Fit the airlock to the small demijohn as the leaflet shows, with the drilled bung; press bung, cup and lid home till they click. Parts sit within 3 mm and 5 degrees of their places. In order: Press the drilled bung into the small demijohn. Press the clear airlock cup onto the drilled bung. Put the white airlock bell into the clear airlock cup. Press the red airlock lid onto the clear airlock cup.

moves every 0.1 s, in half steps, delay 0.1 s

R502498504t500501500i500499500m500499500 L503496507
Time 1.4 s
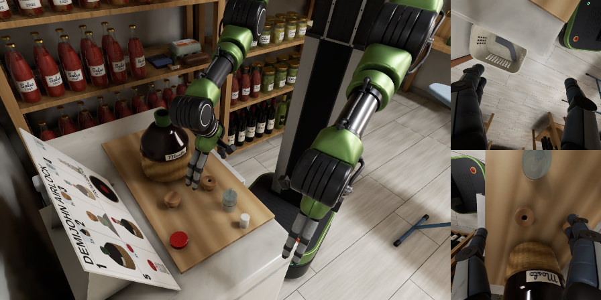C540 R502651407500600500442500418126t500425646i512574647m488574647e523567468 L557641349500600500558500582126t500575645i512426647m488426647e593549400

R499494498498498501500t500509500i500491500m500491500
R495486487493492503500t500512500i500488500m500488500
R489474472486486503500t500511499i500489499m500489499
R481464458479478506500t500510499i500490499m500490499
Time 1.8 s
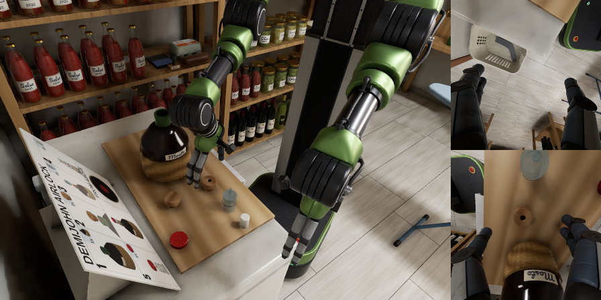C540 R501650405499600498444498417111t500435646i512563647m488563647e523566468 L557641349500600500558500582126t500575645i512426647m488426647e592548400

R477460453473472509500t500511500i500489500m500489500
R477460455468468511500t500512500i500488500m500488500
R483466468467464514500t500512500i500488500m500488500 L505494507
R489470483467464514500t500512500i500488500m500488500
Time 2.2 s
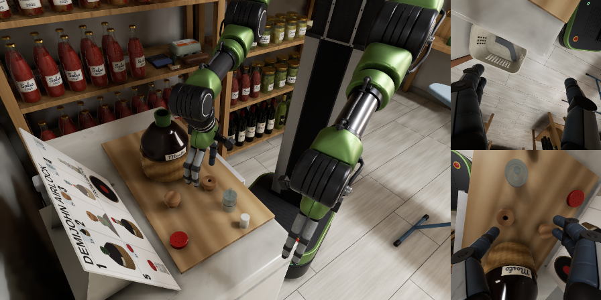C540 R498645397496598483458483411084t500449645i512550647m488550647e524568469 L557641349500600500558500582126t500575645i512426647m488426647e592548400

R500478504467462514500t500502500i500499500m500499500
R509482522469462513500t500511499i500491500m500491500
R522490543472460511500t500504500i500496500m500496500
R530498559476456510500t500505500i500495500m500495500
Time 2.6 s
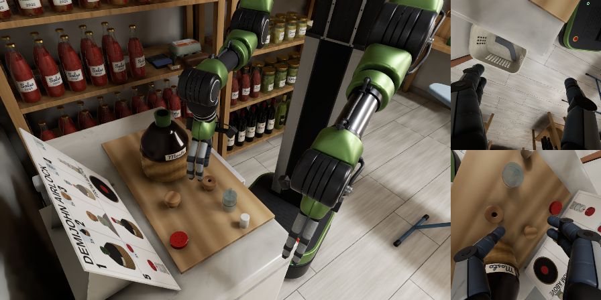C540 R497641397495593465479464409064t500460645i512540647m488540647e528577480 L557641349500600500558500582126t500575645i512426647m488426647e593549400

R539508575482454509500t500510499i500492499m500492499
R542518587487452512500t500522495i500483497m500483497
R537524595497452514500t500498500i500500501m500500501
R529526598502452516500i500506501m500506501
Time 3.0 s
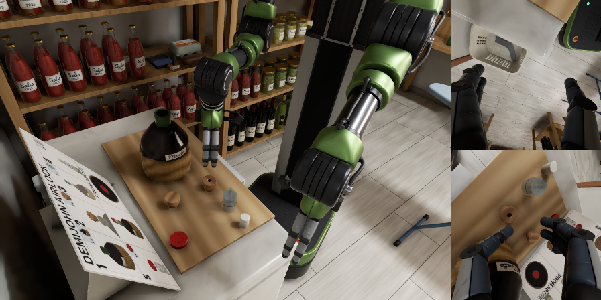C540 R503642408500589455505455411037t500475643i512529645m488529645e535586496 L557641349500600500558500582126t500575645i512426647m488426647e593549400

R517520601509452516500
R507514601514454514500
R495506599519454514500
R487500596521456513500
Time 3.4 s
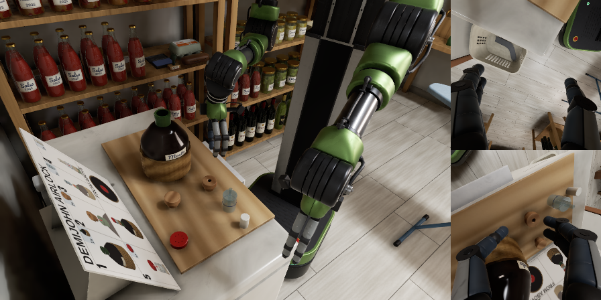C540 R506646424504591460532461414058t500462645i512537647m488537647e541591511 L557641349500600500558500582126t500575645i512426647m488426647e593549400

R482494594522456512500
R479490593523458514500
R479484591525458514500
R480480588527458513500
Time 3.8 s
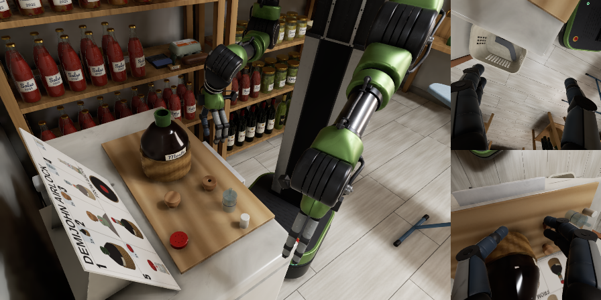C540 R503645440506596472555474421058t500462645i512537647m488537647e544592520 L557641349500600500558500582126t500575645i512426647m488426647e593549400

R478476584529460512500
R480474584529462512500
R483472574526466511500
R487476564523472510500
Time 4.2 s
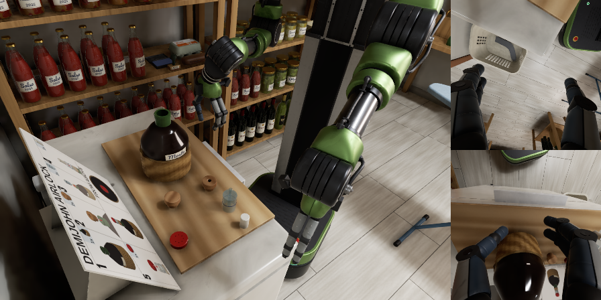C540 R500641454504599488573489433058t500462645i512537647m488537647e547593526 L557641349500600500558500582126t500575645i512426647m488426647e593549400

R491480547518478508500
R495486535513486505500
R496492521508492503500
hold
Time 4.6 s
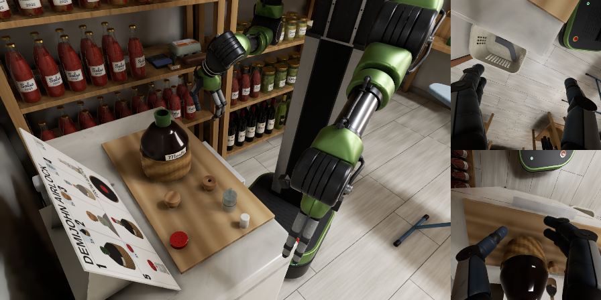C540 R498638462501600499581499441058t500462645i512537647m488537647e549593530 L557641350500600500558500582126t500575645i512426647m488426647e593549400

R500498504503498501500
hold
hold
hold
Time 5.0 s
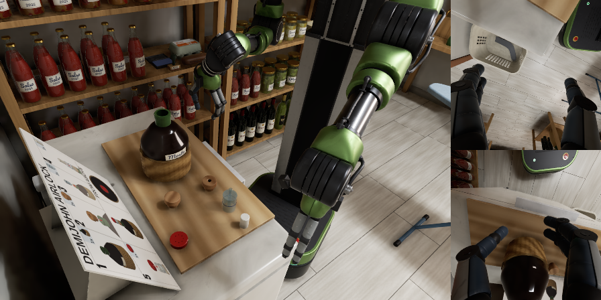C540 R498638462500600500582500442058t500462645i512537647m488537647e549593530 L557641349500600500558500582126t500575645i512426647m488426647e593549400

hold
hold
R502498504
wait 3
B501501500
B504508500
B511520500
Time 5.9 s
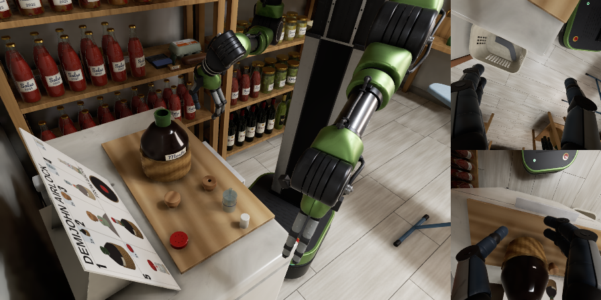C540 R498638462500600500582500442058t500462645i512537647m488537647e549593530 L557640349500600500558500582126t500575645i512426647m488426647e593549400

B518533500
B524543500
B528551500
B530555500
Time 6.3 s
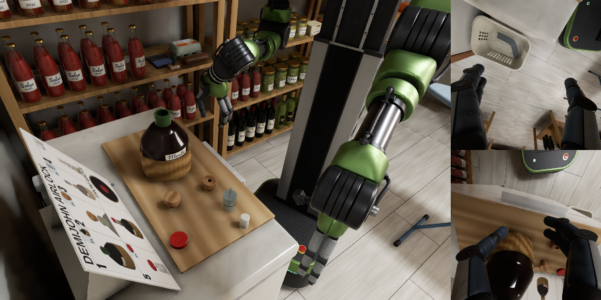C540 R505638448500600500582500442058t500462645i512537647m488537647e555593518 L565640335500600500558500582126t500575645i512426647m488426647e599548387

R503498501 B530554500
B527548500
B522540500
B516529500
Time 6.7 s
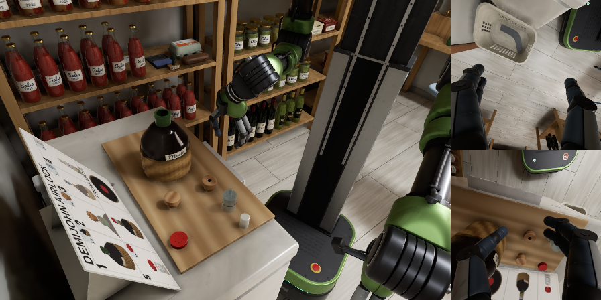C540 R517638424500600501582501442058t500462645i512537647m488537647e566593495 L576641311500600501558499582126t500575645i512426647m488426647e610549365

B509517500
hold
hold
hold
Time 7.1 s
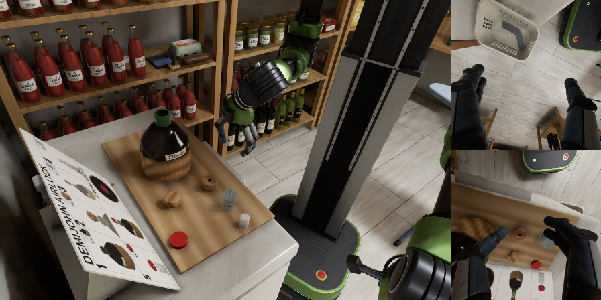C540 R520638419500600500582500442058t500462645i512537647m488537647e570593487 L579641306500600501558500582126t500575645i512426647m488426647e614549357

hold
hold
L506500498
hold
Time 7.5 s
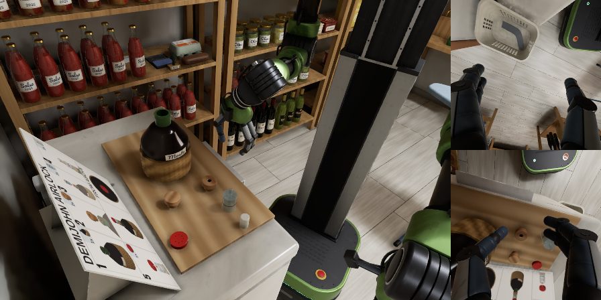C540 R519638420500600500582500442058t500462645i512537647m488537647e570593487 L578640307500600500558500582126t500575645i512426647m488426647e614549357

hold
hold
hold
R491506495500494500500
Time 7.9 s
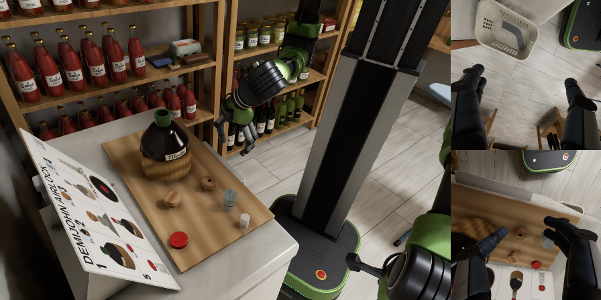C540 R519638419500600500582500442058t500462645i512537647m488537647e570593487 L578641306500600500558500582126t500575645i512426647m488426647e614548356

R481514484500486500500
R465528471500474500500
R451538459500464500500
R441546455498456501500
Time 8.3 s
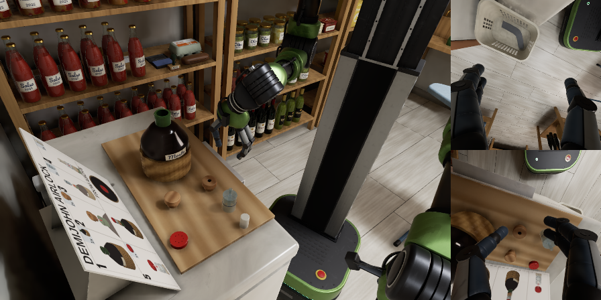C540 R516641416500600501586500450058t500462645i512537647m488537647e569593485 L578641306500600500558500582126t500575645i512426647m488426647e613548356

R437548452498454501500
R442546459498458501500
R452542468498464501500
R468534481499474503500
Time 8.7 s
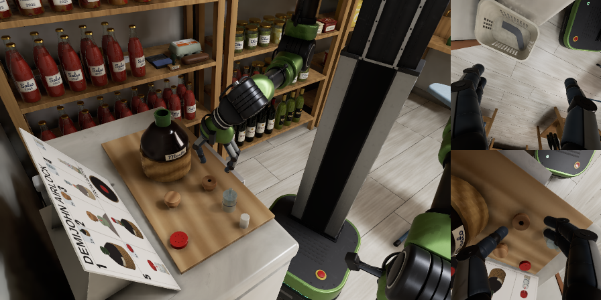C540 R506649409501600501596499472058t500462645i512537647m488537647e566592480 L578641306500600500558500582126t500575645i512426647m488426647e613548356

R483526490499482503500
R494516496
R498508501498496501500
R501502502
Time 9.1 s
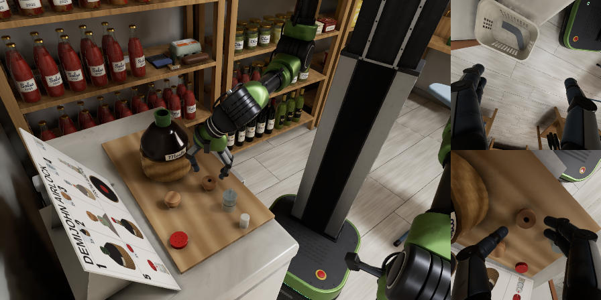C540 R503653407500600501598500482058t500462645i512537647m488537647e565592478 L578641306500600500558500582126t500575645i512426647m488426647e613548356

hold
hold
R501516502
R499532503
R499546503
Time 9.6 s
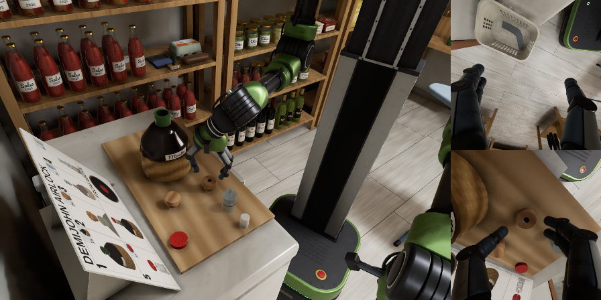C540 R502654407500600500598500482058t500462645i512537647m488537647e565592478 L578641306500600500558500582126t500575645i512426647m488426647e613548356

R499548503t500504500i500496500m500496500
R501542502t500509499i500493499m500493499
R501530502t500503500i500497500m500497500
R501518502t500511498i500492499m500492499
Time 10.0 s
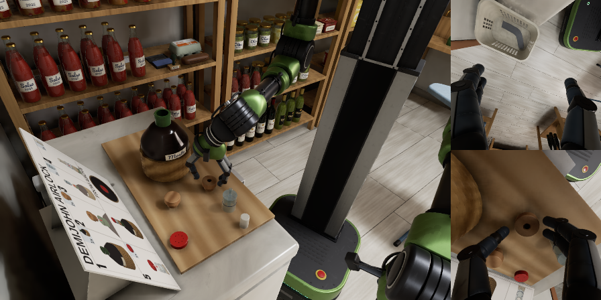C540 R502661407500600500598500482051t500466645i512534646m488534646e564592477 L578641306500600500558500582126t500575645i512426647m488426647e613548356

Rt500498501i500501501m500501501
Rt500497501
Rt500502501i500497500m500497500
Rt500504500i500495500m500495500
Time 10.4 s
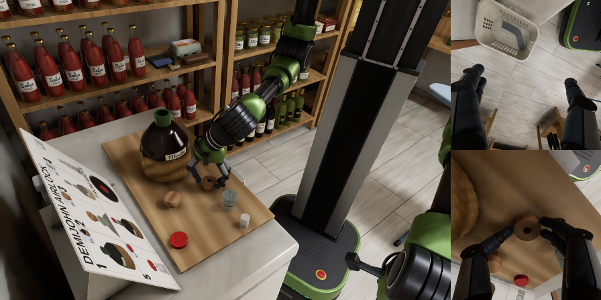C540 R502664407500600500598500482044t500469645i512531646m488531646e564592477 L578641306500600500558500582126t500575645i512426647m488426647e613548356

Rt500505500i500495500m500495500
Rt500505500i500495500m500495500
Rt500500501i500495500m500495500
Rt500506499i500495499m500495499
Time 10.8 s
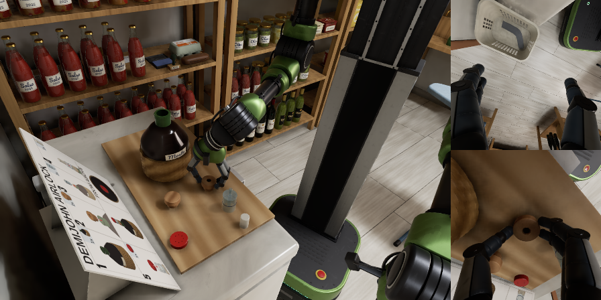C540 R502664407500600500598500482038t500472646i512527647m488527647e564592477 L578641306500600500558500582126t500575645i512426647m488426647e613548356

Rt500521492i500485495m500485495
Rt500534484i500475491m500476491
Rt500534483i500473490m500474490
Ri500471489m500473489
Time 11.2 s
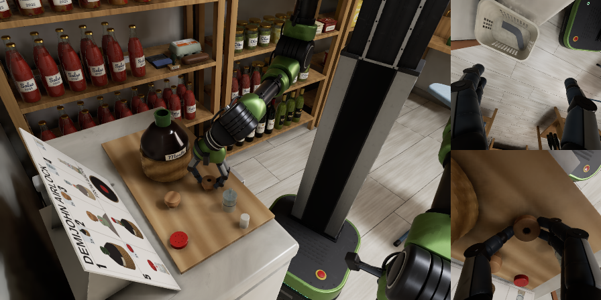C540 R502664407500600500598500482033t500475644i512526647m488525646e564592477 L578641306500600500558500582126t500575645i512426647m488426647e613548356

Rt500532485m500472489
hold
Ri500470488
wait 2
R501482502
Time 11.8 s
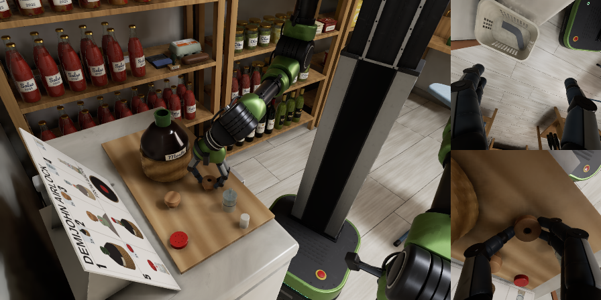C540 R502664407500600500598500482032t500476644i512526647m488525646e564592477 L578641306500600500558500582126t500575645i512426647m488426647e613548356

R501464502
R499434503498504501500
R494410502494506502500
R480386504492512501500t500531486i500471488m500474490
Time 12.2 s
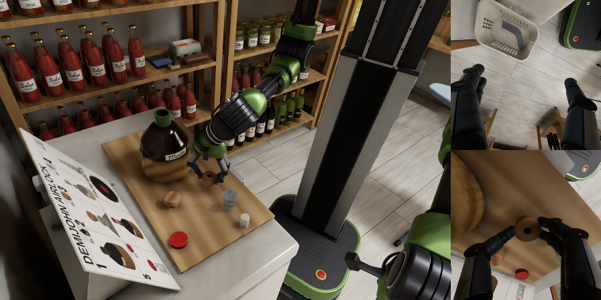C540 R502657407500600499598500481032t500476644i512526647m488524646e564592477 L578641306500600500558500582126t500575645i512426647m488426647e613548356

R464372508490516502500
R447366513490522502500
R437368519489524505500
R429372527491528504500t500530487m500476491
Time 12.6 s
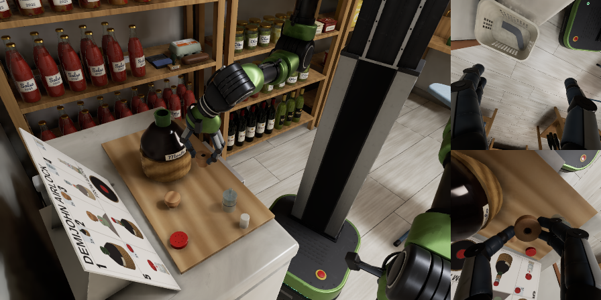C540 R496637408498600494596500472032t500476644i512526647m488523646e564592477 L578641306500600500558500582126t500575645i512426647m488426647e613548356

R426374535491530504500
R423378544492532501500
R422384553492532501500
R421400565494532500500
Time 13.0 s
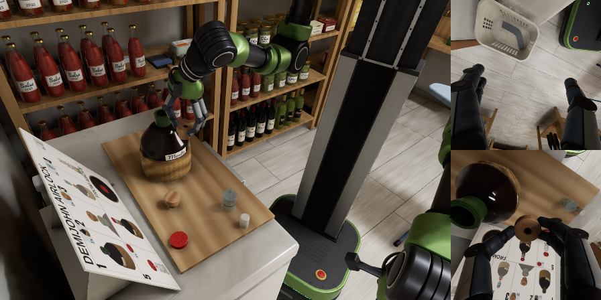C540 R484617413495599489590500457031t500476644i512526647m488523646e558591473 L578641306500600500558500582126t500575645i512426647m488426647e613548356

R422418573496532500500
R430450572497530497500t500529488i500472489m500478492
R443476562498526496500
R463504543501520497500
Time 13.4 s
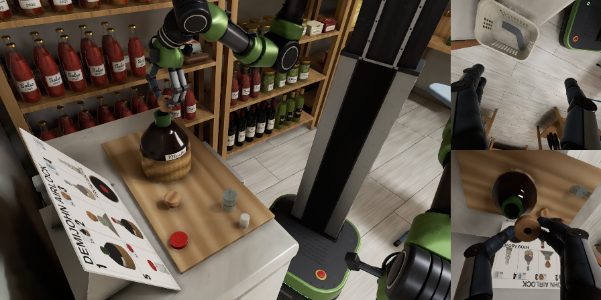C540 R471605424494599486581497442032t500476644i512526647m488523646e550589470 L578641306500600500558500582126t500575645i512426647m488426647e613548356

R481516523
R495518509502506499500
R502512504
R503506501
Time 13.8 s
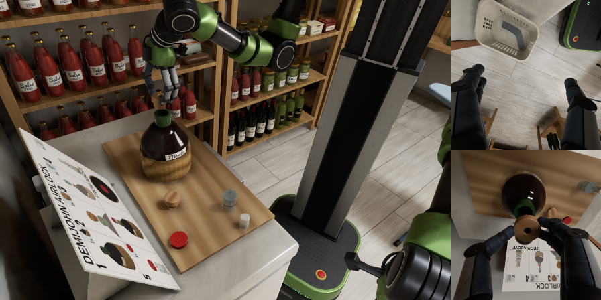C540 R467607428494599487577496436032t500476644i512526647m488524646e548589470 L578641306500600500558500582126t500575645i512426647m488426647e613548356

hold
hold
Rm500475490
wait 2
R505508507499500498500
R506516510
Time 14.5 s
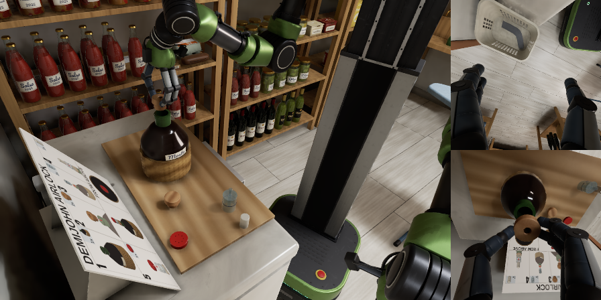C540 R467608428494599488577496436033t500476644i512526647m488525646e548589470 L578641306500600500558500582126t500575645i512426647m488426647e613548356

R506522510
R503522507499500498500
R502522506
R503520503
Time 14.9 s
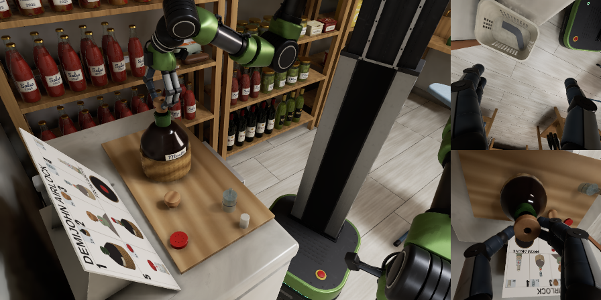C540 R468611429495599487577495436033t500476644i512526647m488525646e549589471 L578641306500600500558500582126t500575645i512426647m488426647e613548356

R503514503
R505510502
R503506503504500498500
R503504503507500495500
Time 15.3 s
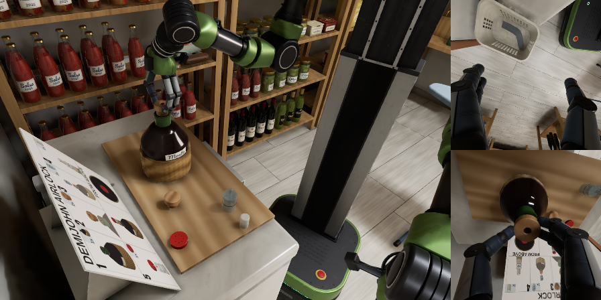C540 R468614430496599487577495436033t500476644i512526647m488525646e550590472 L578641306500600500558500582126t500575645i512426647m488426647e613548356

R499504498514500488500
R496504495519500484500
R498504494517500484500
R499502498
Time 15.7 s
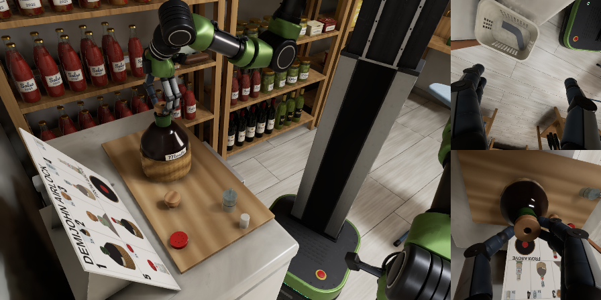C540 R468615429501600493576495436033t500476644i512526647m488525646e547589469 L578641306500600500558500582126t500575645i512426647m488426647e613548356

hold
hold
hold
hold
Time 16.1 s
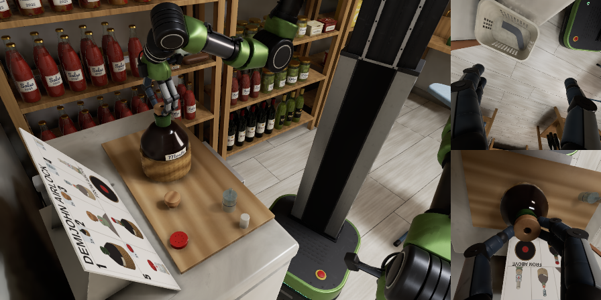C540 R468615429505600498576495435033t500475644i512526647m488525646e545588467 L578641306500600500558500582126t500575645i512426647m488426647e613548356

R503504501
R503512501
R503518501
R503520501
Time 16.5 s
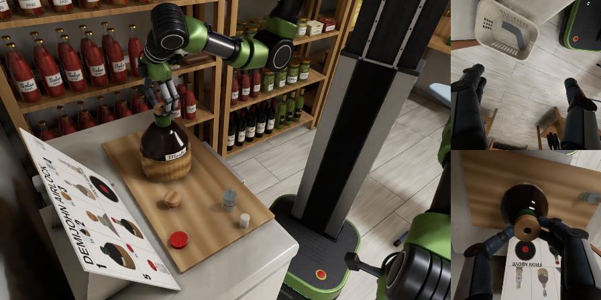C540 R468616429505600498576495435033t500475644i512526647m488525646e545588467 L578641306500600500558500582126t500575645i512426647m488426647e613548356

R503520501
R503526501t500530487i500471488m500474490
R503528501
R501530502t500532484i500472490m500474490
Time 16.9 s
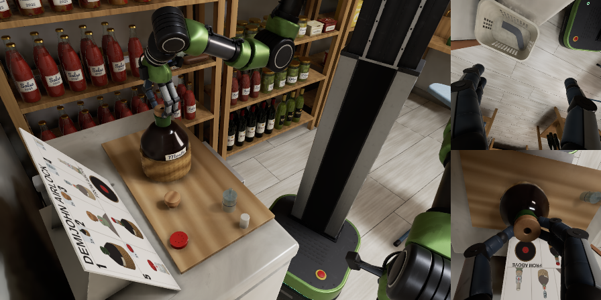C540 R468617429504600497576495435033t500475644i512526646m488524646e545588468 L579640306500600500558500582126t500575645i512426647m488426647e613548356

Rt500534483i500472489m500473489
Rt500535482i500471489
Rt500534483m500472490
hold
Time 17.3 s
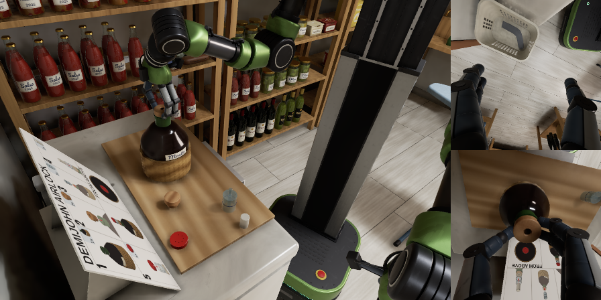C540 R468618429504600497576495435032t500476643i512526646m488525645e545588468 L579640307500600500558500582126t500575645i512426647m488426647e613548356

hold
R503512503
R503502503
R503496503
R503492501
R503490503
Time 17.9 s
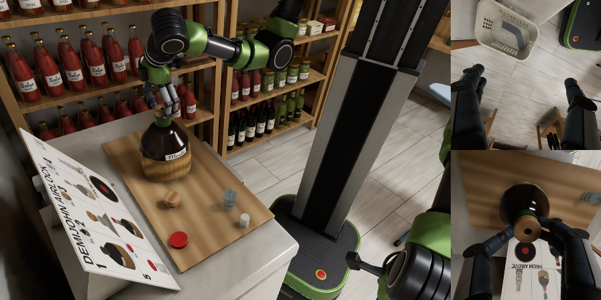C540 R468618429505600497576494435032t500476643i512526646m488525646e545588468 L578641306500600500558500582126t500575645i512426647m488426647e613548356

hold
hold
hold
R503496501
R503500501t500526489i500477492m500477492
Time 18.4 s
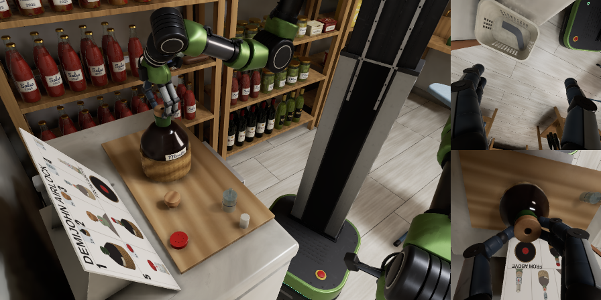C540 R468618429505600498576494435033t500476643i512526646m488525646e545588468 L578641306500600500558500582126t500575645i512426647m488426647e614548356

Rt500509497i500492498m500492498
Rt500499500i500501500m500501500
Rt500498500i500502500m500502500
Rt500498500i500503500m500503500
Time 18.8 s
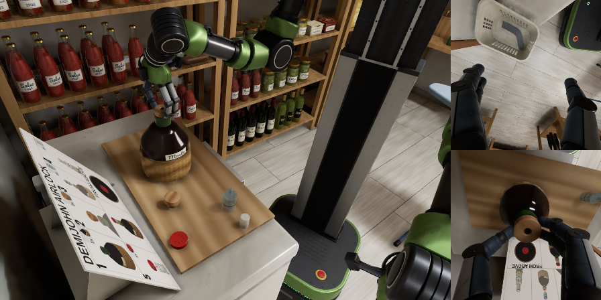C540 R468618429505600498576494435036t500474643i512528646m488527646e545588468 L578641306500600500558500582126t500575645i512426647m488426647e614548356

Rt500497500i500503500m500503500
Ri500503500m500503500
Rm500503500
R503498501t500496501i500504500m500504500
R501488502496504500500t500494501i500504500m500505500
R497476499492508497500t500494501i500504500
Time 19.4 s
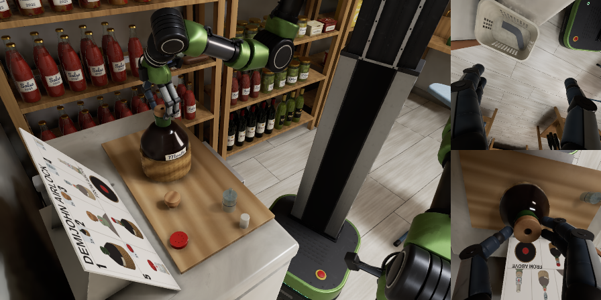C540 R468618429505600498576495435047t500469644i512533646m488532646e545588468 L578641306500600500558500582126t500575645i512426647m488426647e613548356

R487472490484514492500t500496501
R478476477475520486500t500497501
R471490456470526484500
R469504439466530481500t500498500i500501500m500502500
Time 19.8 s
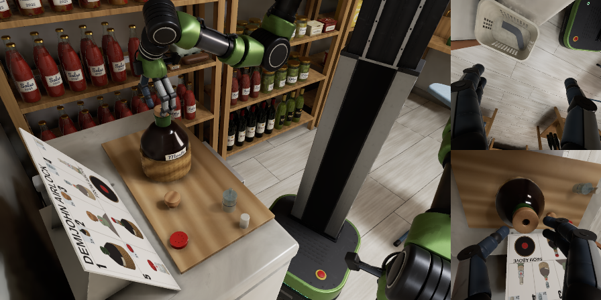C540 R465614427509599488570485430055t500463645i512536646m488535646e542587467 L578641306500600500558500582126t500575645i512426647m488426647e613548356

R475516424466532481500
R485524415468534479500t500499500
R501528413468536479500
R515528414469536478500
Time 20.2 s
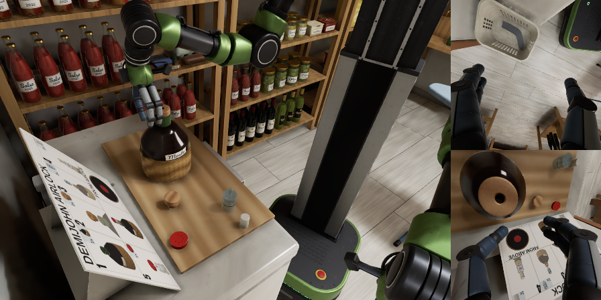C540 R462617416515594470556467424057t500462645i512536646m488537646e534583463 L578641306500600500558500582126t500575645i512426647m488426647e613548356

R530530419471536477500
R543530424471536475500
R552530431472536475500
R558528442473536472500
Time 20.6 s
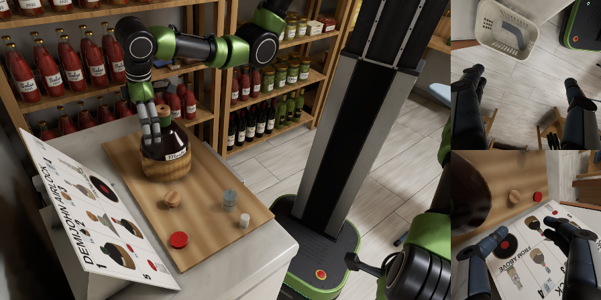C540 R466622400519584450532446422058t500462645i512536646m488537646e532582461 L578641306500600500558500582126t500575645i512426647m488426647e613548356

R563526453477536470500
R565526463479534470500
R565526474480534467500
R565526484480534467500
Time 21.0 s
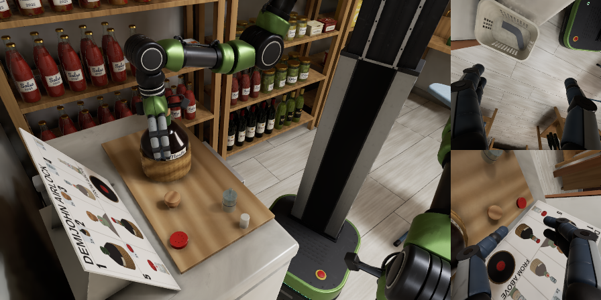C540 R475627391520574435507433426058t500462645i512536646m488537646e536584463 L578641306500600500558500582126t500575645i512426647m488426647e613548356

R565524495482534466500
R564522504484534466500
R565522510483534464500
R563522517485534463500
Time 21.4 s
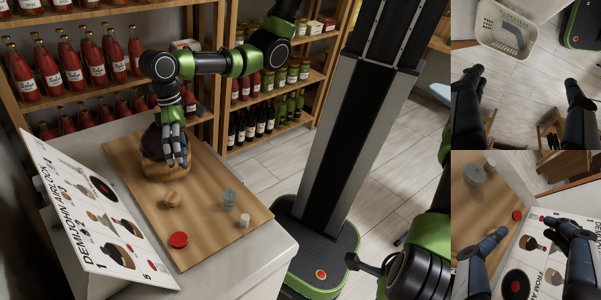C540 R486631390519563425480427434058t500462645i512536646m488537646e543587468 L578641306500600500558500582126t500575645i512426647m488426647e613548356

R563520522485532463500
R562520524486530460500
R560520525486530460500
R558522526486530460500
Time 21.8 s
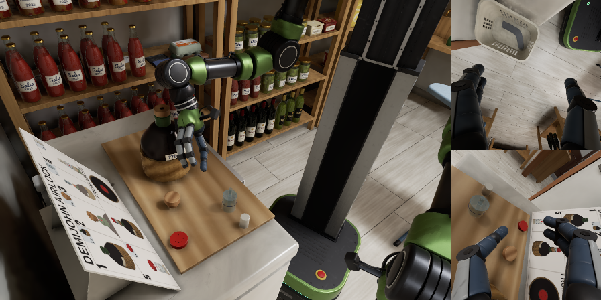C540 R495634393517552417454429446058t500462645i512536646m488537646e551590474 L578641306500600500558500582126t500575645i512426647m488426647e613548356

R555524525486530460500
R554526526486530460500
R551528525488528460500
R548528523488528460500
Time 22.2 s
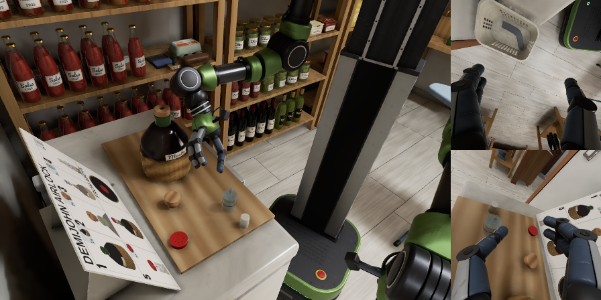C540 R504638396513543410431439461058t500462645i512536646m488537646e559592480 L578641306500600500558500582126t500575645i512426647m488426647e613548356

R545530521487528458500
R544532519487528458500
R544536517487526458500
R540536514487526458500
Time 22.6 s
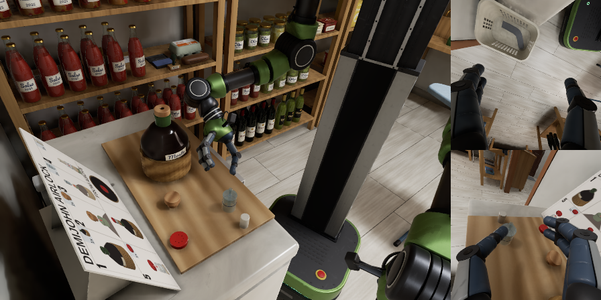C540 R511643399507534406414455477058t500462645i512536646m488537646e566593484 L578641306500600500558500582126t500575645i512426647m488426647e613548356

R537534511485526458500
R532534511487526458500
R526532507487526458500
R520530501488526460500
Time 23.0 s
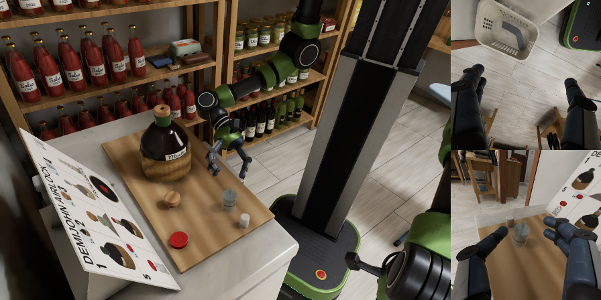C540 R517648401500526403403476493058t500462645i512536646m488537646e571593486 L578641306500600500558500582126t500575645i512426647m488426647e613548356

R516526496488522466500
R510522492491518471500
R505518491494512479500
R503512490496508484500
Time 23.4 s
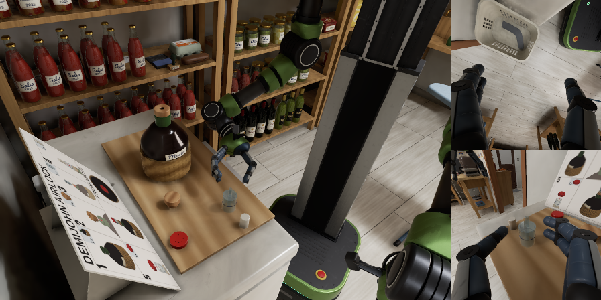C540 R519652400493520402400495506058t500462645i512536646m488537646e571593486 L578641306500600500558500582126t500575645i512426647m488426647e613548356

R501508493
R501502497498502496500
hold
hold
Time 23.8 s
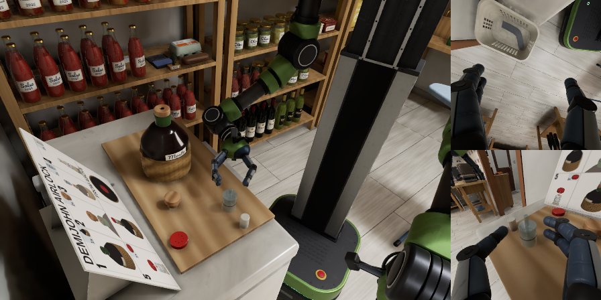C540 R519654399491519402400500509058t500462645i512536646m488537646e569593485 L578641306500600500558500582126t500575645i512426647m488426647e613548356

hold
R501508493
R500518485
R499530472
R499538466
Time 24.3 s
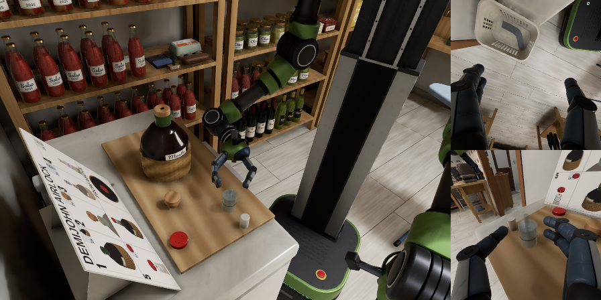C540 R519656397491519402400500509058t500462645i512536646m488537646e568593485 L578641306500600500558500582126t500575645i512426647m488426647e613548356

R499536466
R499530472t500504500i500496500m500496500
R501522480t500505500m500497500
R501514487t500517496i500487498m500487498
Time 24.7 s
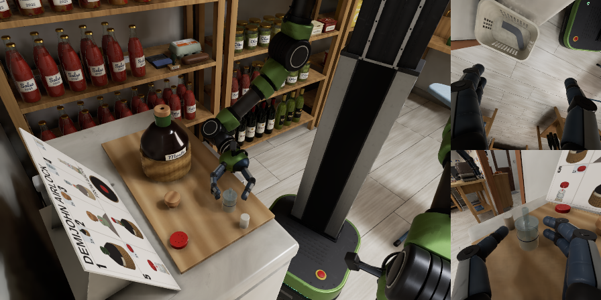C540 R518661392491519402400500509054t500464645i512535646m488535646e561592481 L578641306500600500558500582126t500575645i512426647m488426647e613548356

R501508493t500504500i500497500m500497500
Rt500498501i500501501m500500501
Rt500493502i500504501
Rt500503501i500496501m500497501
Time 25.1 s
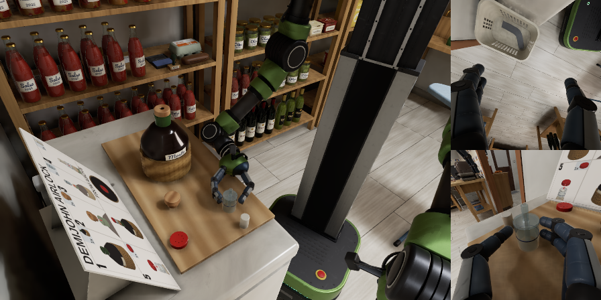C540 R518663390491519402400500509045t500469645i512531647m488531646e558592479 L578641306500600500558500582126t500575645i512426647m488426647e613548356

Rt500505500i500495500m500495500
Rt500505500i500495500m500495500
Rt500506500i500494500m500494500
Rt500501500i500498500m500499500
Rt500514495i500489497m500489497
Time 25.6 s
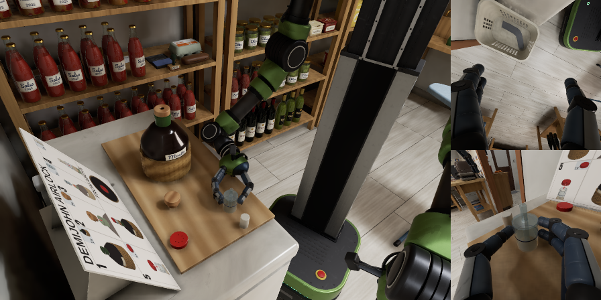C540 R518663390491519402400500509037t500473646i512526647m488527647e558592479 L578641306500600500558500582126t500575645i512426647m488426647e613548356

Rt500527488i500479492m500479492
Rt500533484i500474490m500474490
Rt500530486
Rt500531485i500472489m500472489
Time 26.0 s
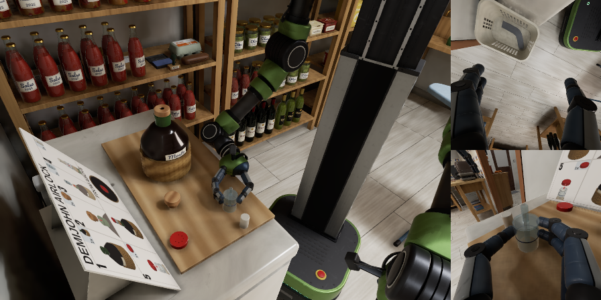C540 R518663390491519402400500509033t500476644i512525647m488526646e558592479 L578641306500600500558500582126t500575645i512426647m488426647e613548356

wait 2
R500486500502500506500
R499474503505500511500
R499460503511500521500
R496454506515500531500
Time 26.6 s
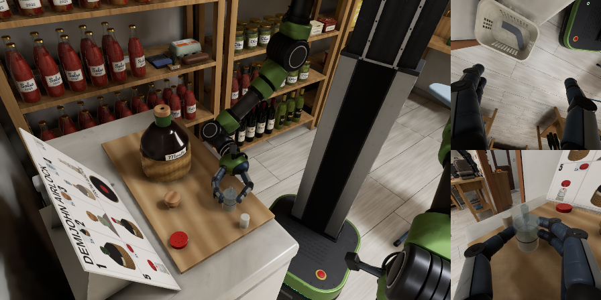C540 R518662390491520402400498509032t500476644i512525647m488526646e560592480 L578641306500600500558500582126t500575645i512426647m488426647e613548356

R492452507518502540500
R487452512520502544500
R483454516521502546500
R479456517521502546500
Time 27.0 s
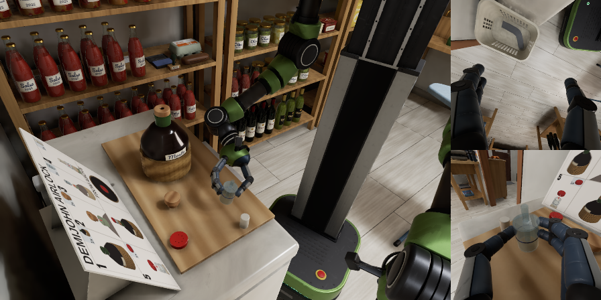C540 R517655391486527405403478508032t500476644i512525647m488526646e571593486 L578641306500600500558500582126t500575645i512426647m488426647e613548356

R478458520521502547500
R476460521523502547500
R475460523523502547500
R475460523523502545500
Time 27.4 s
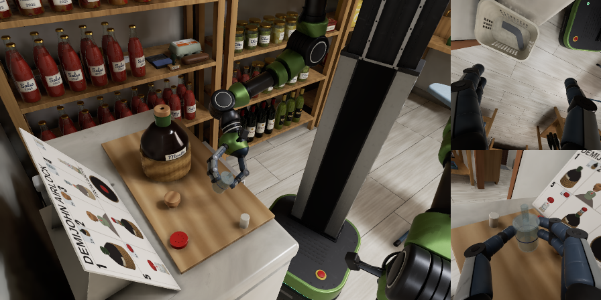C540 R513648394477534409412453504032t500476644i512525647m488526646e578592491 L578641306500600500558500582126t500575645i512426647m488426647e613548356

R474460526523504545500
R476460525521504546500
R474460526521504547500
R474460526523502547500
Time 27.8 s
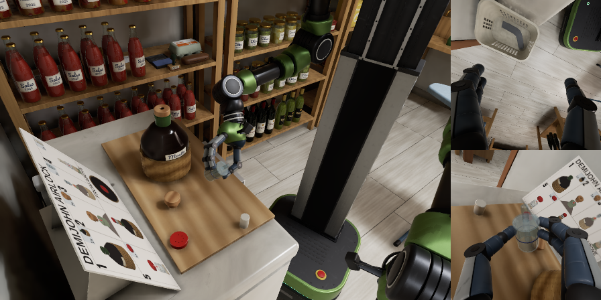C540 R508642398467539414426432498032t500476644i512525647m488526646e583591495 L578641306500600500558500582126t500575645i512426647m488426647e613548356

R474458526523502547500
R474458526523502545500
R475458528523504545500
R475458528523504545500
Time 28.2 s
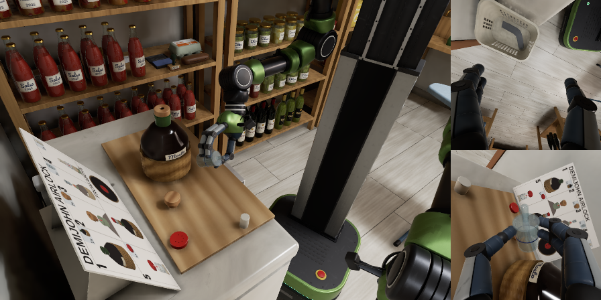C540 R504636402456540420446417489032t500476644i512525647m488526646e586590499 L578641306500600500558500582126t500575645i512426647m488426647e613548356

R473458530523504547500t500530486i500471488m500471488
R473458530523502547500
R473458530523502547500
R473458530523502547500
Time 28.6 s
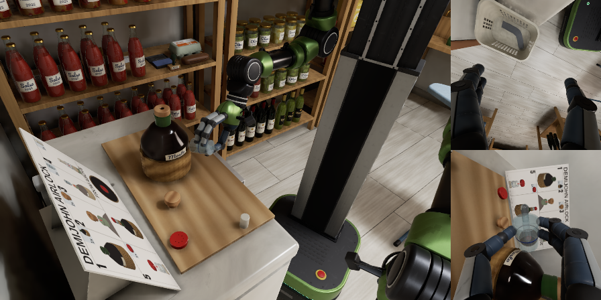C540 R499629407445537425468408478032t500476644i512525647m488526646e588589503 L578641306500600500558500582126t500575645i512426647m488426647e613548356

R473458530521504547500
R473458528521504547500
R473458530523504545500
R473458530523504545500
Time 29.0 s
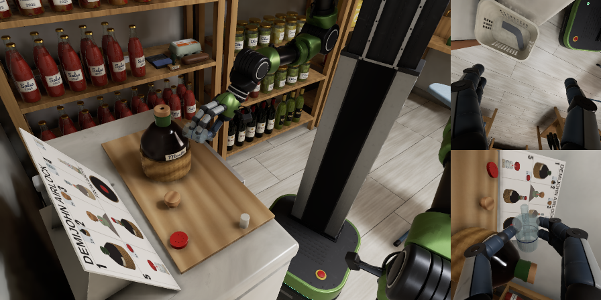C540 R495624411436532430489406467032t500476644i512525647m488526646e590588506 L578641306500600500558500582126t500575645i512426647m488426647e613548356

R473458530523504545500
R473458530523502547500
R473460530523502547500
R473462530523502547500
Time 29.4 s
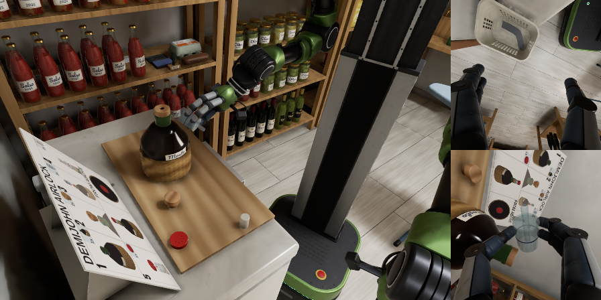C540 R489616416427523435514413454032t500476644i512525647m488526646e590587509 L578641306500600500558500582126t500575645i512426647m488426647e613548356

R473462530523504547500
R473462528523504547500
R472464527523504547500
R470466527523504545500
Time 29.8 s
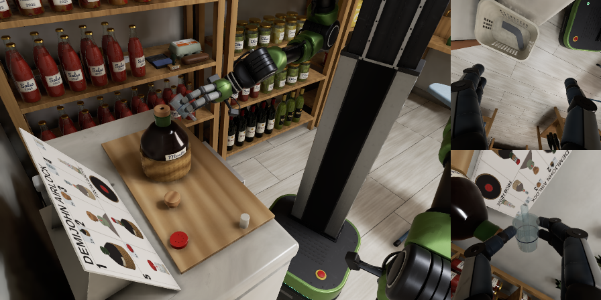C540 R485610421422512438535426442032t500476644i512525647m488526646e591587511 L578641306500600500558500582126t500575645i512426647m488426647e613548356

R469468525523504545500
R466470522524504544500
R463472521525504546500
R463476520525504546500
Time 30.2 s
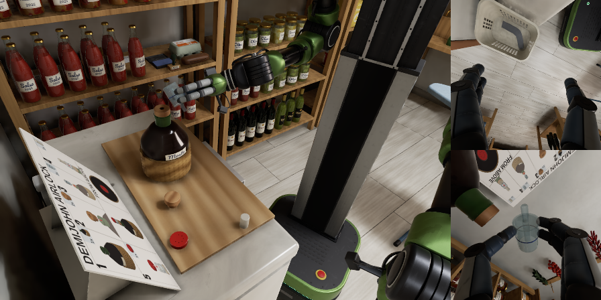C540 R479604425420500440550445433032t500476644i512525647m488526646e592587510 L578641306500600500558500582126t500575645i512426647m488426647e613548356

R462480518526504543500
R464486517526502543500
R466490516526502543500
R472498516526502541500
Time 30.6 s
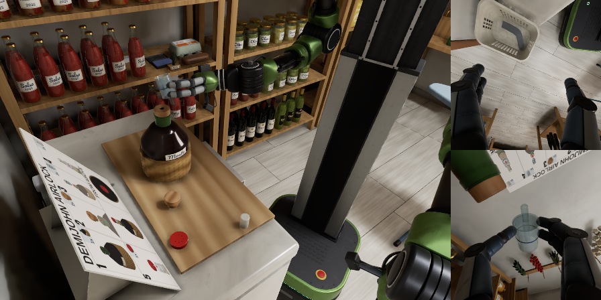C540 R473601428420489441559470425032t500476644i512525647m488526646e591588506 L578641306500600500558500582126t500575645i512426647m488426647e613548356

R481506512523500536500
R490514506521500530500
R495518504515498522500
R499518503509498516500t500530487
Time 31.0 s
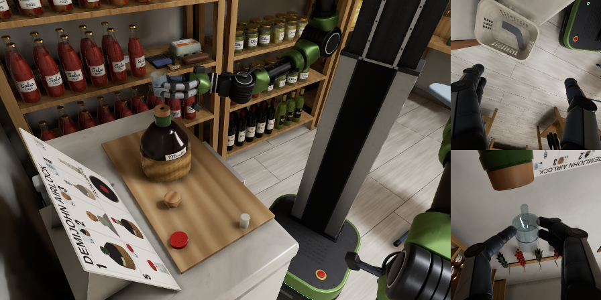C540 R469601429423481439563493423032t500476644i512525647m488526646e590589501 L578641306500600500558500582126t500575645i512426647m488426647e613548356

R501516502
R503510501
R501506502
hold
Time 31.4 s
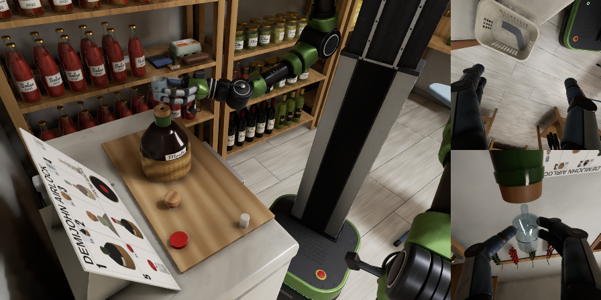C540 R469604429425478438564500423032t500476644i512525647m488526646e589590499 L578641306500600500558500582126t500575645i512426647m488426647e613548356

hold
hold
R502508504501500502500
R502514504499500503500
R502518504
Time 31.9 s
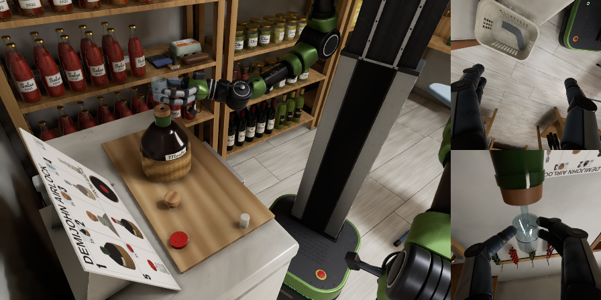C540 R469604429425478438564500423032t500476644i512525647m488526646e588590499 L578641306500600500558500582126t500575645i512426647m488426647e613548356

R501518502
R501518502
R501516502
hold
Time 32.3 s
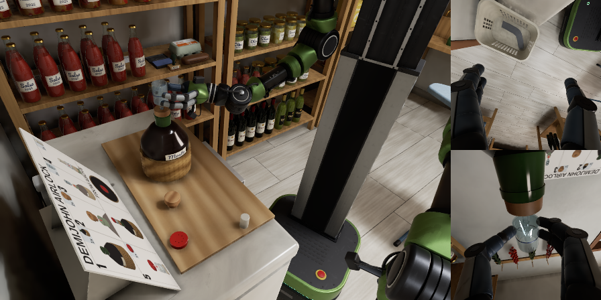C540 R469608430425477438564501423032t500476644i512525647m488526646e587590498 L578641306500600500558500582126t500575645i512426647m488426647e613548356

hold
hold
hold
R503506501
R503512501
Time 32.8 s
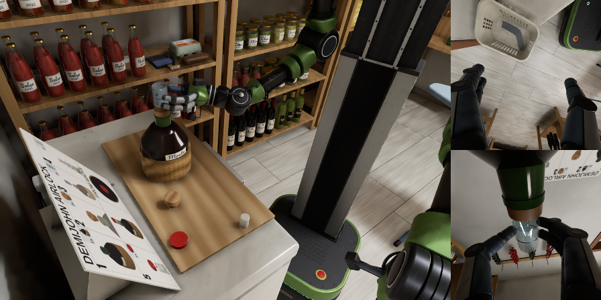C540 R469609430425477438564501423032t500476644i512525647m488526646e587590498 L578641306500600500558500582126t500575645i512426647m488426647e613548356

R503518501
R501520502t500529488i500470487
R501522502
R501522502
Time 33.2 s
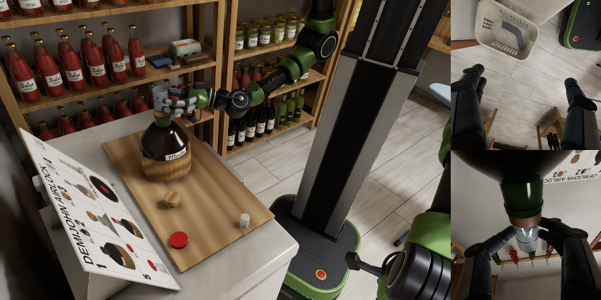C540 R469612430425477438564501423032t500476644i512525646m488526646e586590498 L578641306500600500558500582126t500575645i512426647m488426647e613548356

R501522502
R502528504
R502530504
R502532504t500532484i500473490m500473490
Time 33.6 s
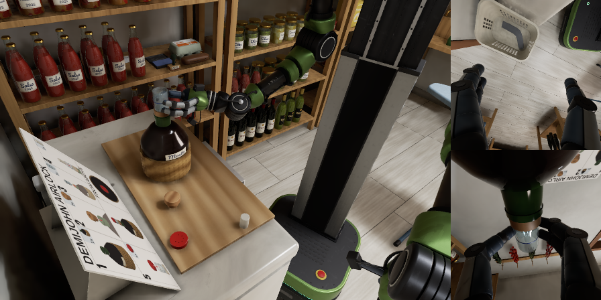C540 R469613430425475438564501423033t500476644i512525646m488526646e585591497 L579640307500600500558500582126t500575645i512426647m488426647e613548356

hold
hold
hold
hold
R502514504
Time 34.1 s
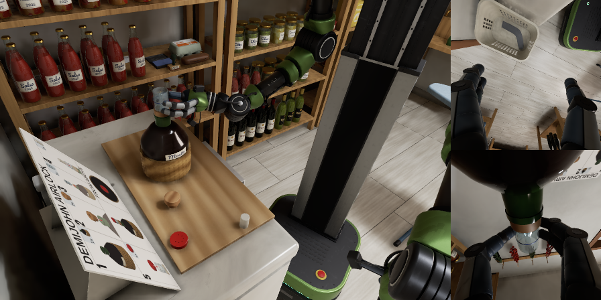C540 R469613430426474438564500423032t500476644i512525646m488526646e584591496 L579640307500600500558500582126t500575645i512426647m488426647e613547356

R502502504
R502496504
R502492504
R503492503
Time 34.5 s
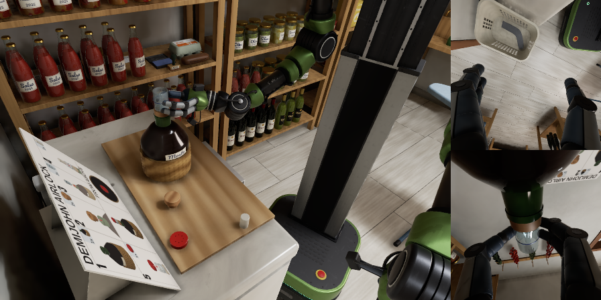C540 R469613430425476438564500423032t500476644i512525646m488526646e585591497 L579641306500600500558500582126t500575645i512426647m488426647e613548356

hold
hold
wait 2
R503498501
R503500501t500525490i500478493m500478493
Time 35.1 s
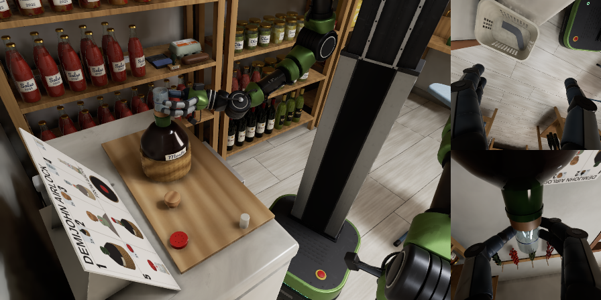C540 R469613430425477438564501423032t500476644i512525647m488526646e586590498 L578641306500600500558500582126t500575645i512426647m488426647e613548356

Rt500509497i500492498m500492498
Rt500499500i500501500m500501500
R501500502t500498500i500502500m500502500
Rt500498500i500503500m500503500
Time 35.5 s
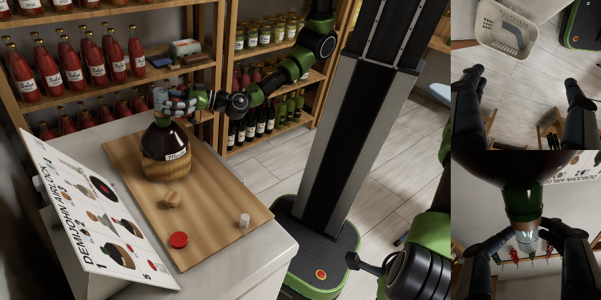C540 R469613430425477438564501423037t500474644i512527647m488528647e586590497 L578641306500600500558500582126t500575645i512426647m488426647e613548356

Rt500497500i500503500m500504500
Rt500497500i500503500m500503500
Ri500503500m500501500
R504500505t500495501i500504500m500503500
R513496512504500498500t500494501i500504500m500504500
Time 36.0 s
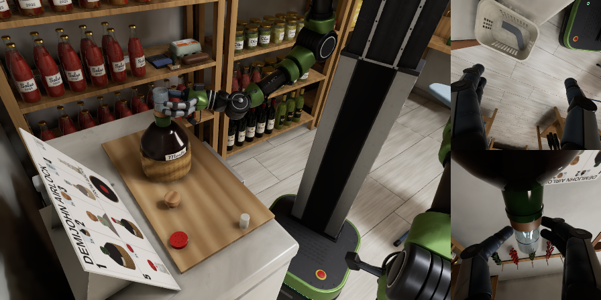C540 R469613430425477438564501423044t500470644i512531647m488531647e586590497 L578641306500600500558500582126t500575645i512426647m488426647e613548356

R527492519507502497500m500503500
R546490522516500491500t500497501
R560492521525500488500t500504501i500495500m500496500
R572504507534496484500t500505500m500495500
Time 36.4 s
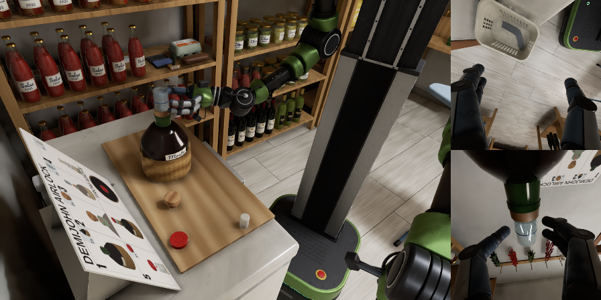C540 R473612432424482437564503423052t500465645i512534647m488534647e590589500 L578641306500600500558500582126t500575645i512426647m488426647e613548356

R577516492542494481500t500505500i500495500m500495500
R576528474544490480500t500501500i500499500m500499500
R570534459546488479500t500508498i500494498m500494499
R561538447544486480500t500502500i500498500m500497500
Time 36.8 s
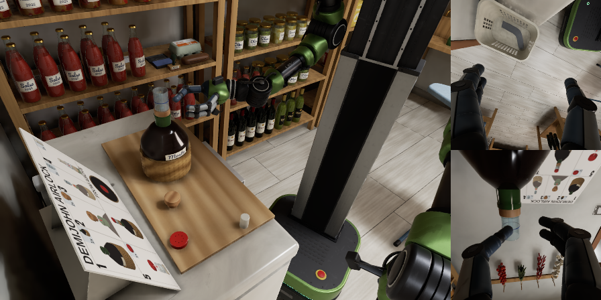C540 R485615430426505433567513427042t500470646i512529647m488530647e596585510 L579640306500600500558500582126t500575645i512426647m488426647e613548356

R554540437544484480500t500507499i500494499m500495499
R552540431544484480500t500498501i500501501m500500501
R550538428545482477500m500501500
R552538427545482477500
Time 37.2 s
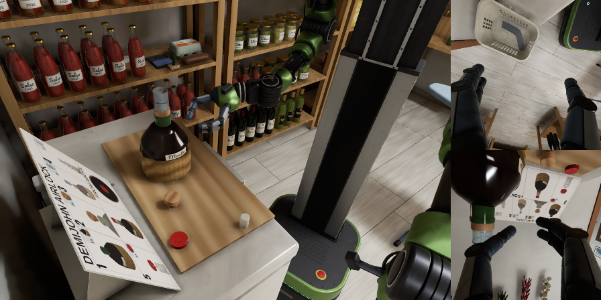C540 R494622420433530432574522437035t500474645i512525647m488526647e591585516 L578640306500600500558500582126t500575645i512426647m488426647e613548356

R550538428545482477500i500501500
R552538427543482478500
R550536428543482478500
R552534427542482476500
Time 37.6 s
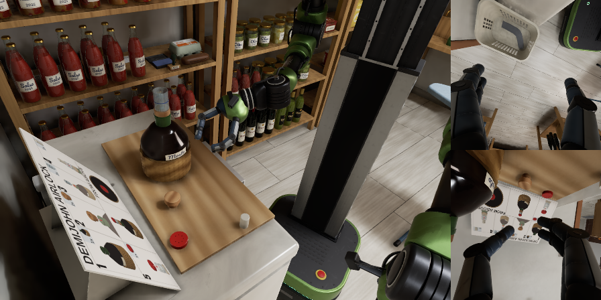C540 R502629408445554436583526450038t500472646i512527647m488527646e582587514 L578640306500600500558500582126t500575645i512426647m488426647e613548356

R550532428544482476500
R551532429544482476500
R549530430544482476500
R550528432542482476500
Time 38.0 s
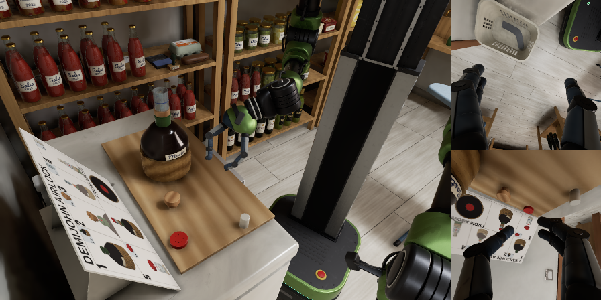C540 R510635396458574447590525464038t500472646i512527647m488527646e575591504 L578641306500600500558500582126t500575645i512426647m488426647e613548356

R548526433542482476500
R547526435542482476500
R545526436542482476500
R544524439541482474500
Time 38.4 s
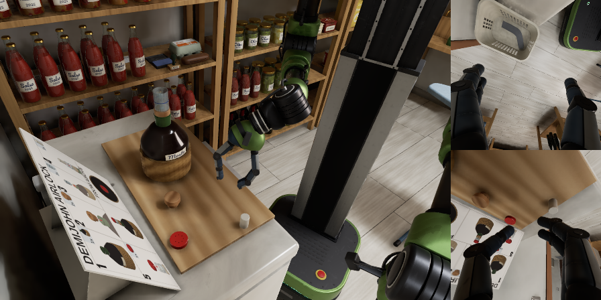C540 R518641386474589463596520479038t500472646i512527647m488527646e570593489 L578641306500600500558500582126t500575645i512426647m488426647e613548356

R542524444541482474500
R536526451540482475500
R531528459538484478500
R521530472533486480500
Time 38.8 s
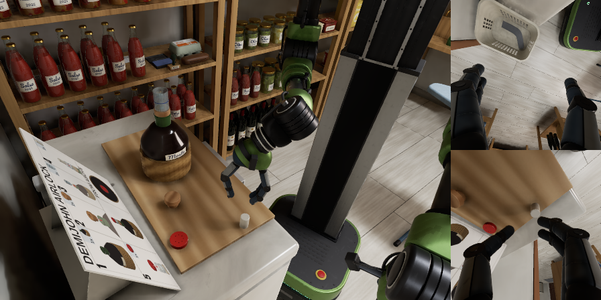C540 R525645377489598483599510492038t500472646i512527647m488527646e566592472 L578641306500600500558500582126t500575645i512426647m488426647e613548356

R515528483527488482500
R506528493519492488500
R504522498512496493500
R501516502507498495500
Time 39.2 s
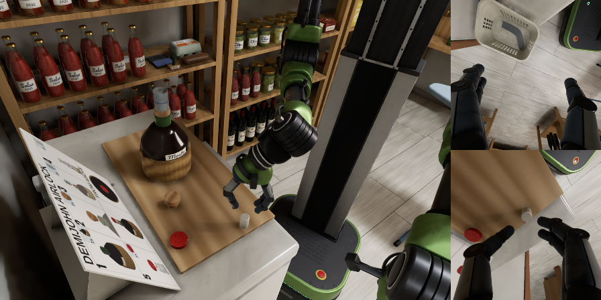C540 R527650374499600498600501499038t500472646i512527647m488527646e564589460 L578641306500600500558500582126t500575645i512426647m488426647e613548356

hold
hold
hold
hold
R499514503
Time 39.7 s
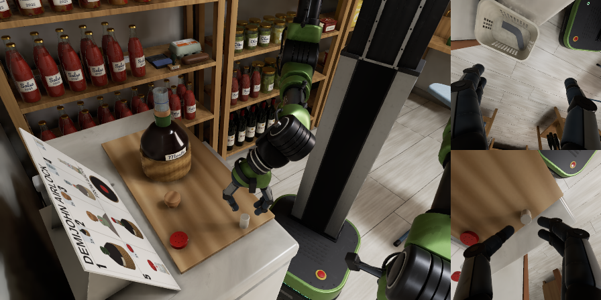C540 R527652374501600500600499499038t500472646i512527647m488527646e563589458 L578641306500600500558500582126t500575645i512426647m488426647e613548356

R499530503
R500544504
R499548503t500504500i500496500m500496500
R499540503
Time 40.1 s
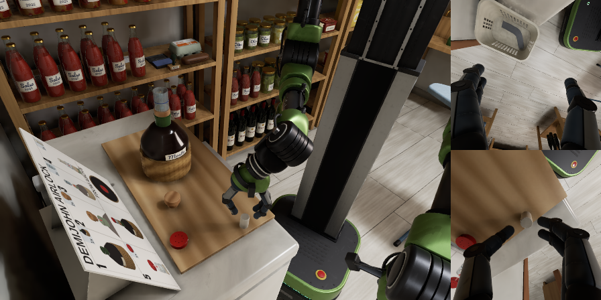C540 R527657374501600500600499499038t500472646i512527647m488527646e563588458 L578641306500600500558500582126t500575645i512426647m488426647e613548356

R499530503t500501500i500499500m500499500
R501516502t500503499i500498499m500499500
R502508504t500501500i500499500m500498500
Rt500503500i500498500m500499500
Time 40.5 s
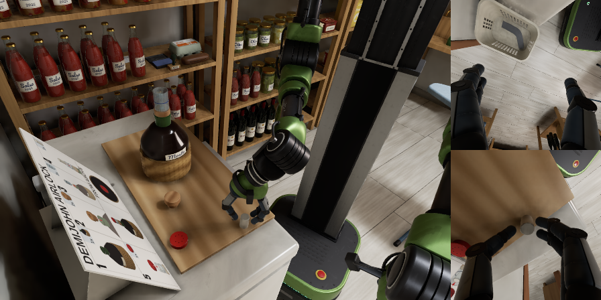C540 R527662374501600500600499499031t500476645i512524646m488524646e563588457 L578641306500600500558500582126t500575645i512426647m488426647e613548356

Rt500503500i500497500m500498500
Rt500505500i500495500m500496500
Rt500505500i500495500
Rt500505500i500495500m500496500
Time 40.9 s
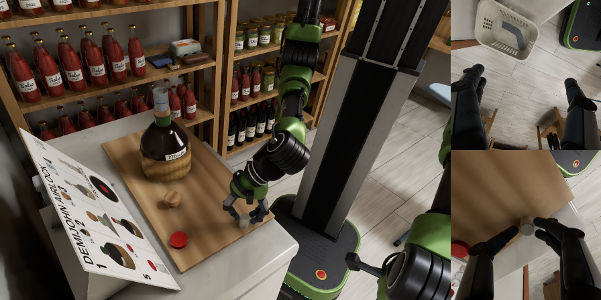C540 R527662374501600500600499499023t500480645i512520646m488521646e563588457 L578641306500600500558500582126t500575645i512426647m488426647e613548356

Ri500495500m500496500
Rt500501500i500499500m500496500
Rm500496500
Rt500503499i500498499m500500499
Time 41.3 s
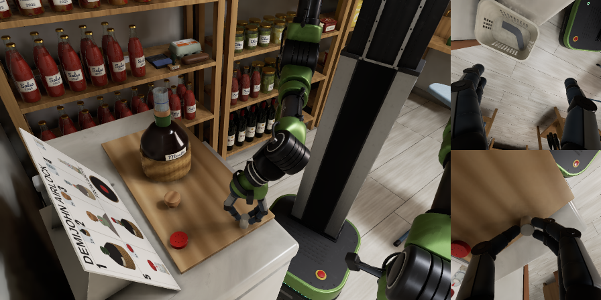C540 R527662374501600500600499499018t500482646i512517647m488517646e563588457 L578641306500600500558500582126t500575645i512426647m488426647e613548356

Rm500501500
Rt500504499i500497499
Rt500503499m500499500
hold
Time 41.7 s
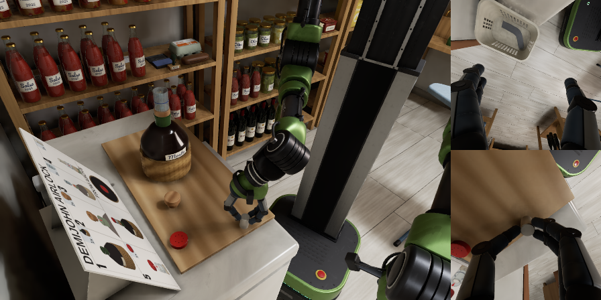C540 R527662374501600500600499499017t500484645i512517647m488518646e563588457 L578641306500600500558500582126t500575645i512426647m488426647e613548356

hold
R501484502
R499468503
R496442506
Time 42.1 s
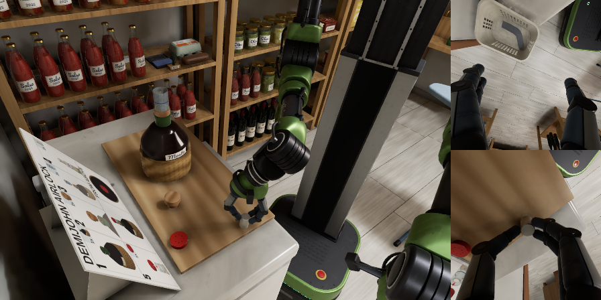C540 R527661374500600500600500499017t500484645i512517647m488518646e563588457 L578641306500600500558500582126t500575645i512426647m488426647e613548356

R487422512
R471406525
R453396539502500499500
R438396553
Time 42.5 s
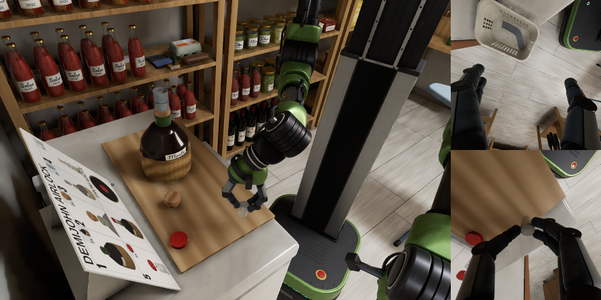C540 R524649376500600500600500499017t500484645i512517647m488518646e563589460 L578641306500600500558500582126t500575645i512426647m488426647e613548356

R428398562503500497500
R425402565
R424404568
R422404568
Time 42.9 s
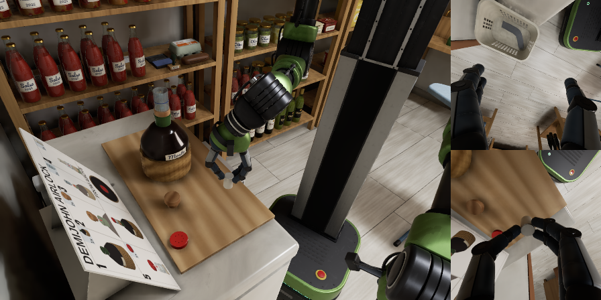C540 R513632386502600500600498499017t500484645i512517647m488518646e561590464 L578641306500600500558500582126t500575645i512426647m488426647e613548356

R423406570
R423406570
R424406572
R422406573502502499500
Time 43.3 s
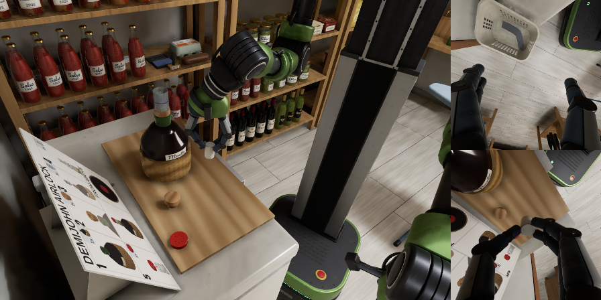C540 R500617397502600501600498499017t500484645i512517647m488518646e559590467 L578641306500600500558500582126t500575645i512426647m488426647e613548356

R422408575
R424408574
R426410578
R424412578
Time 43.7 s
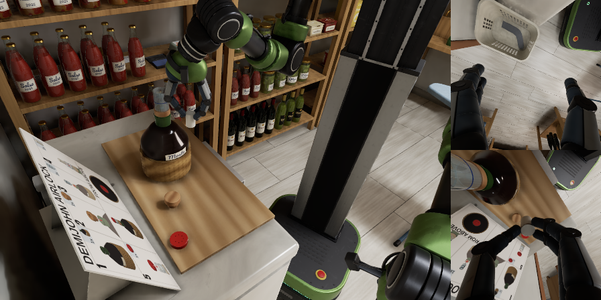C540 R488603408503600501600497499017t500484645i512517647m488518646e553589465 L578641306500600500558500582126t500575645i512426647m488426647e613548356

R423418581
R423426581501500502500
R427440580
R439468568
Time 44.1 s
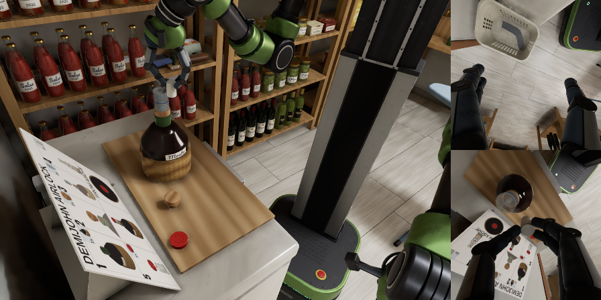C540 R475590421503600501600497499017t500484645i512517647m488518646e545587464 L578641306500600500558500582126t500575645i512426647m488426647e613548356

R454496551501498502500
R476516531
R489522515
R500518506500500500500
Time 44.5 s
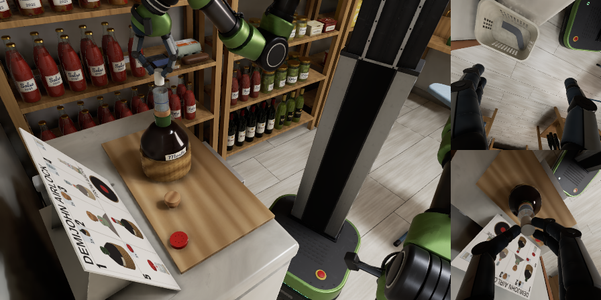C540 R468588429502600501600498499017t500484645i512517647m488518646e540586466 L578641306500600500558500582126t500575645i512426647m488426647e613548356

R501512502
R503506501
hold
hold
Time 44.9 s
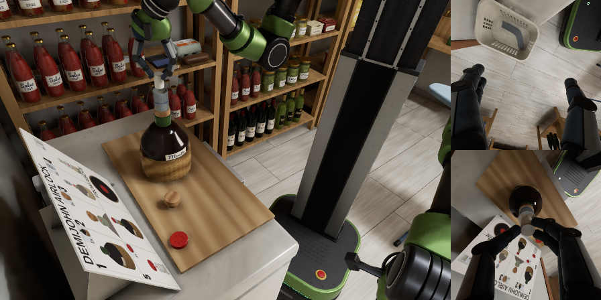C540 R467591429503600501600497499017t500484645i512517647m488518646e541587467 L578641306500600500558500582126t500575645i512426647m488426647e613548356

R503500501
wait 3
R503510501499500498500
R502524499498500496500
R502534499
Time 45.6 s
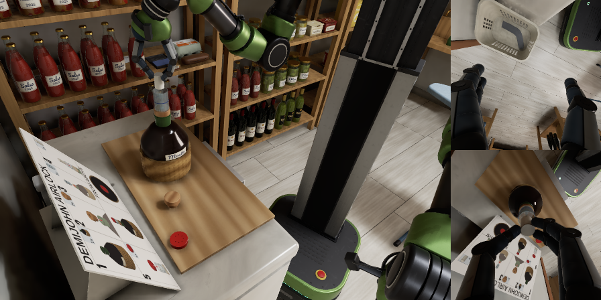C540 R467591429503600501600497499017t500484645i512517647m488518646e542587467 L578641306500600500558500582126t500575645i512426647m488426647e613548356

R503538501
R503532501499500498500
R503524501t500501500i500498500
Ri500499500m500499500
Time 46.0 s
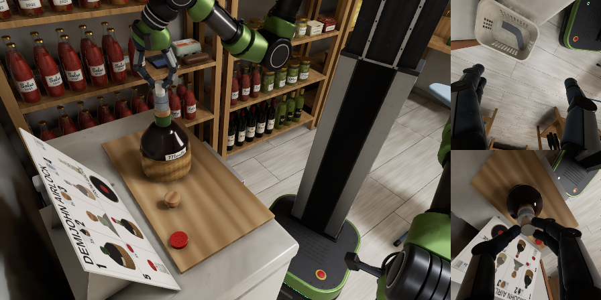C540 R467597429504600501600496499017t500484645i512517647m488518646e544588469 L578641306500600500558500582126t500575645i512426647m488426647e613548356

Rt500499500i500501500m500501500
Rt500498500i500502500m500503500
Rt500497500i500503500m500504500
Rt500496500i500504500m500505500
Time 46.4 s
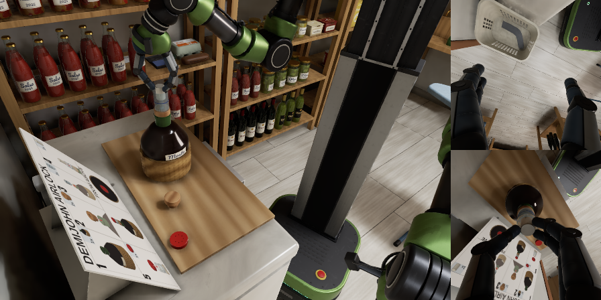C540 R467599429505600500600495499019t500482646i512519647m488519647e544588469 L578641306500600500558500582126t500575645i512426647m488426647e613548356

Rt500493500i500505500m500504500
hold
hold
hold
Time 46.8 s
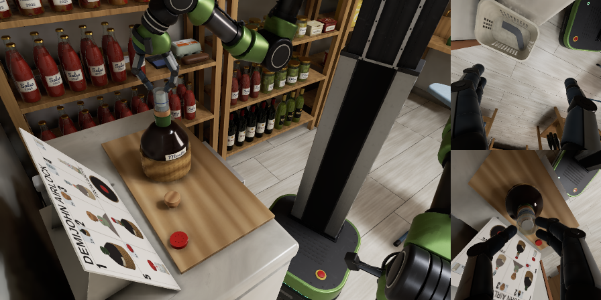C540 R467599429505600500600495499031t500476646i512523647m488524647e544588469 L578641306500600500558500582126t500575645i512426647m488426647e613548356

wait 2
R502484499500498500500t500499500i500501500m500501500
R505472491501494502500
R512480465501488502500m500501500
R520502433501480502500t500497500i500503500m500504500
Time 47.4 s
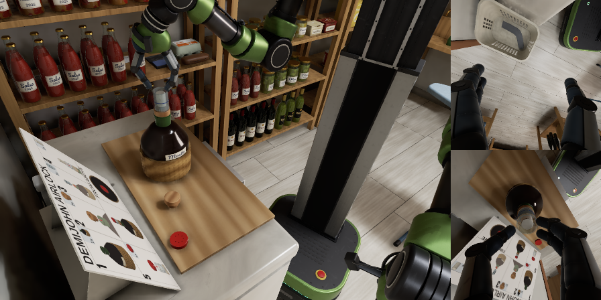C540 R467597429505600501600495500034t500474646i512525647m488525647e543587468 L578641306500600500558500582126t500575645i512426647m488426647e613548356

R526532405500476500500t500488500i500512500m500512500
R530556388498474501500t500488500i500512500m500512500
R530574382498474501500
R530584382498474501500
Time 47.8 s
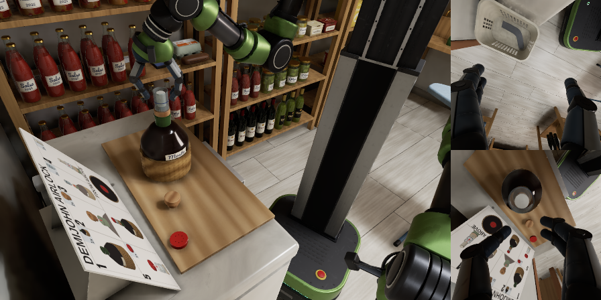C540 R470599418504600502599496510048t500467646i512531647m488532647e544587465 L578641306500600500558500582126t500575645i512426647m488426647e613548356

R529590387498474501500
R529592387497474503500
R530594388497474503500
R530594388497476503500
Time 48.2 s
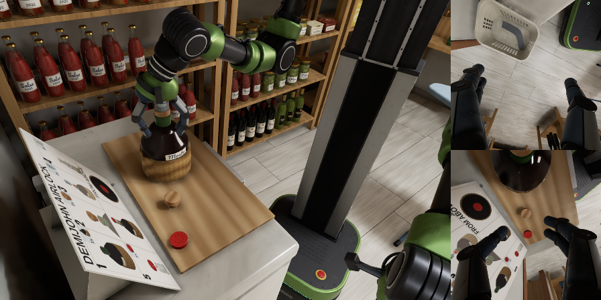C540 R475615397504600502596496526059t500461646i512537647m488537647e546586460 L578641306500600500558500582126t500575645i512426647m488426647e613548356

R531594390496476502500
R532596392496474502500
R532598394494474502500
R534598398495474504500
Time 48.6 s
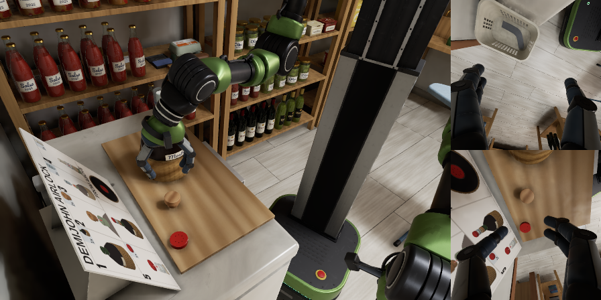C540 R479630378502600502592497540059t500461646i512537647m488537647e546584454 L578641306500600500558500582126t500575645i512426647m488426647e613548356

R530598410495476504500
R524596427497478503500
R516586455496482502500
R510574477
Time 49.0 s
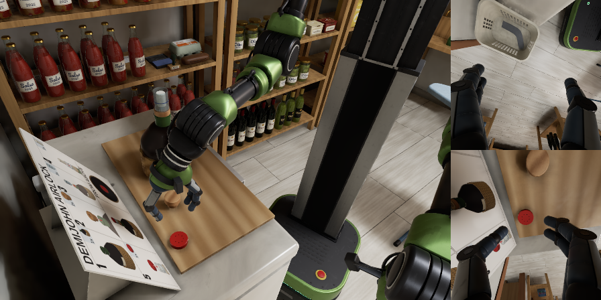C540 R484646363501600501585499552059t500461646i512537647m488538647e544580445 L578641306500600500558500582126t500575645i512426647m488426647e614548356

R505554491498494501500
R502536499498496501500
R501520502
hold
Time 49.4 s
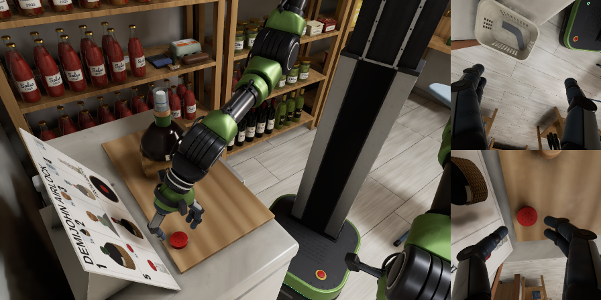C540 R485657359500600501582499557059t500461646i512537647m488538647e543577441 L578641306500600500558500582126t500575645i512426647m488426647e614548356

hold
hold
R500514504
R499532507
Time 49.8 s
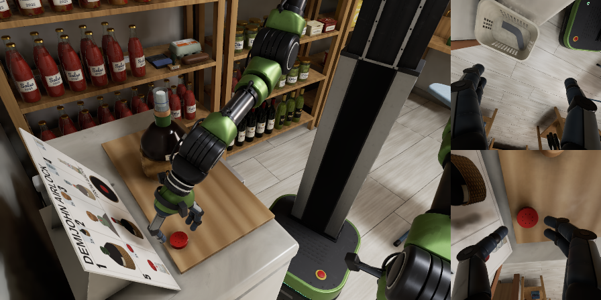C540 R485658359500600500582500557059t500461646i512537647m488538647e542577441 L578641306500600500558500582126t500575645i512426647m488426647e614548356

R499546507
R500550504t500504500i500497500m500496500
R502542504t500508499i500493499m500494500
R502530504t500503500i500497500m500497500
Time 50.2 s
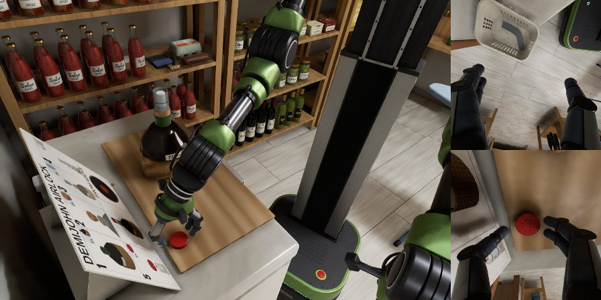C540 R484666360500600500582500557056t500463646i512536647m488536647e541575438 L578641306500600500558500582126t500575645i512426647m488426647e614548356

R503516503t500510498i500492499m500492499
Rt500498500i500501500m500501500
hold
Rt500504501i500495500m500492500
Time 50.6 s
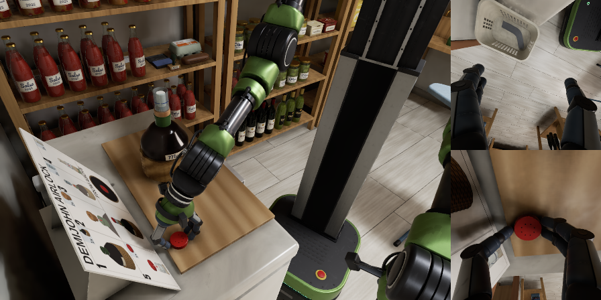C540 R485668360500600500582499557046t500470645i512532646m488533646e539573436 L578641306500600500558500582126t500575645i512426647m488426647e614548356

Rt500504500i500493500m500490500
Rt500505500i500490500
Rt500501500i500495500m500495500
R502504504i500501500m500494500
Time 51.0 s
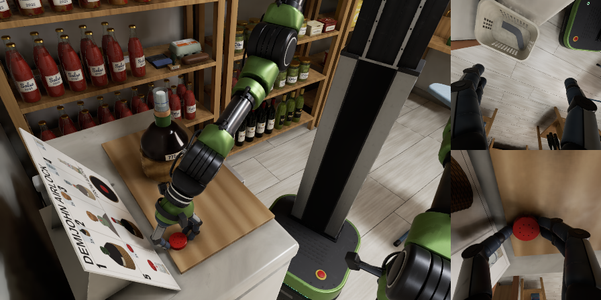C540 R485668360501600500582499557043t500469646i512527647m488532647e539573436 L578641306500600500558500582126t500575645i512426647m488426647e613548356

Ri500501500
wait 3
Rm500498500
Rt500514496i500489497m500488497
Rt500528489i500478493m500477493
Rt500538482i500471489m500469490
Rm500476492
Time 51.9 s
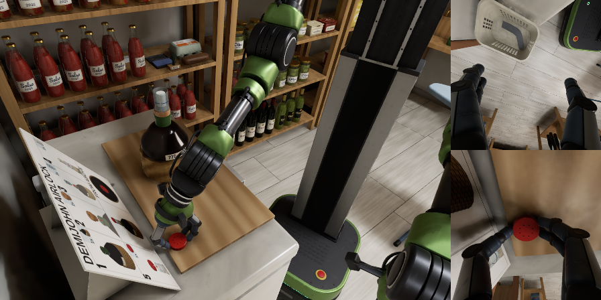C540 R484668359501600500582499557038t500471645i512526646m488527645e539572435 L578641306500600500558500582126t500575645i512426647m488426647e613548356

Ri500471490m500475492
hold
hold
R505486507
R506470509499502503500
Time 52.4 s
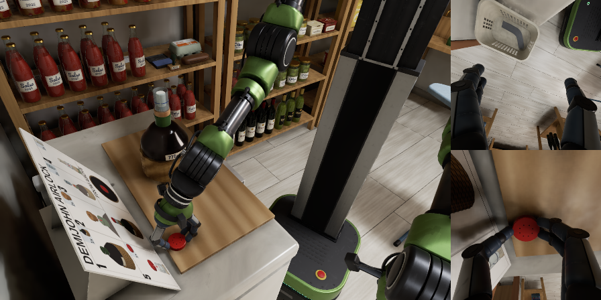C540 R484668359500600500582500557036t500472644i512525645m488526645e539572435 L578641306500600500558500582126t500575645i512426647m488426647e614548356

R503442514499506503500
R498416520499510503500i500470488m500474490
R491398541499514503500
R486390562500516504500
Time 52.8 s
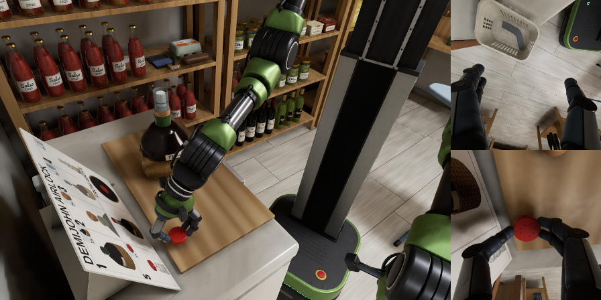C540 R484661361499600500584501555036t500474644i512526646m488527646e542577441 L578641306500600500558500582126t500575645i512426647m488426647e614548356

R482388578500518504500
R481388590500518504500
R478390595500520504500
R481392596500520504500
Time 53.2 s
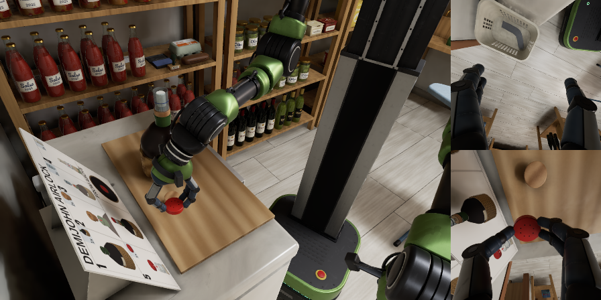C540 R481644371497600499588503547036t500474644i512526646m488527646e547584453 L578641306500600500558500582126t500575645i512426647m488426647e614548356

R482392598500520504500
R482394598500518504500
R482394600500518504500t500534485m500473490
R482396600500520504500
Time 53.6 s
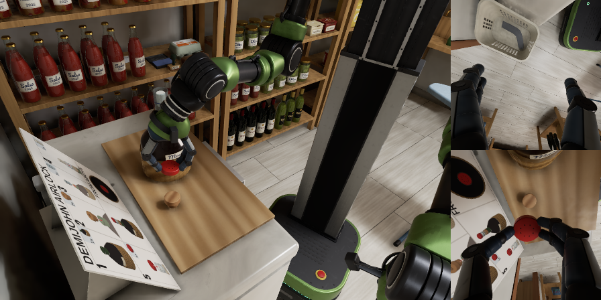C540 R478626387494600498593506537036t500474644i512526646m488527646e551588462 L578641306500600500558500582126t500575645i512426647m488426647e614548356

R483396602500520504500
R482398604500520504500
R483400606500520504500
R481404607500520504500
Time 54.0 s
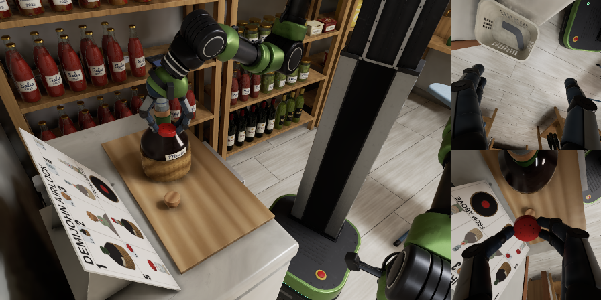C540 R475610403491600498596509527036t500474644i512526646m488527646e552589467 L578641306500600500558500582126t500575645i512426647m488426647e613548356

R477414609500520504500
R474430606500520506500
R475460592500518506500
R480488573500516504500
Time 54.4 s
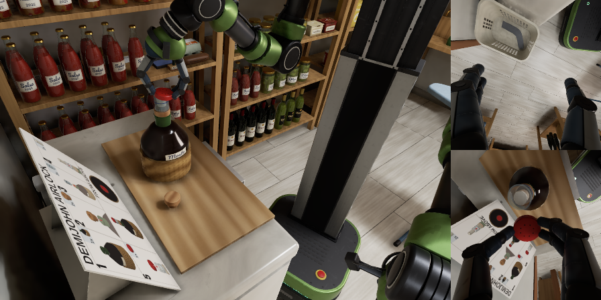C540 R472595420488599498598512516036t500474644i512526646m488527646e551590470 L578641306500600500558500582126t500575645i512426647m488426647e613548356

R488510546499512503500
R495520524
R501520508
R502514504
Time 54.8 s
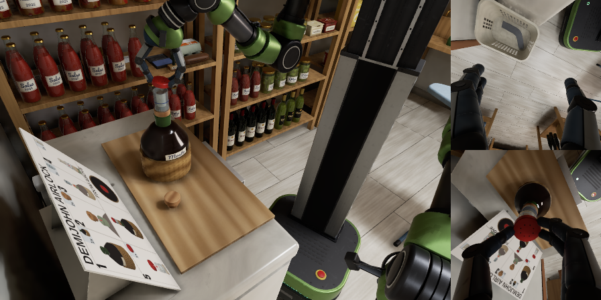C540 R469595429486599498599514509036t500474644i512526646m488527646e553591474 L578641306500600500558500582126t500575645i512426647m488426647e613548356

hold
hold
R503500501
R503500501t500533486i500469487m500472489
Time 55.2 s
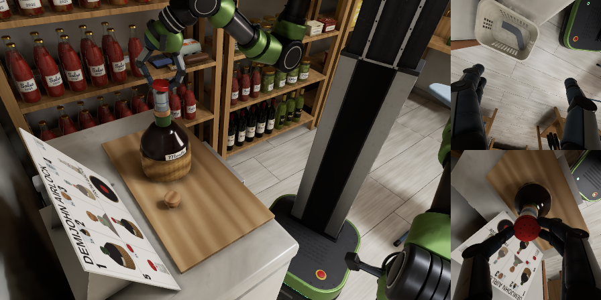C540 R469597429486599498599514508036t500474644i512526646m488527646e554591474 L578641306500600500558500582126t500575645i512426647m488426647e613548356

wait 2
R500506500503500497500
R500510500504500494500
R498514501504500494500
R498512501502500495500
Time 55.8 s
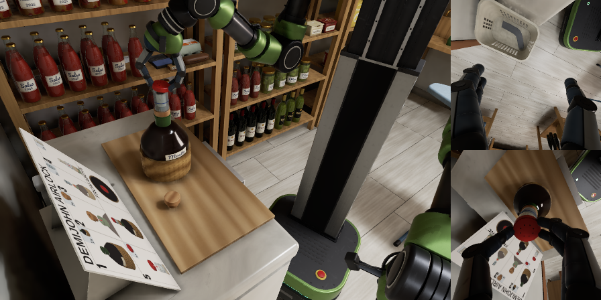C540 R469598429487599500599513508036t500473644i512526646m488527646e553591474 L578641306500600500558500582126t500575645i512426647m488426647e613548356

R498508501
R498504501
R498500501
R496500502
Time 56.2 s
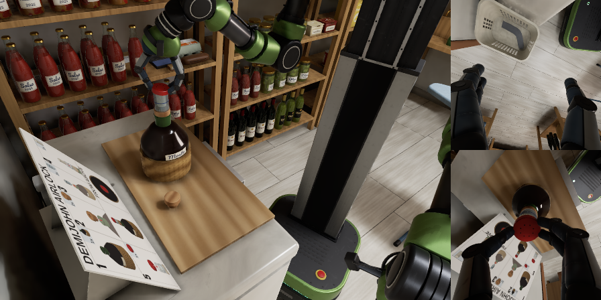C540 R469600429490599501599510508036t500473644i512526646m488527646e553590473 L578641306500600500558500582126t500575645i512426647m488426647e613548356

R496500502500500494500
R496502500501500487500
R496504500501500482500
R496504500503500481500
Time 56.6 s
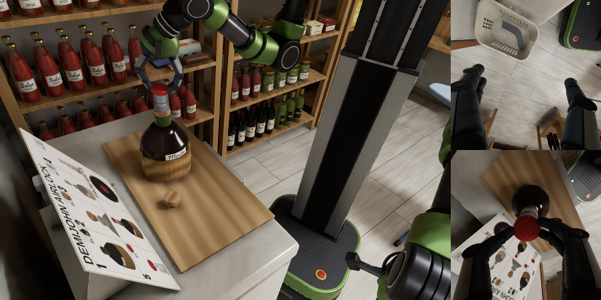C540 R468600429492600501599508508036t500474644i512526646m488527646e551590473 L579641306500600500558500582126t500575645i512426647m488426647e613548356

R498504501501500482500
R499504503500500485500
hold
R501502502500500496500
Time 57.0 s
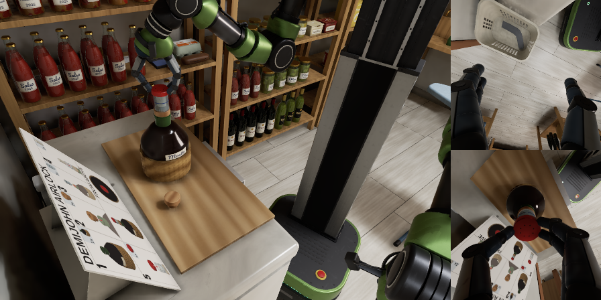C540 R468601429503600502600497508036t500474644i512526646m488527646e546589470 L578641306500600500558500582126t500575645i512426647m488426647e613548356

hold
hold
hold
R503504501
R503508501
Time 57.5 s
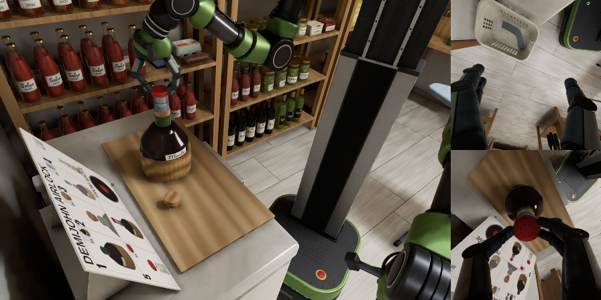C540 R468601429505600502600495508036t500474644i512526646m488527646e546588470 L578641306500600500558500582126t500575645i512426647m488426647e613548356

R503514501
R503518501
R503520501
R503520501
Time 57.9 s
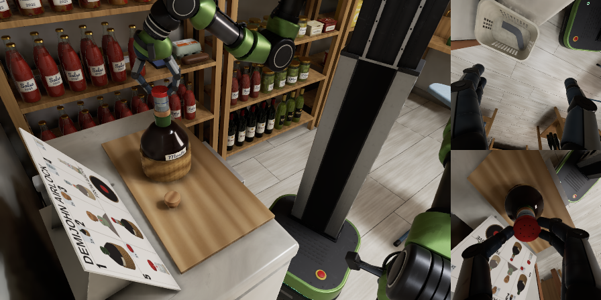C540 R468602429504600502600496508036t500474644i512526646m488527646e546588470 L579640306500600500558500582126t500575645i512426647m488426647e613548356

R501520502
hold
Rt500535484i500471489m500474491
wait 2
R503510501
R503502501
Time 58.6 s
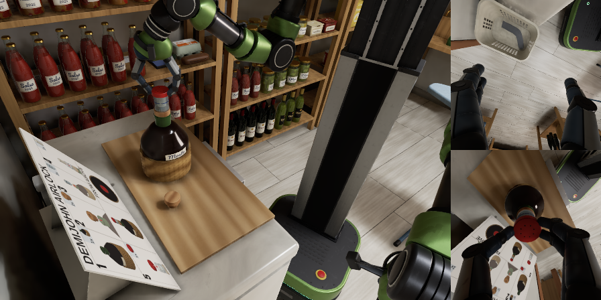C540 R468602429504600502600496508036t500474643i512526646m488527645e546588470 L579640306500600500558500582126t500575645i512426647m488426647e613548356

R503496501
R503494501
R503494501
R503494501
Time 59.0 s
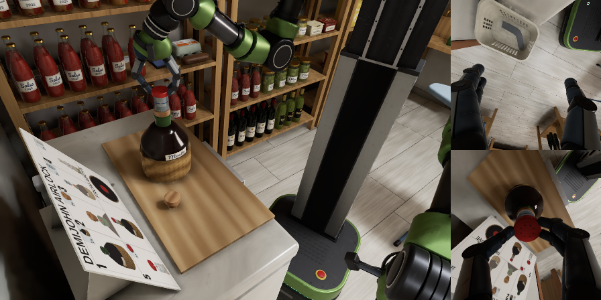C540 R468602429505600502600495508036t500474643i512527646m488528646e546588470 L578641306500600500558500582126t500575645i512426647m488426647e613548356

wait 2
R503498501
R503500501t500526490i500477493m500479494
Rt500509497i500492498m500493498
Rt500499500i500501500m500501500
Rt500498500i500502500m500502500
Rt500497500i500503500m500503500
Rt500497500i500503500m500503500
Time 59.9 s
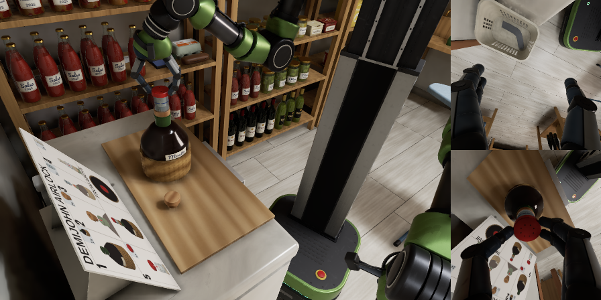C540 R468602429505600502600495508041t500471644i512529647m488530646e546588470 L578641306500600500558500582126t500575645i512426647m488426647e613548356

hold
Ri500503500
R502496504t500495501i500505500m500504500
R502484506t500494502i500505500m500504501
R505468511498500501500t500494502
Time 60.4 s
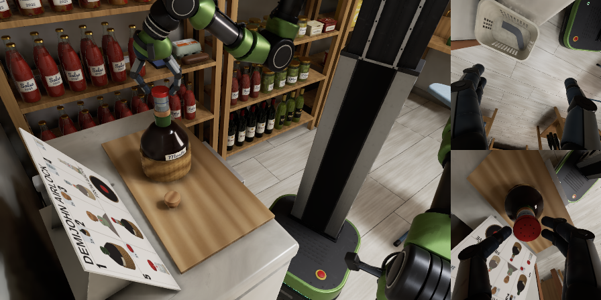C540 R468602429505600502600495508048t500468644i512533647m488533646e546588470 L578641306500600500558500582126t500575645i512426647m488426647e613548356

R513454531m500502500
R525446557496500502500t500496500i500503500m500504500
R540454583498502501500t500488500i500512500m500512500
R551464594499502498500t500484500i500516500m500516500
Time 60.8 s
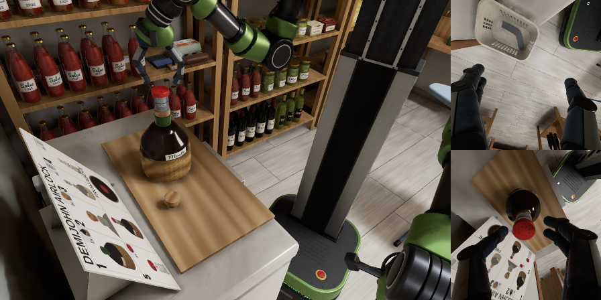C540 R470595434504600501600496508060t500461646i512538647m488538647e545588471 L578641306500600500558500582126t500575645i512426647m488426647e613548356

R550480590
R539488575
R527494556504498498500
R518498538
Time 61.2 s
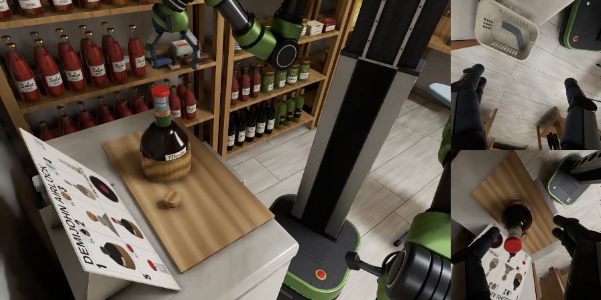C540 R477591448505600500600495507089t500446646i512552647m488552647e551591477 L578640306500600500558500582126t500575645i512426647m488426647e613548356

hold
R506500510
hold
R503498503
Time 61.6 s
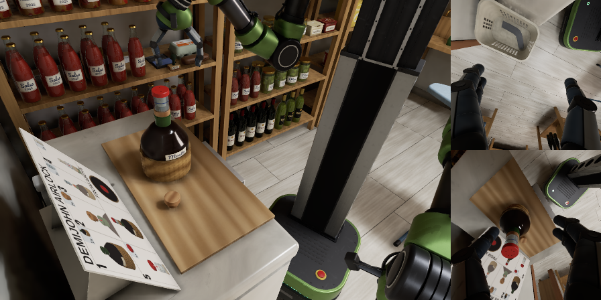C540 R478591451505600502600495508089t500446646i512552647m488553647e553591478 L578641306500600500558500582126t500575645i512426647m488426647e613548356

hold
hold
hold
hold
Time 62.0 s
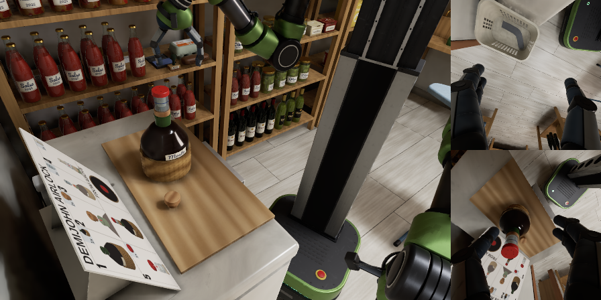C540 R479591452505600502600495508089t500446646i512552647m488553647e553591478 L578641306500600500558500582126t500575645i512426647m488426647e613548356

hold
hold
hold
hold
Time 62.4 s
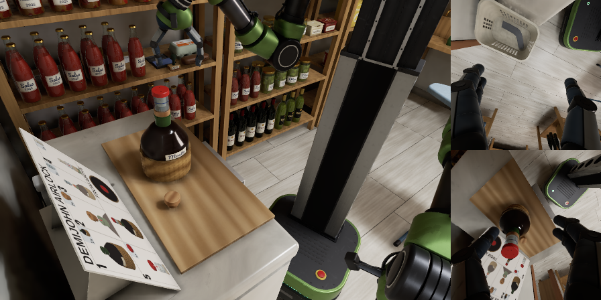C540 R478591452505600502600495508089t500446646i512552647m488553647e553591478 L578641306500600500558500582126t500575645i512426647m488426647e613548356

done
